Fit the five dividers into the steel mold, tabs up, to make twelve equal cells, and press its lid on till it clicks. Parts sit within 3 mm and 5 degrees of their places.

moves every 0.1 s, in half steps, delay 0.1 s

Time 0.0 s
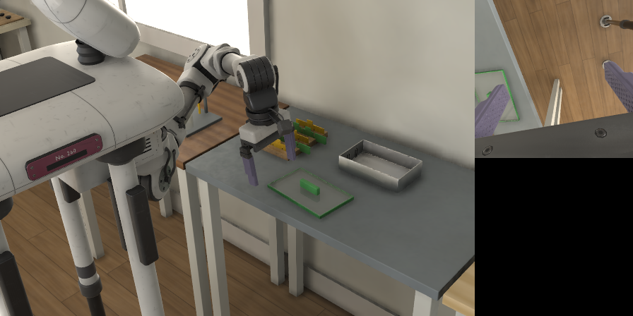C531 R510681539513599500428509431110e471650619

hold
B501502500
B505508500
B510516500
B515524500
B519531500
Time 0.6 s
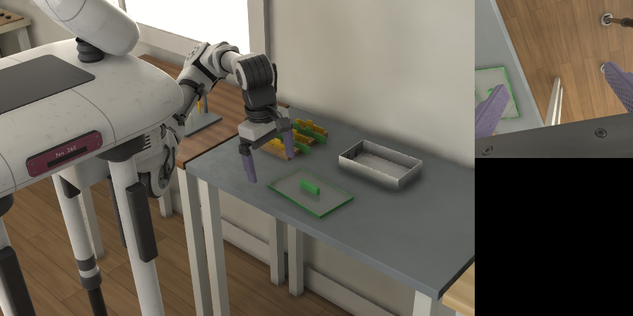C531 R509681545513599500428509431110e469650625

B522536500
B524539499
B525541499
B525541500
B524539500
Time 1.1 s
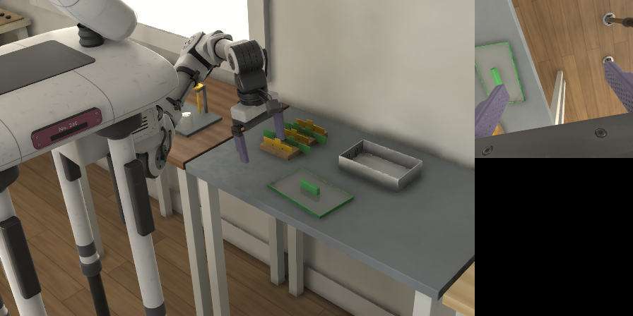C531 R504681567513599500428509431110e465650648

B522536500
B519531500
B514524500
B510516500
B505508500
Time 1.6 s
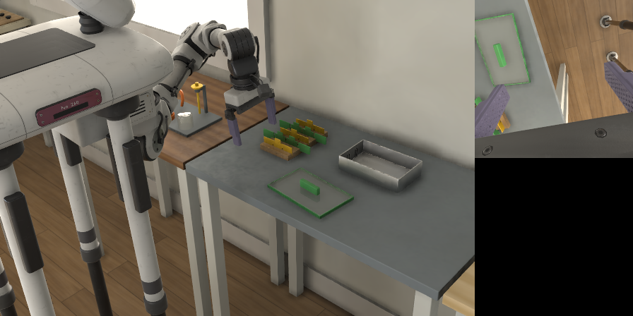C531 R500681584513599499428509431110e461650665

hold
hold
hold
hold
hold
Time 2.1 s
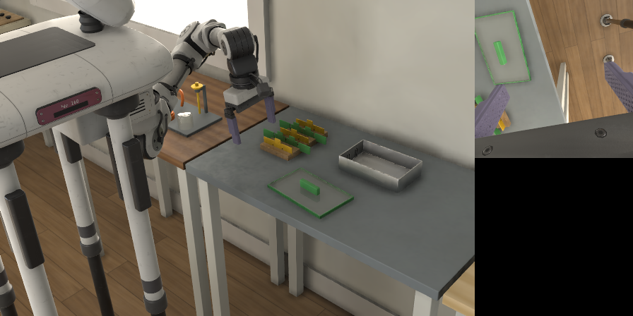C531 R500681584513599500428509431110e461650665

R504506512498500500460
R507512525498500498460
R514522549496500497460e445522529
R521530566493500495500e424532538
R525536583489498493460e406542540
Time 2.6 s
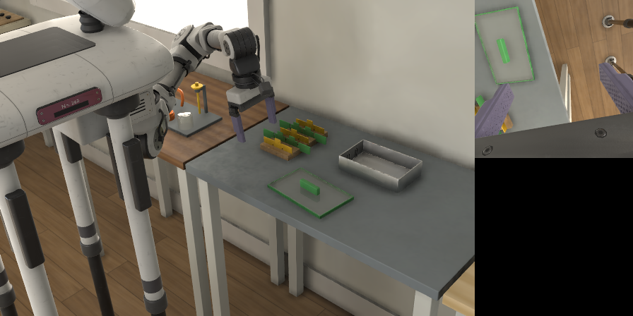C531 R503685593514599497428508431085e452655670

R528542593489498493460e406552536
R529544601489500493460e415564529
R529544601489500493468
R531544599489500491500
R531544599491498491500
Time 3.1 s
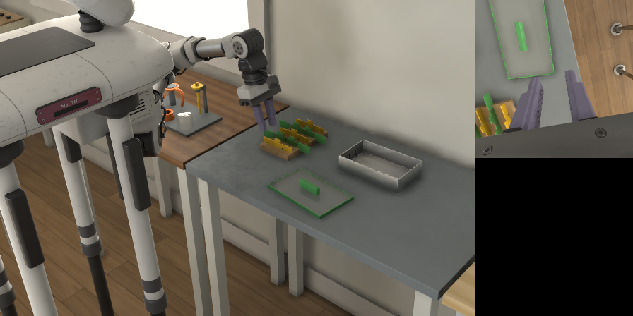C531 R511696618520597486429505430024e432673678

R531544599491498493500
R531544599491498493500
R533544599489500493500
R531544599489500493500
R531544599489500493500
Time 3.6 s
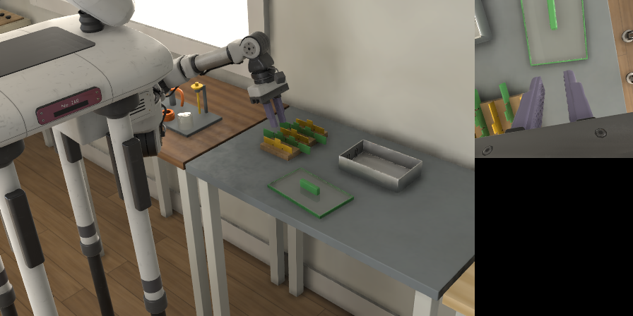C531 R519707644526594477429503429024e423689678

R531544599491498491500
R533544599491498491500
R531544599491498493500
R530550593491500493500
R527554581491500493500
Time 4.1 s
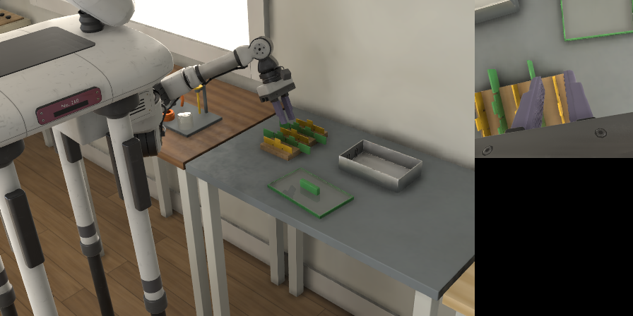C531 R526718669532589469430501429024e423698677

R519556552
R509552525
R503532508
hold
hold
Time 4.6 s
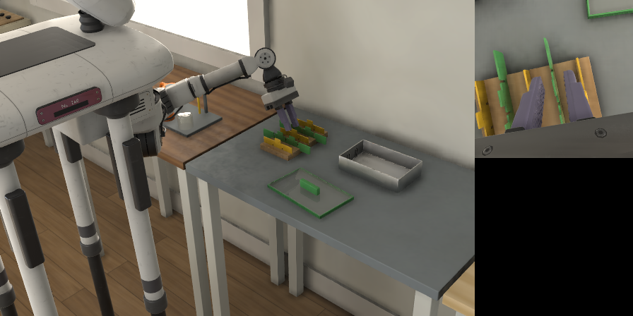C531 R529728677534588467430500429024e425703676

hold
hold
R502516502
R503532506500498500500
R503546506
R501546506e497534490
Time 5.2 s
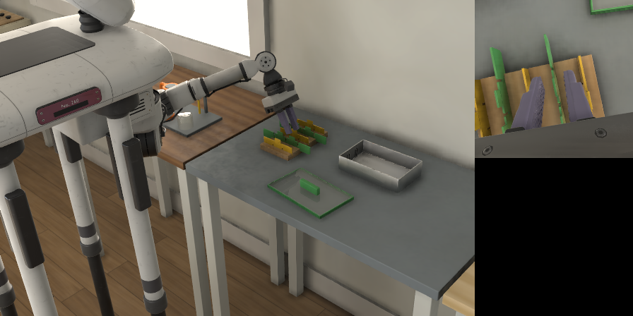C531 R529734678534588468431500428024e424705675

R500544502e499530492
R500534502
R500520500
hold
hold
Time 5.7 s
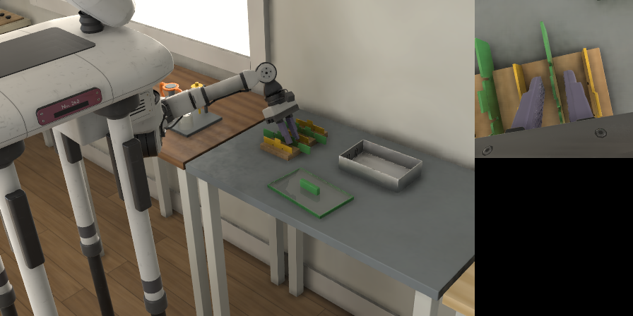C531 R529741678534588467431500428024e424710674

R502500500500500498476
hold
R500500500500500500500
hold
hold
hold
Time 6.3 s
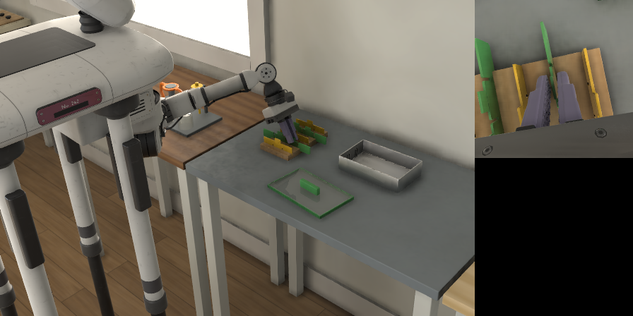C531 R529741678534588467431501428003e424710674

hold
hold
R500478500
R500450500
R504418499
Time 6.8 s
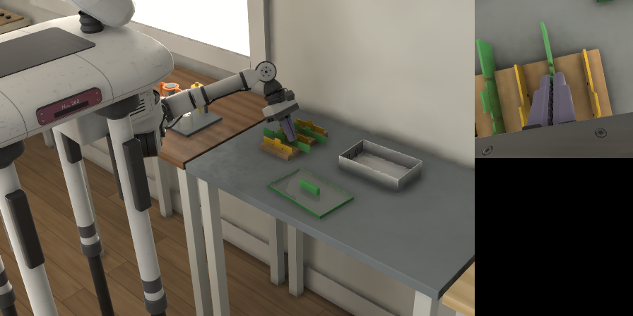C531 R529736678535588468431501428002e424708674

R515406492
R547426476
R579458457
R602486444
R605496442
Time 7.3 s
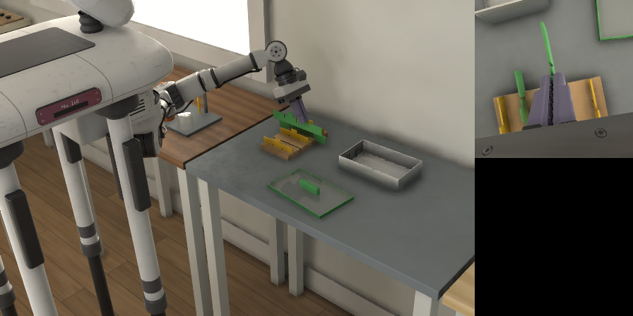C531 R543721670534588467430500428002e438698676

R607502442
R605502442
R607502442
R605500442502498500500
R607500442
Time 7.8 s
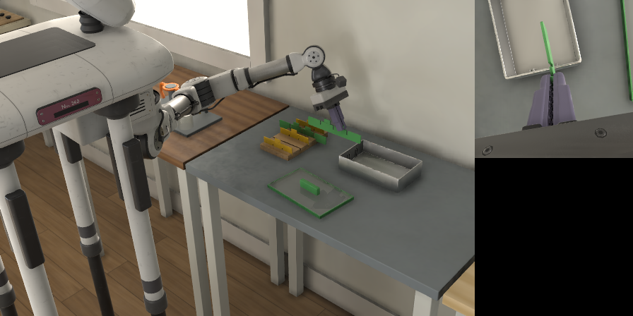C531 R570721655534588467431500428002e463693670

R605500442
R606502444
R600502447
R581506457
R557510470
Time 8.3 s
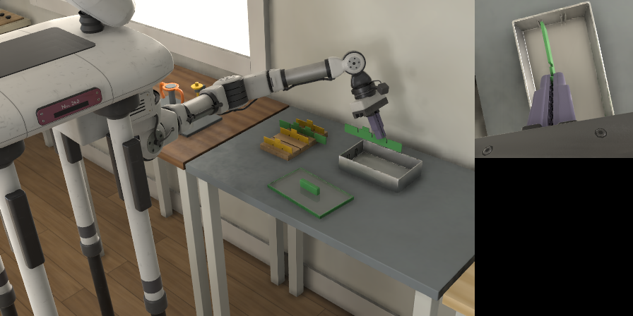C531 R595722641534588467431500428002e487688655

R528510486
hold
hold
hold
R504520499
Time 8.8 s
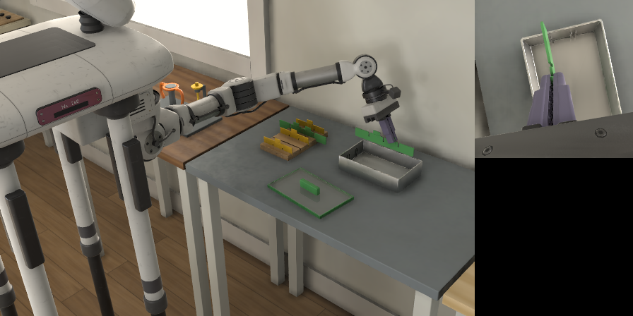C531 R599723639535588467431500428002e490687653

R506540499
R506548497
R504542498
R502536498
R500536500
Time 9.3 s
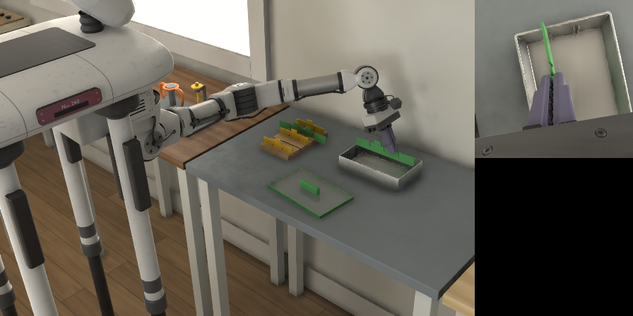C531 R600733639535588467431500428002e491692651

R498536500
R500534500
R500532500
R500530500
R500518500
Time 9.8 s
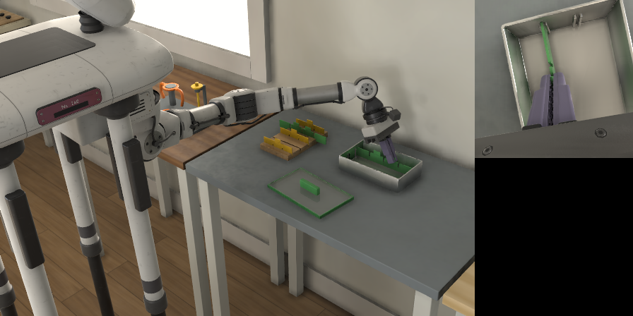C531 R600741639535588467431500428002e490696651

R500506500
hold
hold
R500504500500500500522
hold
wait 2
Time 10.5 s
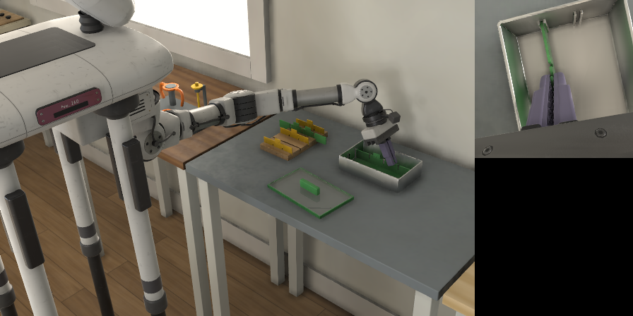C531 R600742639535588468431500427017e490697651

hold
hold
R500488500
R500468500
R489446509
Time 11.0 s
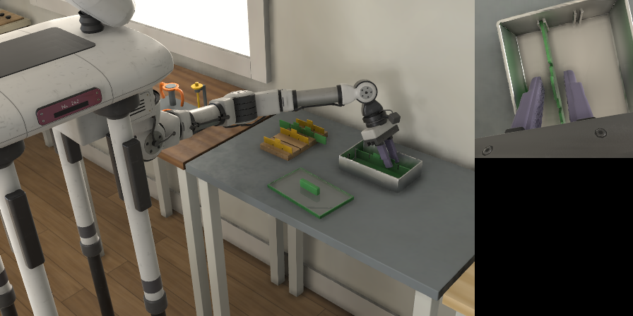C531 R600741639535588467431500428024e490696651

R471436528
R450448549e457492540
R434472565498500500500
R423494573
R419500575
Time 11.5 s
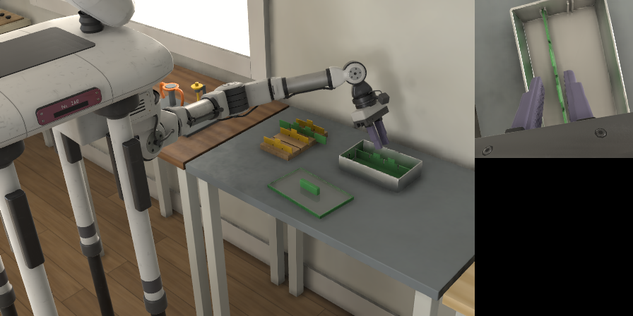C531 R589730649535588467431500427024e478694662

R419502575
R419500575498502498500
R419500575
R419500575
R419500575
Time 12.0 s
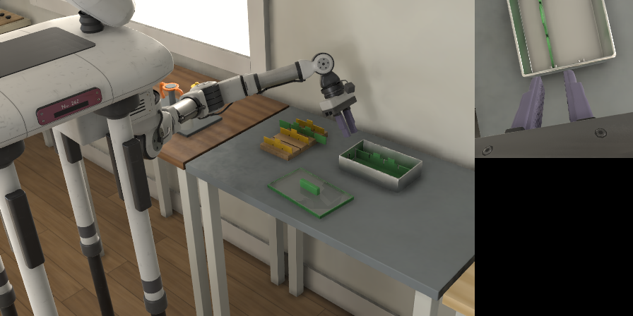C531 R568730669536587466431501428024e459697671

R421500575498500500500
R421500575
R423500573
R434504563
R451510545
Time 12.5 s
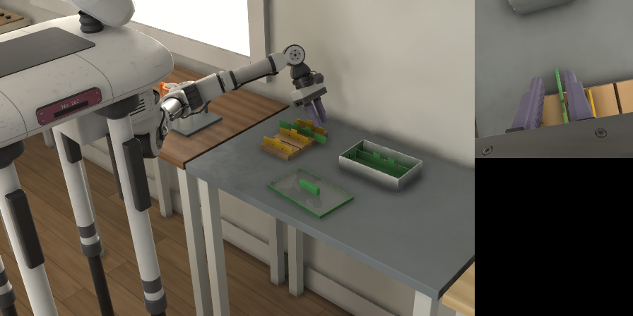C531 R548730688536587466431500428024e444698675

R471512526498500500500
R487508512
R497502504500500500500
hold
hold
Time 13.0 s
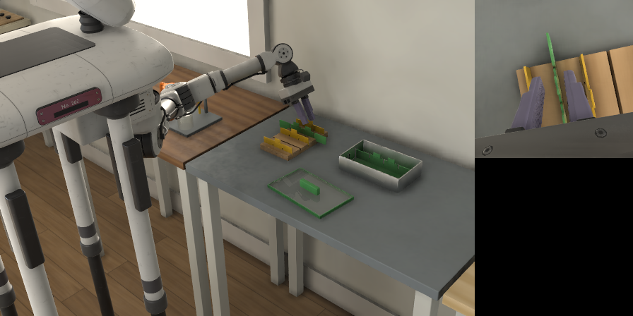C531 R543731692536587465431500428024e441699675

R502520498502500498500
R502538498
R500548498
R500542500
R500528498
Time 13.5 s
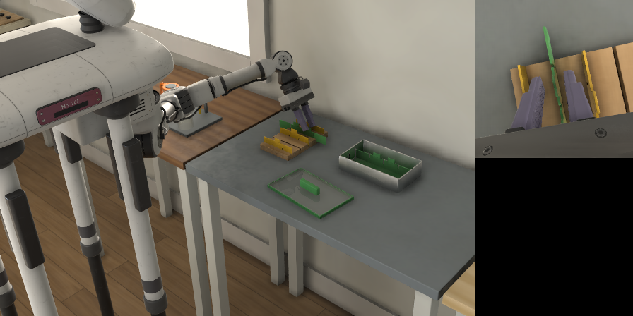C531 R543740692537586466431501428024e440703675

hold
hold
R500498500500500500476
hold
hold
hold
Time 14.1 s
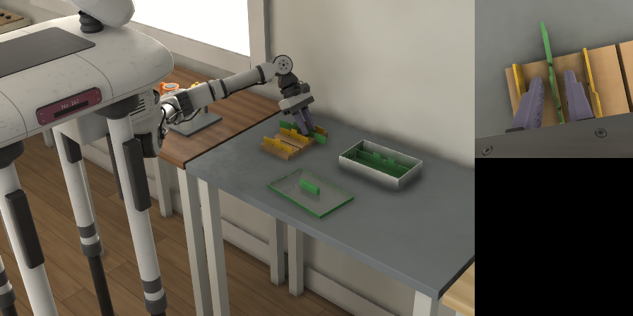C531 R543741692537587466431501428015e440704675

hold
hold
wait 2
R500478500
R502454500
R509428491e511470505
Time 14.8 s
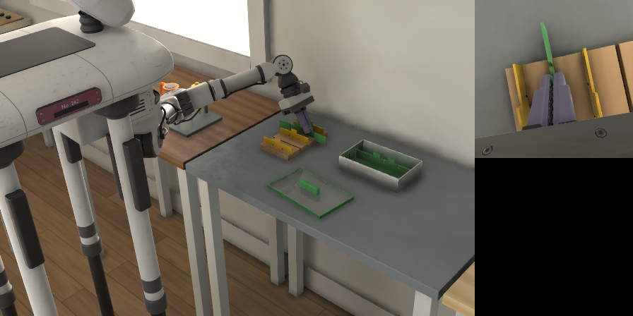C531 R543738692537586466431501428002e440702675

R519422477e519466504
R542442450e528476498
R561474428e541492493
R573496412
R575500410
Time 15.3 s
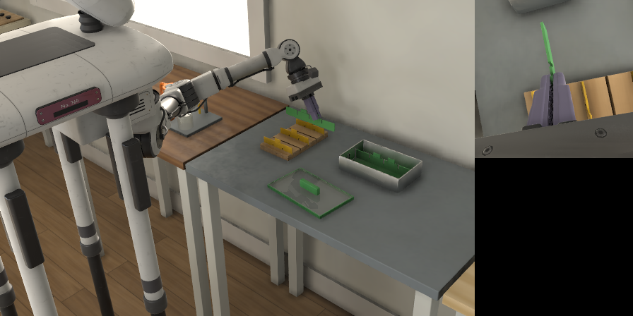C531 R553725681537587466431501428002e449697674

R573500410
R573500410500500500500
R573500412
R573500412
R573500412500498500500
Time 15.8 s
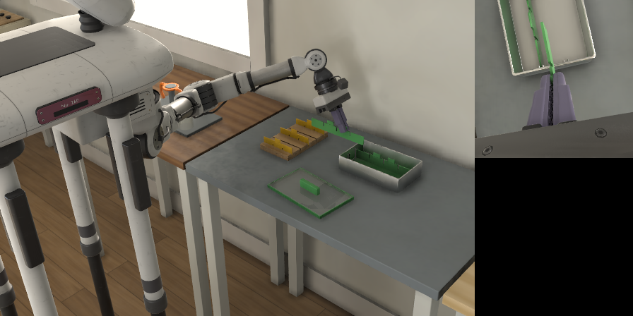C531 R571725658536587466431501428002e464696669

R573500410
R571500412
R568502419
R554506435
R539510455
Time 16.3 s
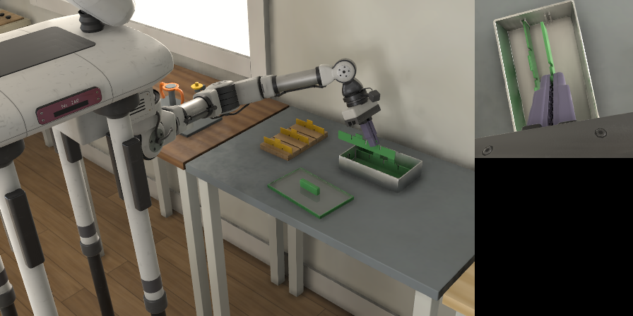C531 R590725636536587466431500428002e481693660

R519508477
hold
R500500500
hold
R500502500
R500518500
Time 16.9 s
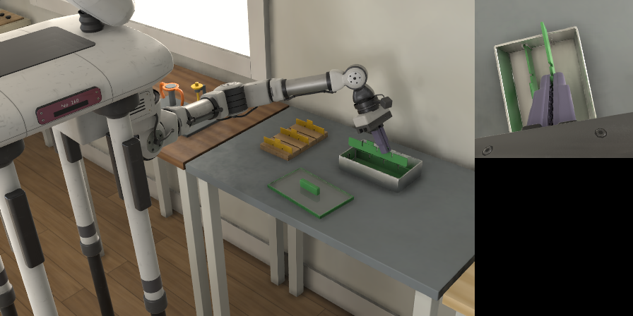C531 R593727632537586466431500427002e483693658

R500534502
R500542502
R500538502
R500536500
R500536500
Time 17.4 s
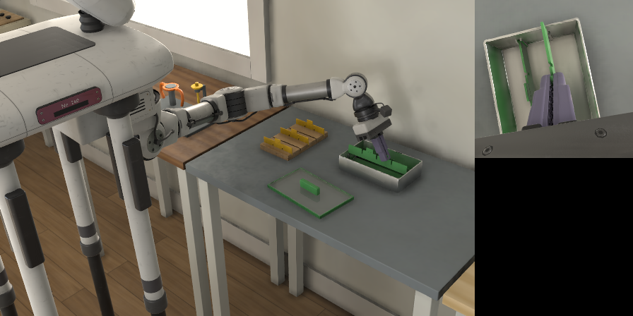C531 R593735632537587466431500427002e482698657

R500536500
R500532500
R500520500
R500508500
hold
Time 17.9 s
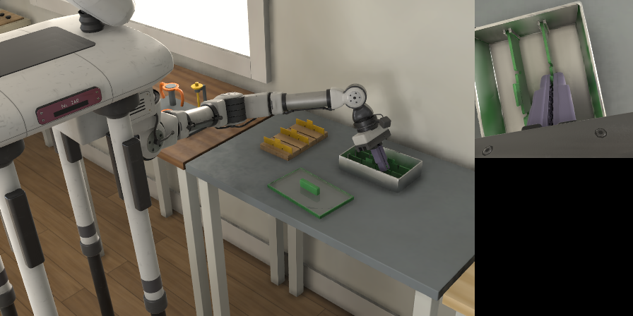C531 R593742632537586466431500427002e482701657

hold
hold
hold
R500502500500500500522
hold
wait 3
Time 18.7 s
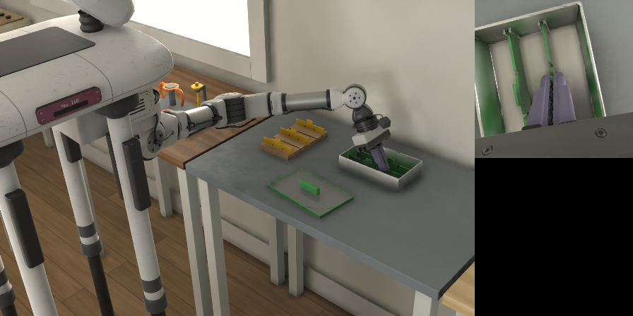C531 R593742632537586466431500427013e482701657

hold
R500488500
R500466500
R487444508
R461438523e469482528
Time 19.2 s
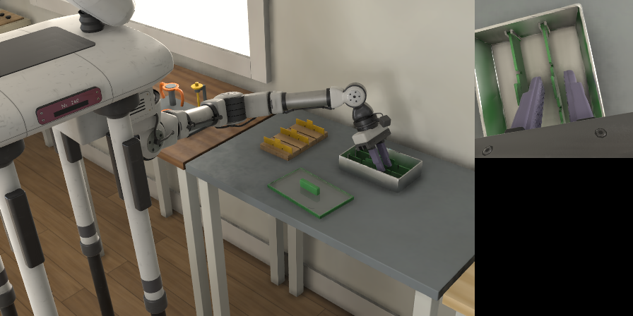C531 R593738632537586466431501427024e482698658

R431448541500500502500e443494542
R410472552
R399492557
R395502558500502502500
R395500560
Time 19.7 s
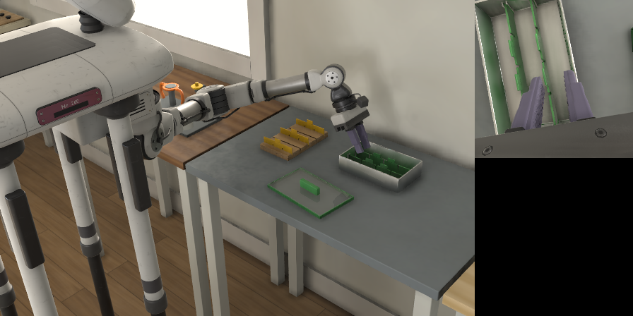C531 R573729643537587466431501427024e461699670

R395500560
R395502560500500502500
R395502560
R395500560501500504500
R395500560501502504500
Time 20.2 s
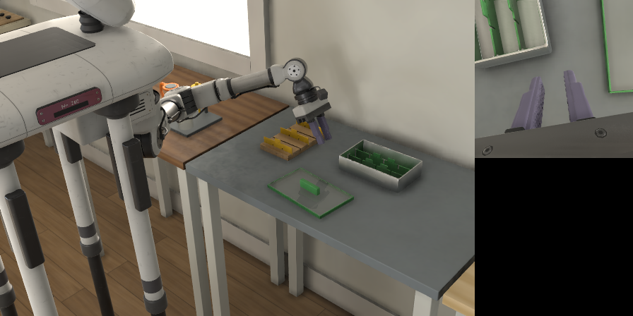C531 R547729659536588467431501427024e436703675

R395500560e411514499
R397500558
R410502552500500502500
R430508539
R457510526
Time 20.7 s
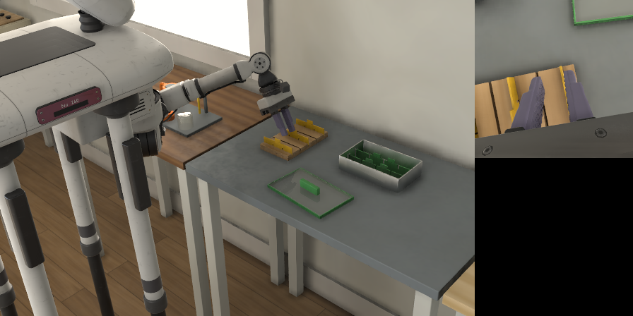C531 R521730673534588468431500428024e416705674

R479508511
hold
R500500500
hold
R500508500
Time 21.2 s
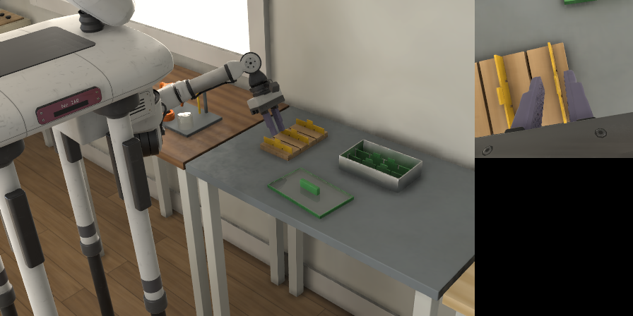C531 R517731675533588468431500428024e414706674

R500528500502500500500
R500544502
R500548502
R500538500
R500520500
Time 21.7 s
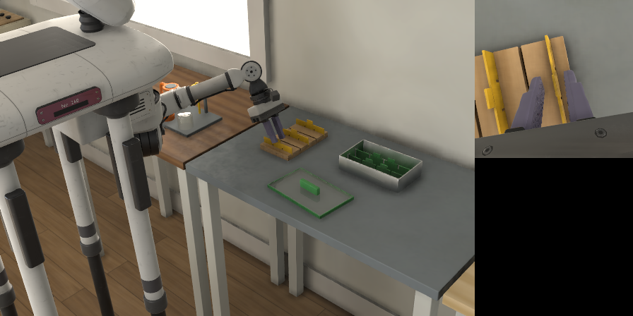C531 R517740676534589468431500428024e413710672

hold
hold
R500500500500500500476
hold
hold
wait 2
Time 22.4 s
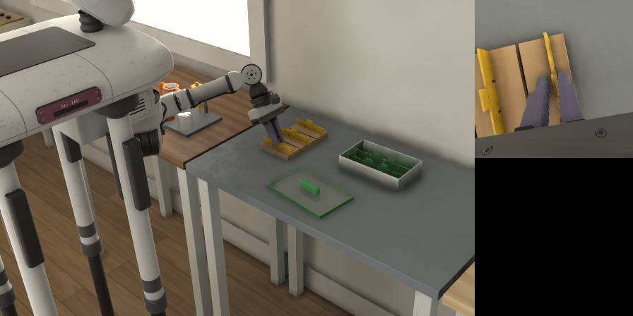C531 R517741676534589468431500428003e413711672

hold
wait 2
R500478500
R502454498
R509428495
R523418489500498500500
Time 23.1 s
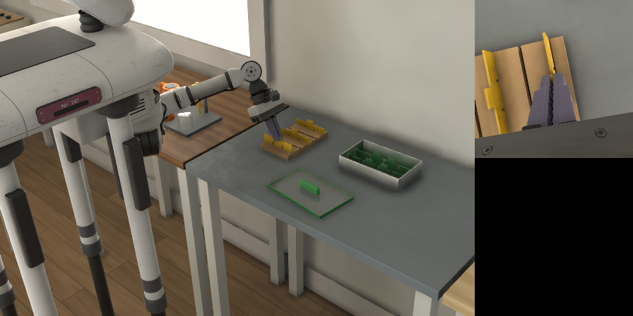C531 R518735675534589468431501428002e414706674

R534438483500486500500
R546472478500470500500
R559494472500462500500
R570500467500460500500e539502503
R576500462500460500500
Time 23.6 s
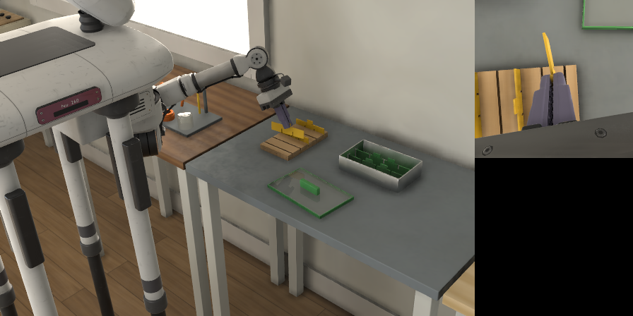C531 R529724670539589476447500415002e422701676

R578500462502458498500
R576500462502458498500
R574502462500460500500
R574500462500460500500
R576500464500458500500
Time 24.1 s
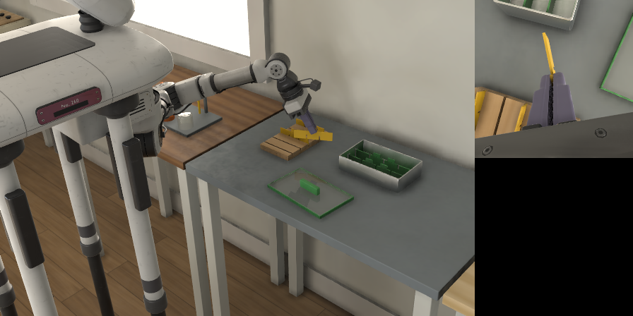C531 R548725660545589491480500402002e437697676

R574500464500458500500
R574500464500460500500
R574500462502460500500
R574502462502458500500
R572500462502458498500
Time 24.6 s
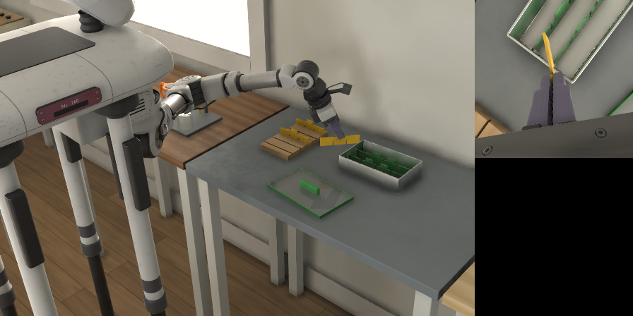C531 R567725651545589508515501401002e459692672

R572500462500460498500
R572500464500460500500
R572500464500460500500
R572500462502458500500
R568500463502458500500
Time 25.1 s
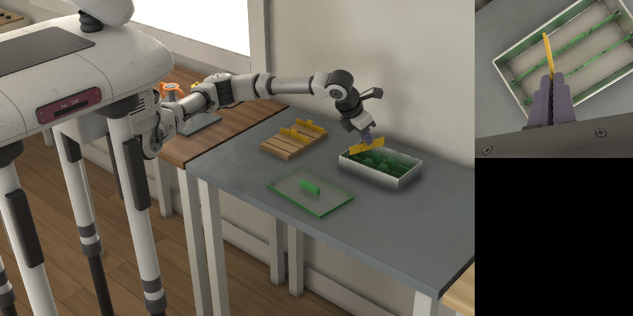C531 R586725641540589523549500413002e482687659

R557500470502460500500
R544500478502462498500
R538506481500474498500
R536510479
R523508487
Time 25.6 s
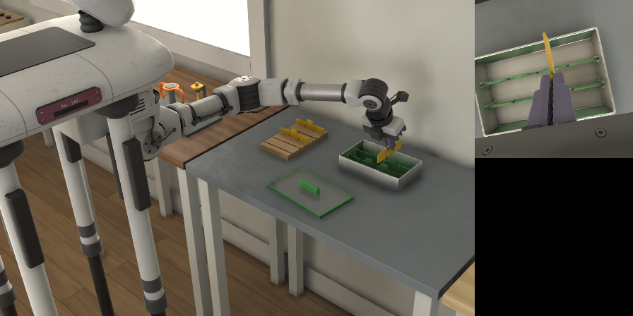C531 R599725634532589534573500432002e497685645

hold
hold
R500500500
R502504500
R502516498
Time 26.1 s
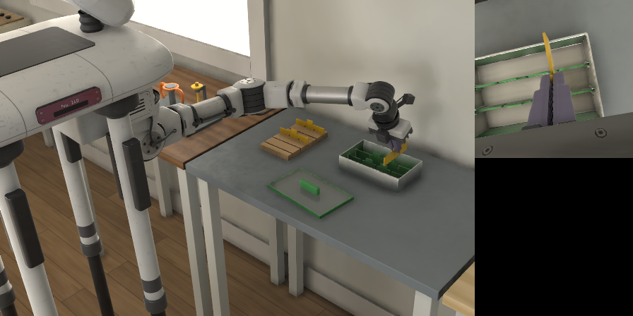C531 R601726633532589534573500431002e498685644

R499528496
R499534496
R500532498
R500530500
R500530500
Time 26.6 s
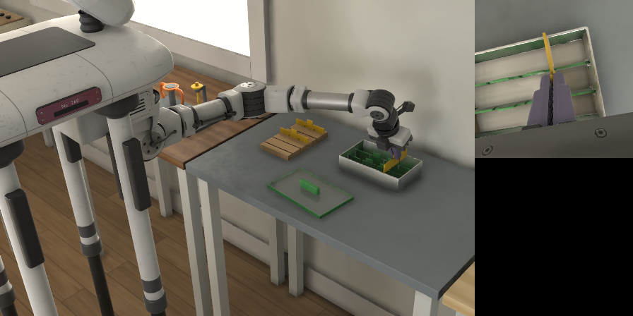C531 R601733633532589533573500431002e498689644

R500532500
R500532500
R500530500
R500524500
R500516500
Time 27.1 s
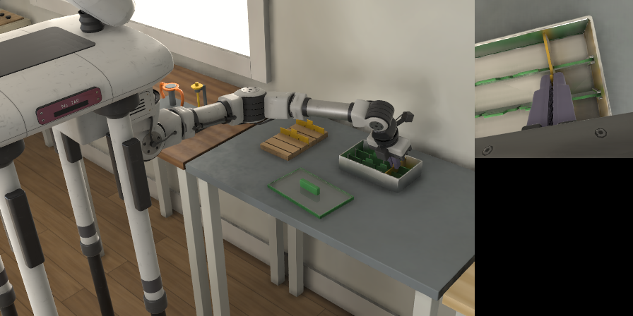C531 R601741633532589534573500431002e497692644

hold
hold
R500504500498500500522
hold
hold
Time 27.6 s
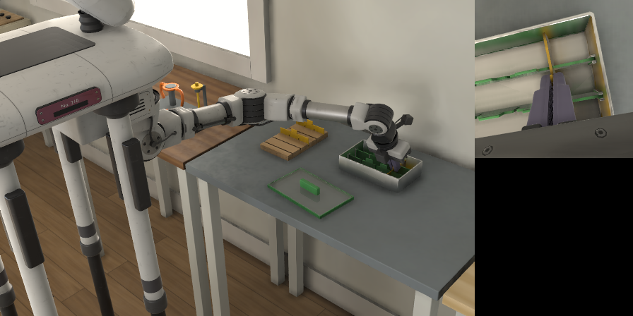C531 R601741633533588534573499431002e497693644

hold
hold
hold
R500496498
R500476500
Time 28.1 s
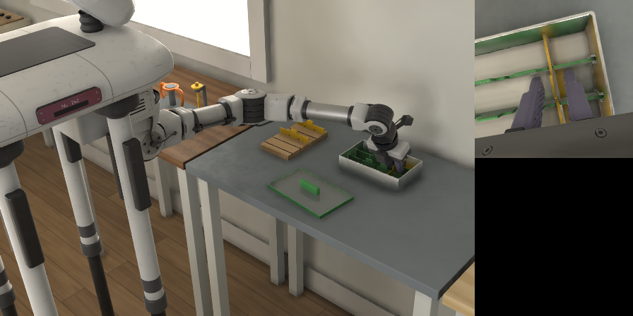C531 R601742633532589533573499431024e497693644

R498456502500502500500e499488504
R485442512500506500500e486482520
R473446524500512500500
R462464535500522500500
R458486538500534500500
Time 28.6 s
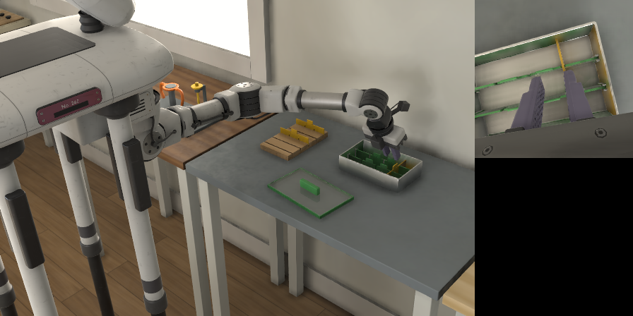C531 R596730637535589530566499425024e492689651

R451498543500538500500
R445500545500540500500
R442500550498540500500
R442500550498540500500
R442500550498538500500
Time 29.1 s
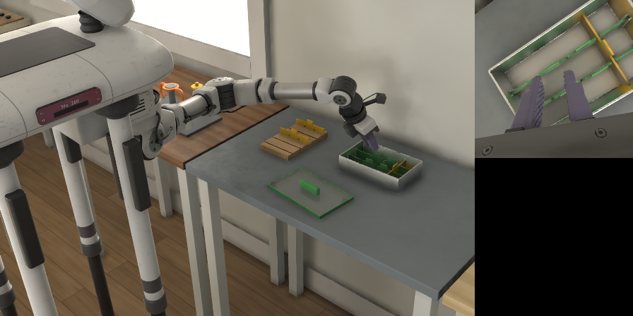C531 R583730649544588517537499407024e472692666

R442500548500538500500
R442500548500538500500
R442500548500540500500
R442500550498540500500
R442500550498540500500
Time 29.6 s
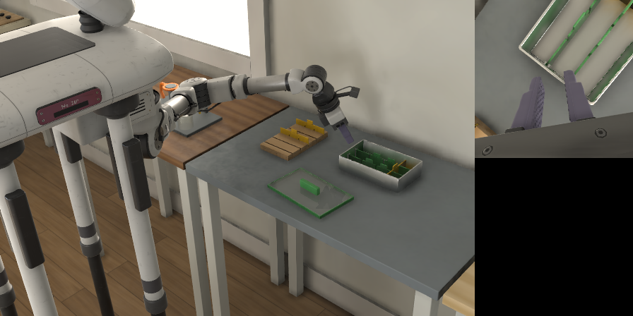C531 R568730661547588501503500400024e452695674

R440500548500540500500
R440500548500540500500e445516509
R440498548500538500500e446520505
R440500550500538500500
R438500550500540500500
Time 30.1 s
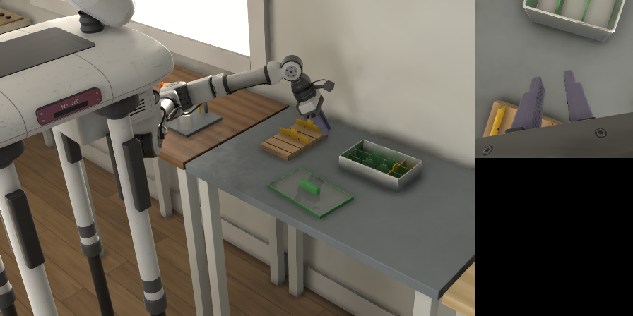C531 R552730674545588486470500405024e438699676

R438500550500540500500
R438500548500540500500
R441500546500540500500
R451500539500540500500
R461502529500538500500
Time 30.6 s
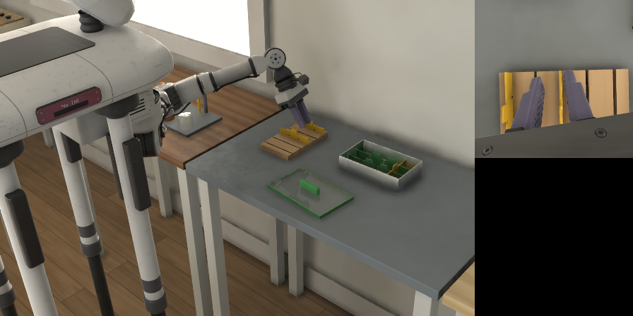C531 R537730685538588471439500421024e431699676

R469506526500524500500
R471510526
R480508517
R491504507
hold
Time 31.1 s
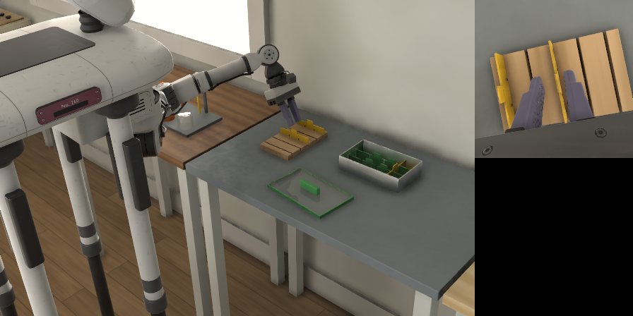C531 R531731690535588467431500428024e429700676

hold
R502520498
R501540496
R501550496
R502542500
R500526500
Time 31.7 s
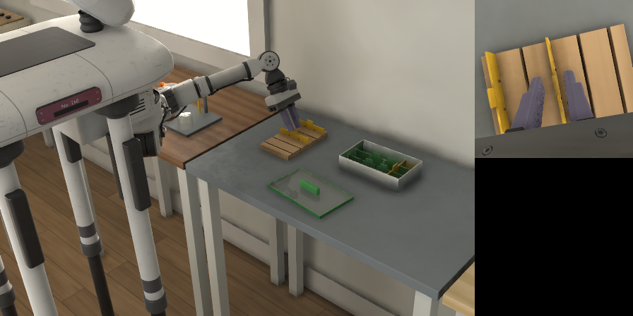C531 R531739690534588467431500428024e429704675

hold
hold
R500498500500500500476
hold
hold
hold
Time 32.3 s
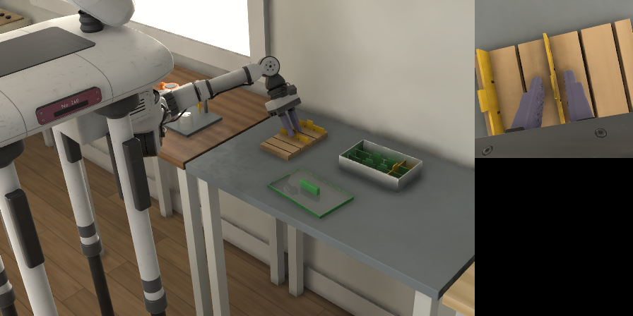C531 R531741690534588467431500428024e429704675

hold
hold
hold
hold
R500478500
R502454500
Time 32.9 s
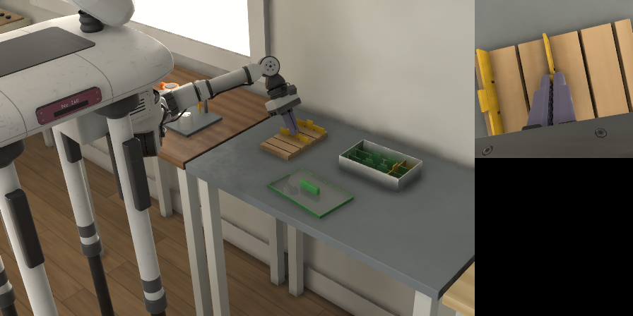C531 R531740690534588467431500428002e429704675

R511430493
R520422483500498500500
R529442478500484500500
R533474476500468500500
R542496468500460500500
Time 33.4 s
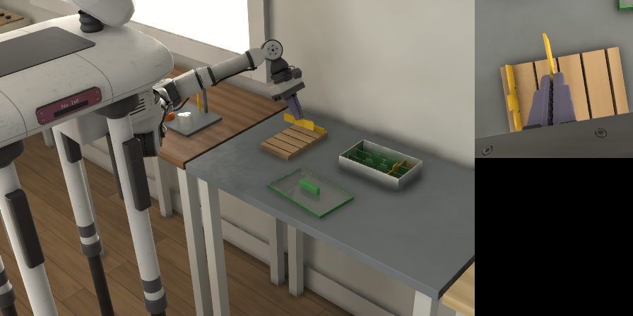C531 R537725686538588471439500421002e431696677

R549500461500460500500e514508498
R555500457500460500500e520506497
R557502456500460498500
R555500459502460498500
R555500457500460500500
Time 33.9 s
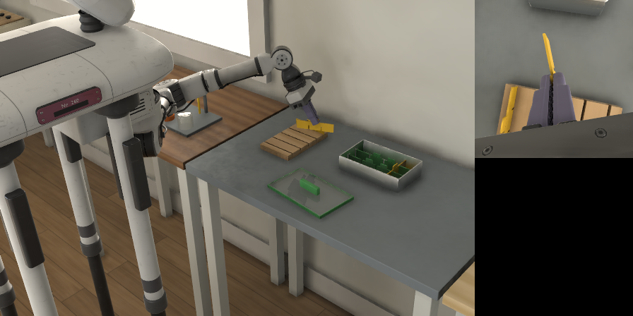C531 R550725675546588486470500405002e436696677

R553500457500460500500
R553500457500460500500
R553500459500460500500
R553500459500458500500
R553500459500458500500
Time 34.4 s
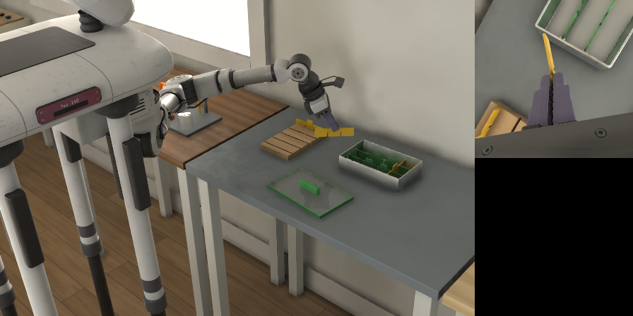C531 R564725665547588502505500400002e448692675

R551500457502460500500
R551500459502460500500
R551500459500460500500
R551500457500458500500
R551500457500460500500
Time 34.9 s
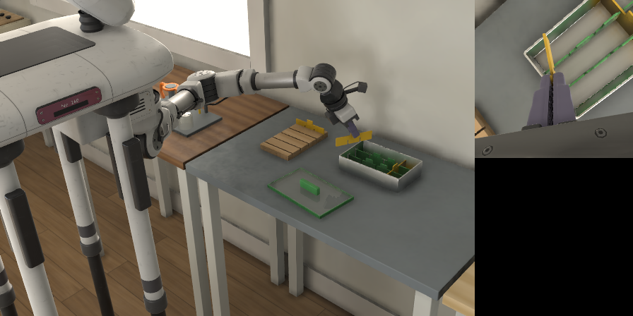C531 R577725654544588519540500408002e466688669

R551500457502460500500
R549500459502460500500
R538500467500460500500
R527500476500462500500
R525506479500474500500
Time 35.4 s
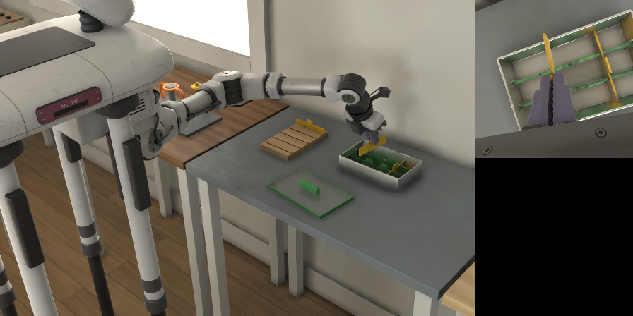C531 R588725645534588533569500428002e484685658

R527510476
R518508484
R507504493
R500500500500500498500
hold
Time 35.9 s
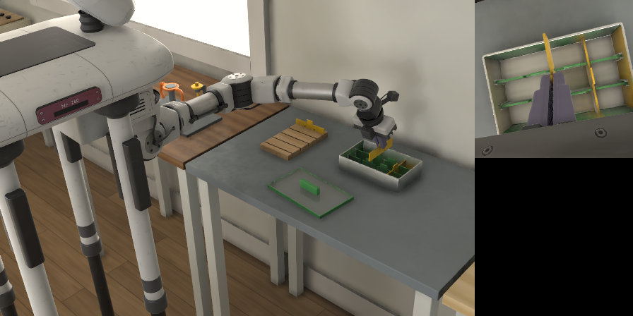C531 R592727641533588534572500431002e489685654

hold
R502516502
R502534504
R502542502
R500538500
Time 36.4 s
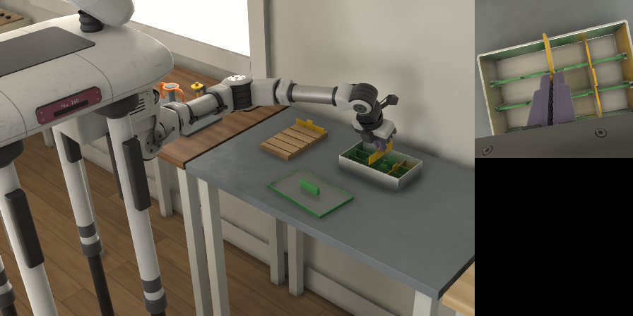C531 R592731642533588534573499431002e489687654

R498542500
R500540500
R500536500
R500532498
R500520500
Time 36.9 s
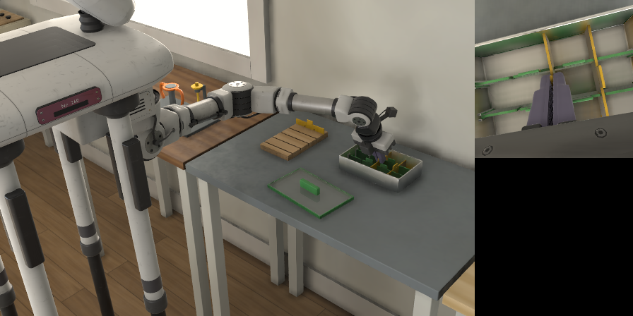C531 R592741642533588534573500431002e488692654

hold
R500504500
hold
R500504500500500500522
hold
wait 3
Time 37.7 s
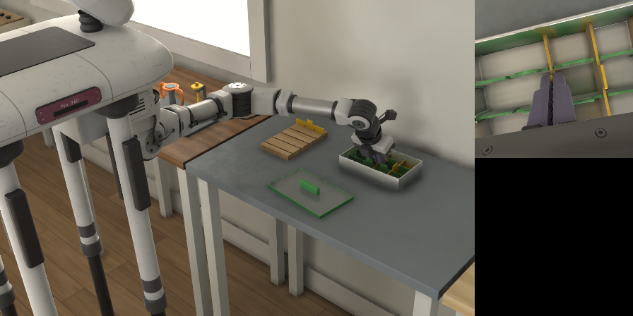C531 R592742642533588534573499431013e488693654

hold
R500494500
R500476500
R498456502
R492442513500506500500
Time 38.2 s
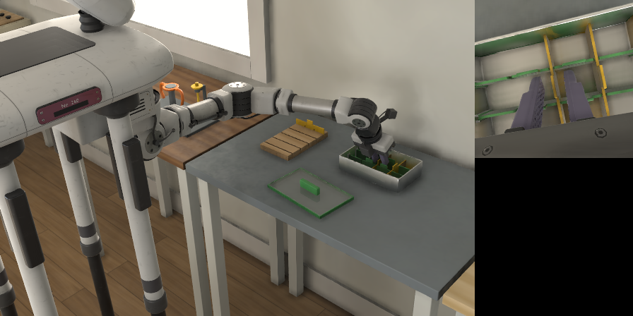C531 R592738642533588534572499431024e488690654

R483444526500512500500
R477462537500522500500
R473484540500532500500
R469498544500538500500e435512545
R466500549498540500500e431516543
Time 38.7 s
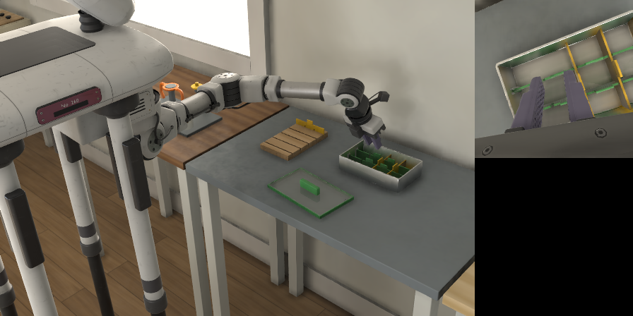C531 R586730650540588527556500417024e477688663

R463500553498540500500e432514539
R461498555500540500500e432510535
R461500554500540500500e439516528
R463502553500538500500e441516524
R463500553498538500500
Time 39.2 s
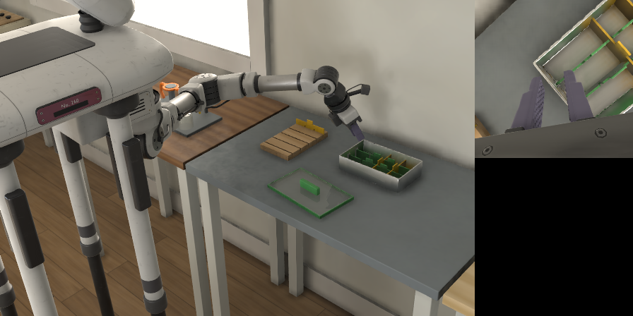C531 R576730664547588512524500403024e461692671

R461500554500540500500
R461500554500540500500
R461500554500540500500
R461498554498540500500
R459500554500540500500
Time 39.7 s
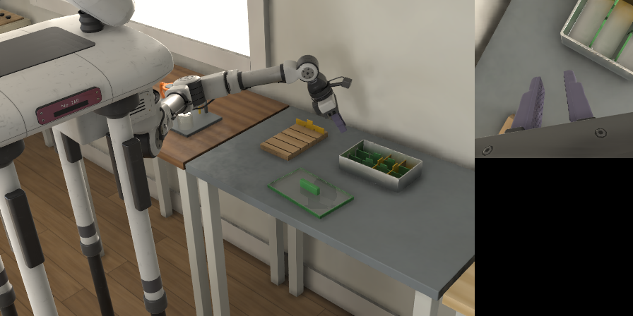C531 R566730678548588495490500401024e449694675

R459500554500540500500
R459500554500540500500
R459500554500540500500
R459500554500538500500
R459500554500538500500
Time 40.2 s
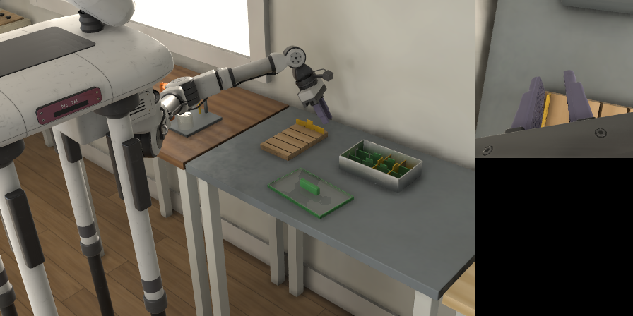C531 R555730692543588479457500410024e446695675

R460500552500540500500
R467500541500540500500
R474502530502536502500
R477506527502524502500
R480508529
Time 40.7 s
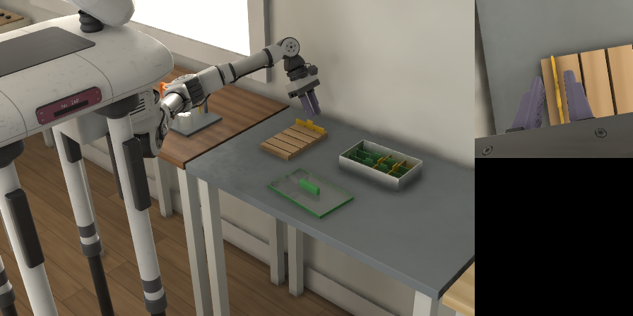C531 R547730702535588467431500427024e450692675

R485508522500502500500
hold
hold
hold
hold
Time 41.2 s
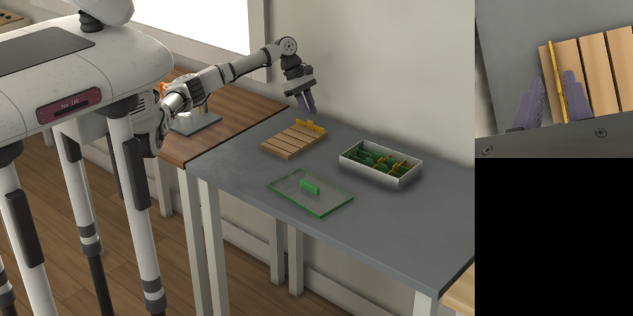C531 R545731704534588467431500428024e450692675

R500520498
R500538498
R500550498
R500544498
R500526498
R500508500
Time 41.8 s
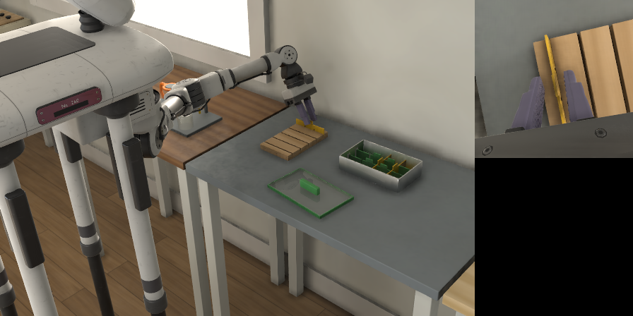C531 R545740704534588467431500428024e450697674

hold
R500500500500500500476
hold
hold
hold
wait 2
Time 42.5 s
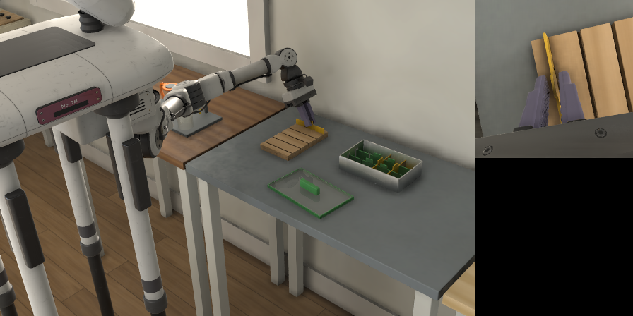C531 R545740704534588467431500428003e450697674

hold
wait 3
R500478500
R502454500
R507428491
R514422480500498500500
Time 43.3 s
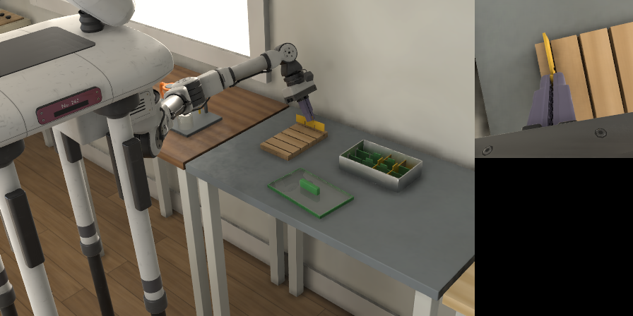C531 R546732703534588467431500428002e450693675

R519444475500484500500
R521474473500470500500
R526494466500462500500
R531498458500460500500e478516503
R534500453500460500500
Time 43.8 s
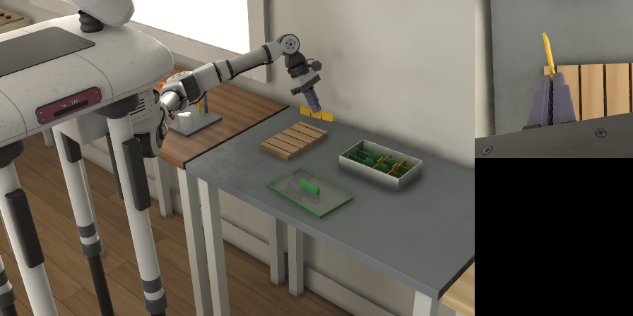C531 R552725695541588477450500413002e446691676

R536502451500460498500
R536500451500460498500
R534500453500460500500
R532498453500460500500
R532500453500460500500
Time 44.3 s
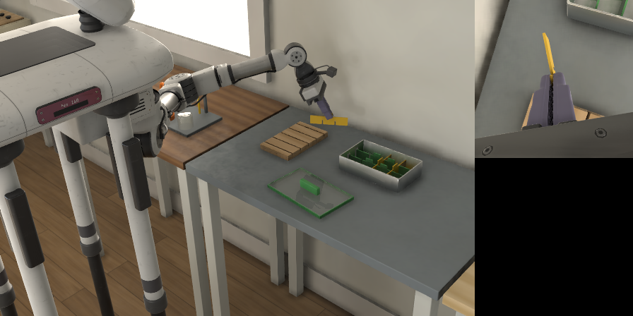C531 R561725683547588492483500401002e445692676

R532500451500458500500
R532500451500458500500
R532500453500460500500
R532500453500460500500
R532500453500460500500
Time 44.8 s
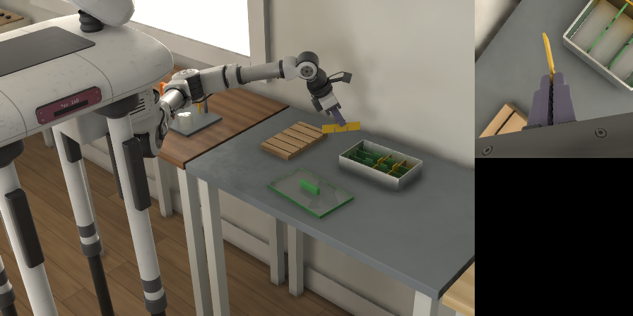C531 R569725671547588509519500402002e453688674

R532500453500460500500
R530500454500460500500
R530500452500460500500
R530500452502458500500
R528500454502458502500
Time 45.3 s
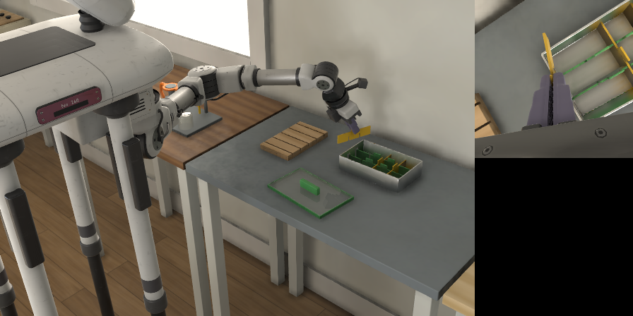C531 R577725659541588525552500415002e467684669

R522500465500460500500
R515500476500462500500
R515506476500474500500
R517510472
R512510480500498500500
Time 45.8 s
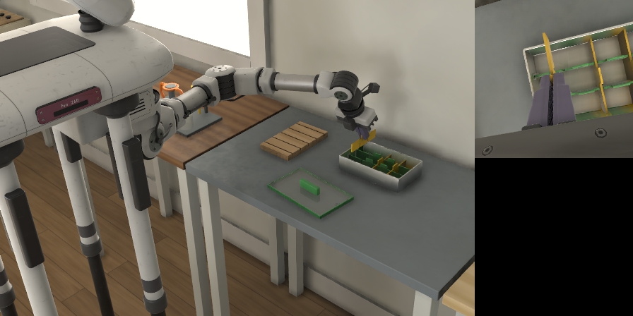C531 R582726651533588534572500431002e478682662

R505504491
hold
hold
hold
R502516502
R502532504
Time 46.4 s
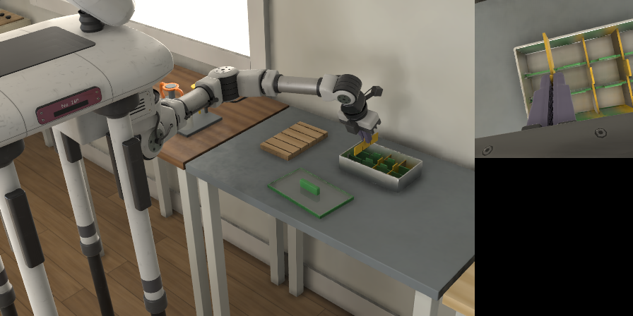C531 R583727650533588534572500431002e479683662

R502542502
R502540500
R500538500
R500536500
R500536500
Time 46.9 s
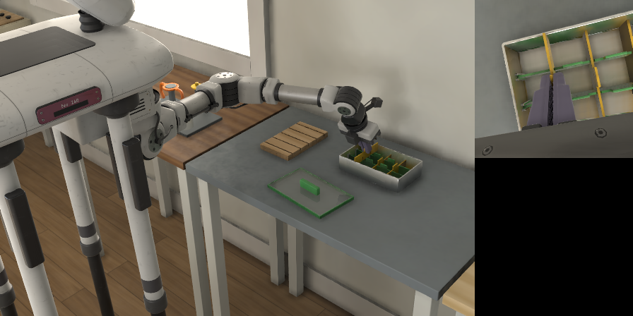C531 R583737650533588534572500431002e479688662

R500532498
R500520498
hold
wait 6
R500500500498500500522
hold
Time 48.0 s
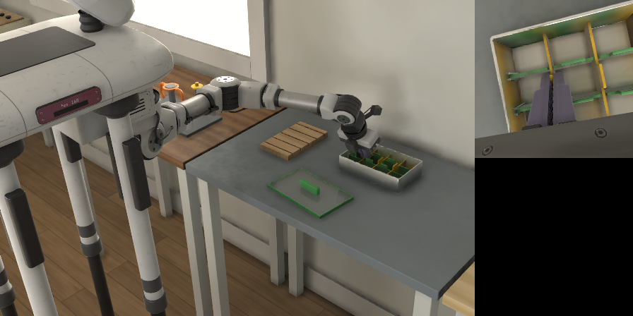C531 R583742650533588535572500431002e479690661

hold
hold
hold
hold
R500488500
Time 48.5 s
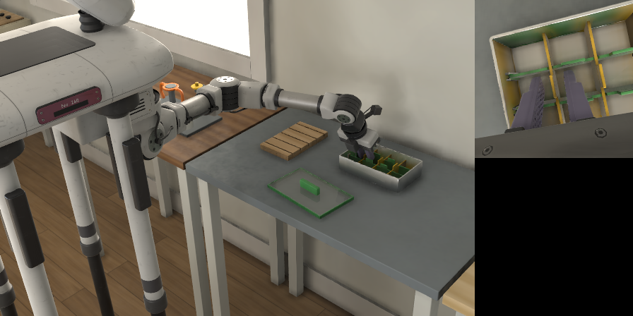C531 R583742650533588534572499431024e479690661

R500468500
R489448491500500500540
R467440476500502502540
R444452459500504502540
R424474445500506500540
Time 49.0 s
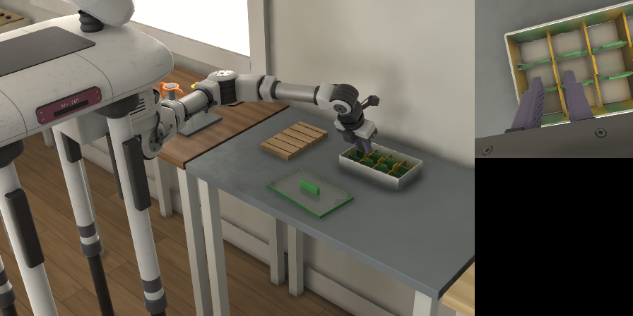C531 R577730646533588533571500430025e476685664

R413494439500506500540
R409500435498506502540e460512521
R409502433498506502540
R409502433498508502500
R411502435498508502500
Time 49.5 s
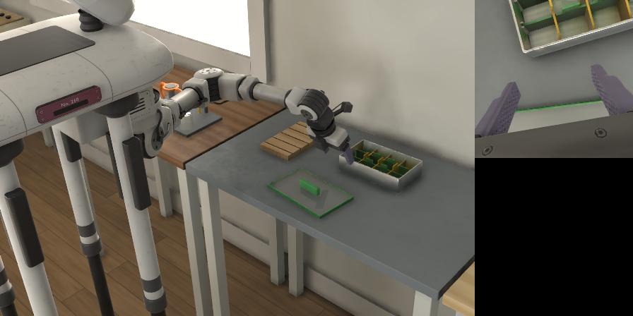C531 R555730629535588531567500426094e466686669

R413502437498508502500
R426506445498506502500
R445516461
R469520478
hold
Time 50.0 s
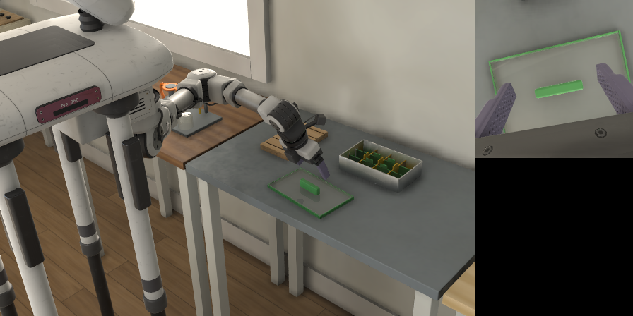C531 R539732618535589529564500423094e462688671

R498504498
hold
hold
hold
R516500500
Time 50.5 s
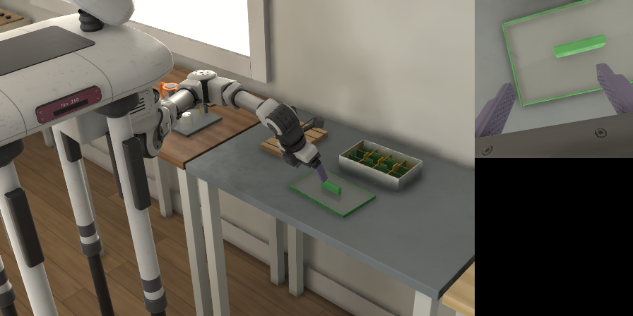C531 R538733617535589529564500423094e462688671

R534502498
R554504497500498500500
R560504498500496500500
R554504497
R540502497
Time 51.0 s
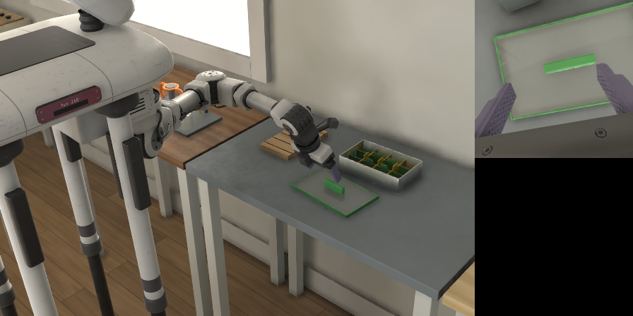C531 R550733617534589529565500424094e470688667

R520502499
R506500501
R500500500
hold
R502500500
R510500499
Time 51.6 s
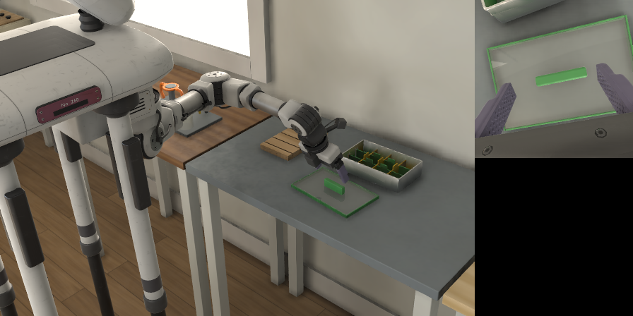C531 R553734617535589529565500424094e472688666

R518500498
R514500498
hold
hold
hold
hold
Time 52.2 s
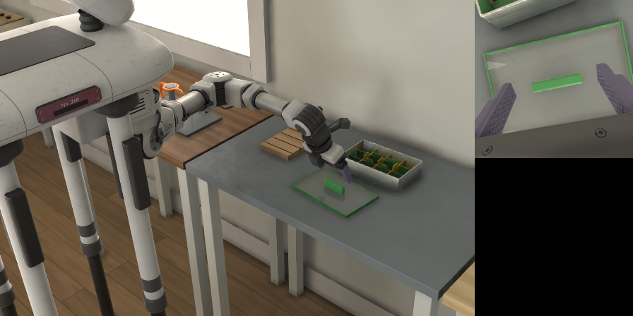C531 R555734617535589529565500424094e473688665

R500514500
R500530500
R500542500
R500542502
R500538500
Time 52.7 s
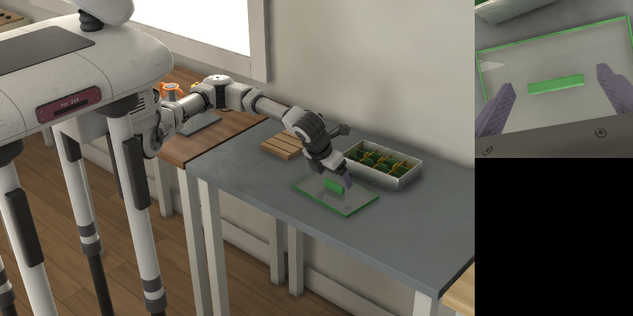C531 R556741617535589529565500424094e473691665

R500532500
R500518498
hold
R500500500
R500500500500500498460
R500500500500500498460
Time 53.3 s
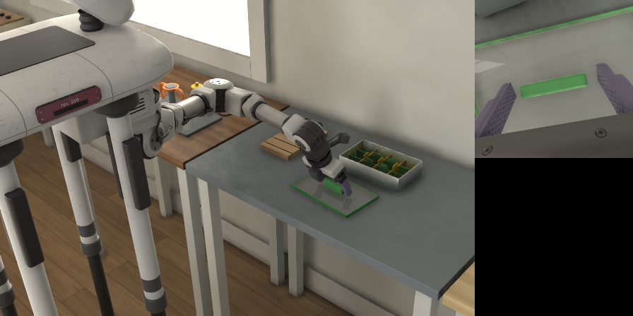C531 R556745617535589529565500424094e473693665

R498500500500500500460
hold
R500500500500500500460
R502500500500500500460
R500500500500500500490
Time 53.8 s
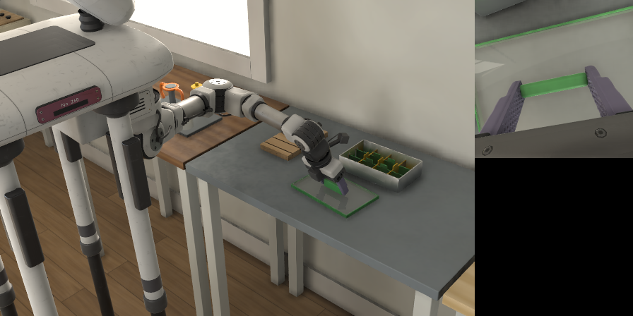C531 R555745617535589529565499424069e473693665

R500500500500500500490
R500500500500500500490
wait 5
R500476500
R502450502
R509420507
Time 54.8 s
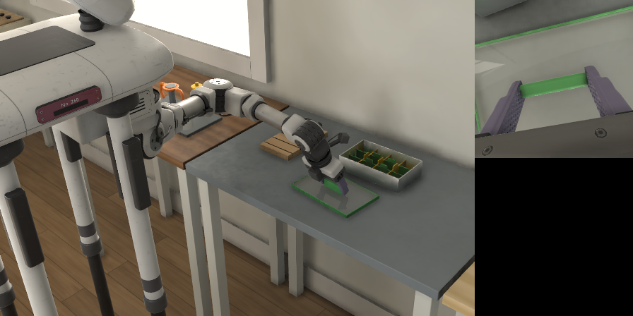C531 R556742617535589529565499424069e473691665

R522408515
R551432536500496500500
R582468554500492500500
R599492566500490500500
R601498568502492500500
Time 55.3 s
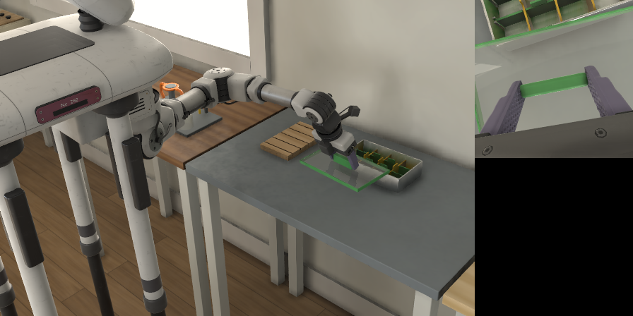C531 R567727625533589530568499426069e478684662

R598502568502492500500
R593504565502492500500
R577508553
R555510535502496500500
R527508519
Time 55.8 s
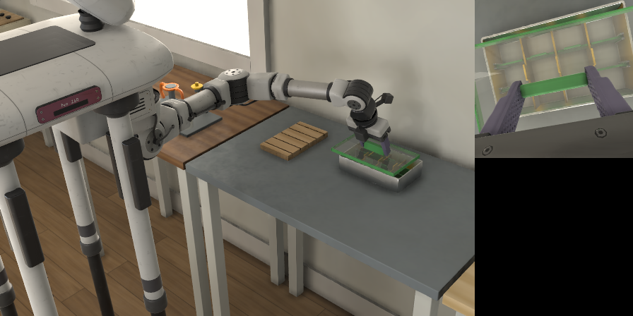C531 R590728640531590532572500431069e489683654

hold
R500500502500500498500
R500500502
hold
R500502500
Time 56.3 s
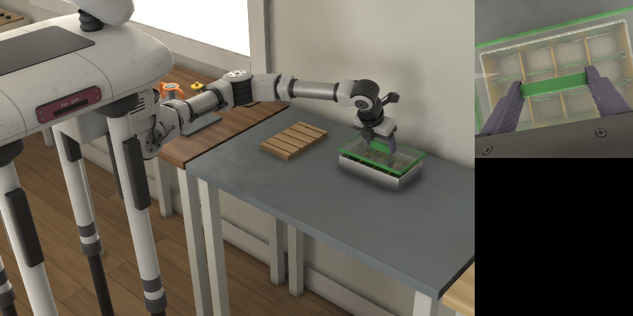C531 R592728641531589533573500431069e489683654

R500514498
R500526500
R500530500
R500528500
R500526498
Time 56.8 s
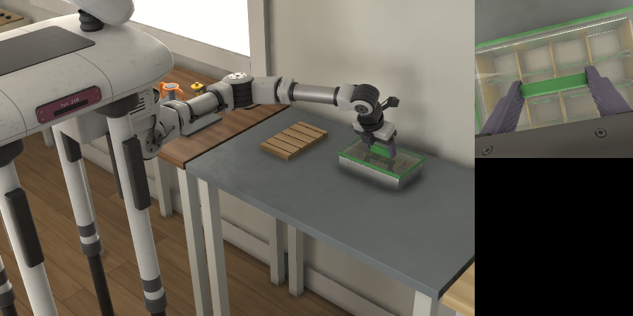C531 R592733641531589533573500431069e489686653

R500528498498500500500
R500538498
R500548498497500504500
R500548498
hold
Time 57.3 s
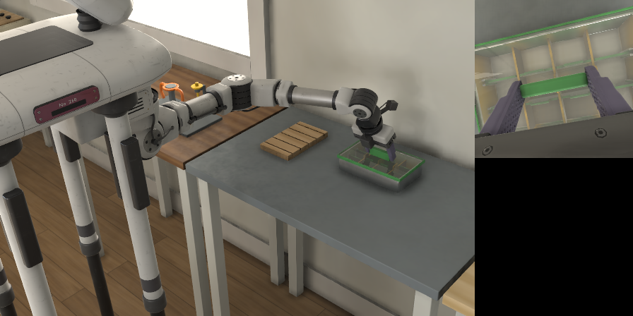C531 R592735641532589533573499431070e489687654

hold
R500530500
R500520500497500504500
R500508500498500502500
R502500500
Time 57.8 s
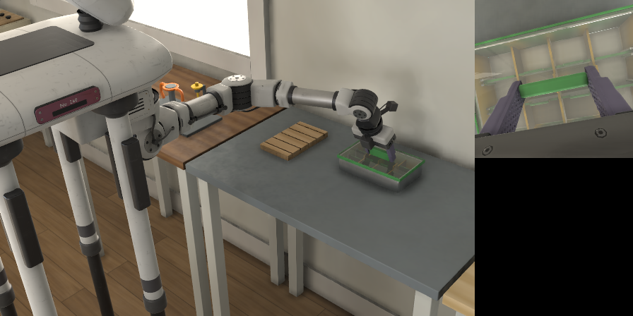C531 R592735641532589533573499431069e489687654

R502498500
hold
hold
R500500500500500502525
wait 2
R500496500
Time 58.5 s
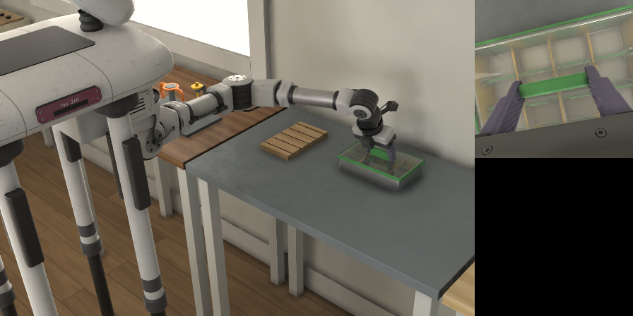C531 R592735641532589533573499431069e489686654

R500476500
R498450498
R483420496
R466404490
R450400484e473460522
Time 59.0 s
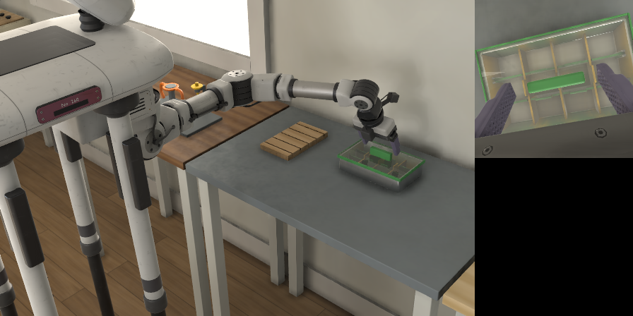C531 R590723641531589533573500431094e487679655

R441412481
R448434485
R462454489
R479478493
hold
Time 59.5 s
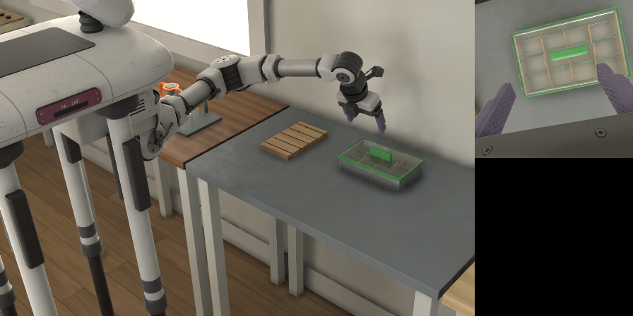C531 R578705637531589533573500431094e481672659

hold
hold
hold
hold
hold
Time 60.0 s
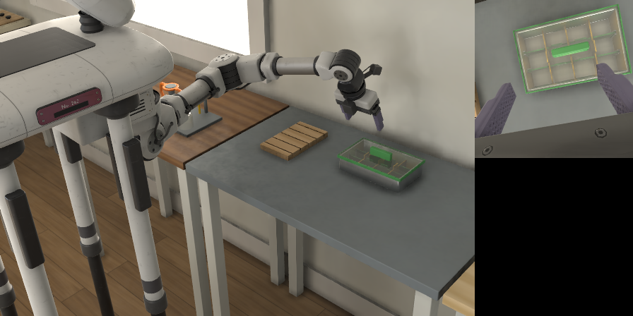C531 R577705637531589533573500431094e481672659

hold
hold
hold
hold
hold
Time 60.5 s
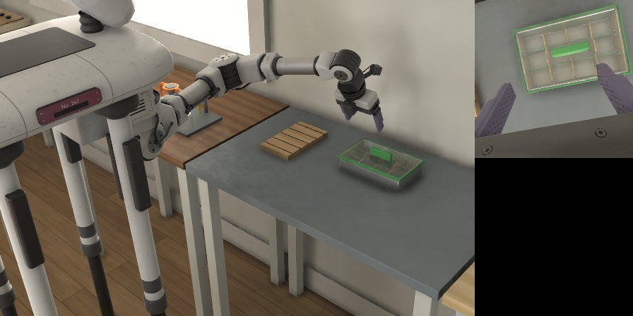C531 R578705637531589533573500431094e482672659

done
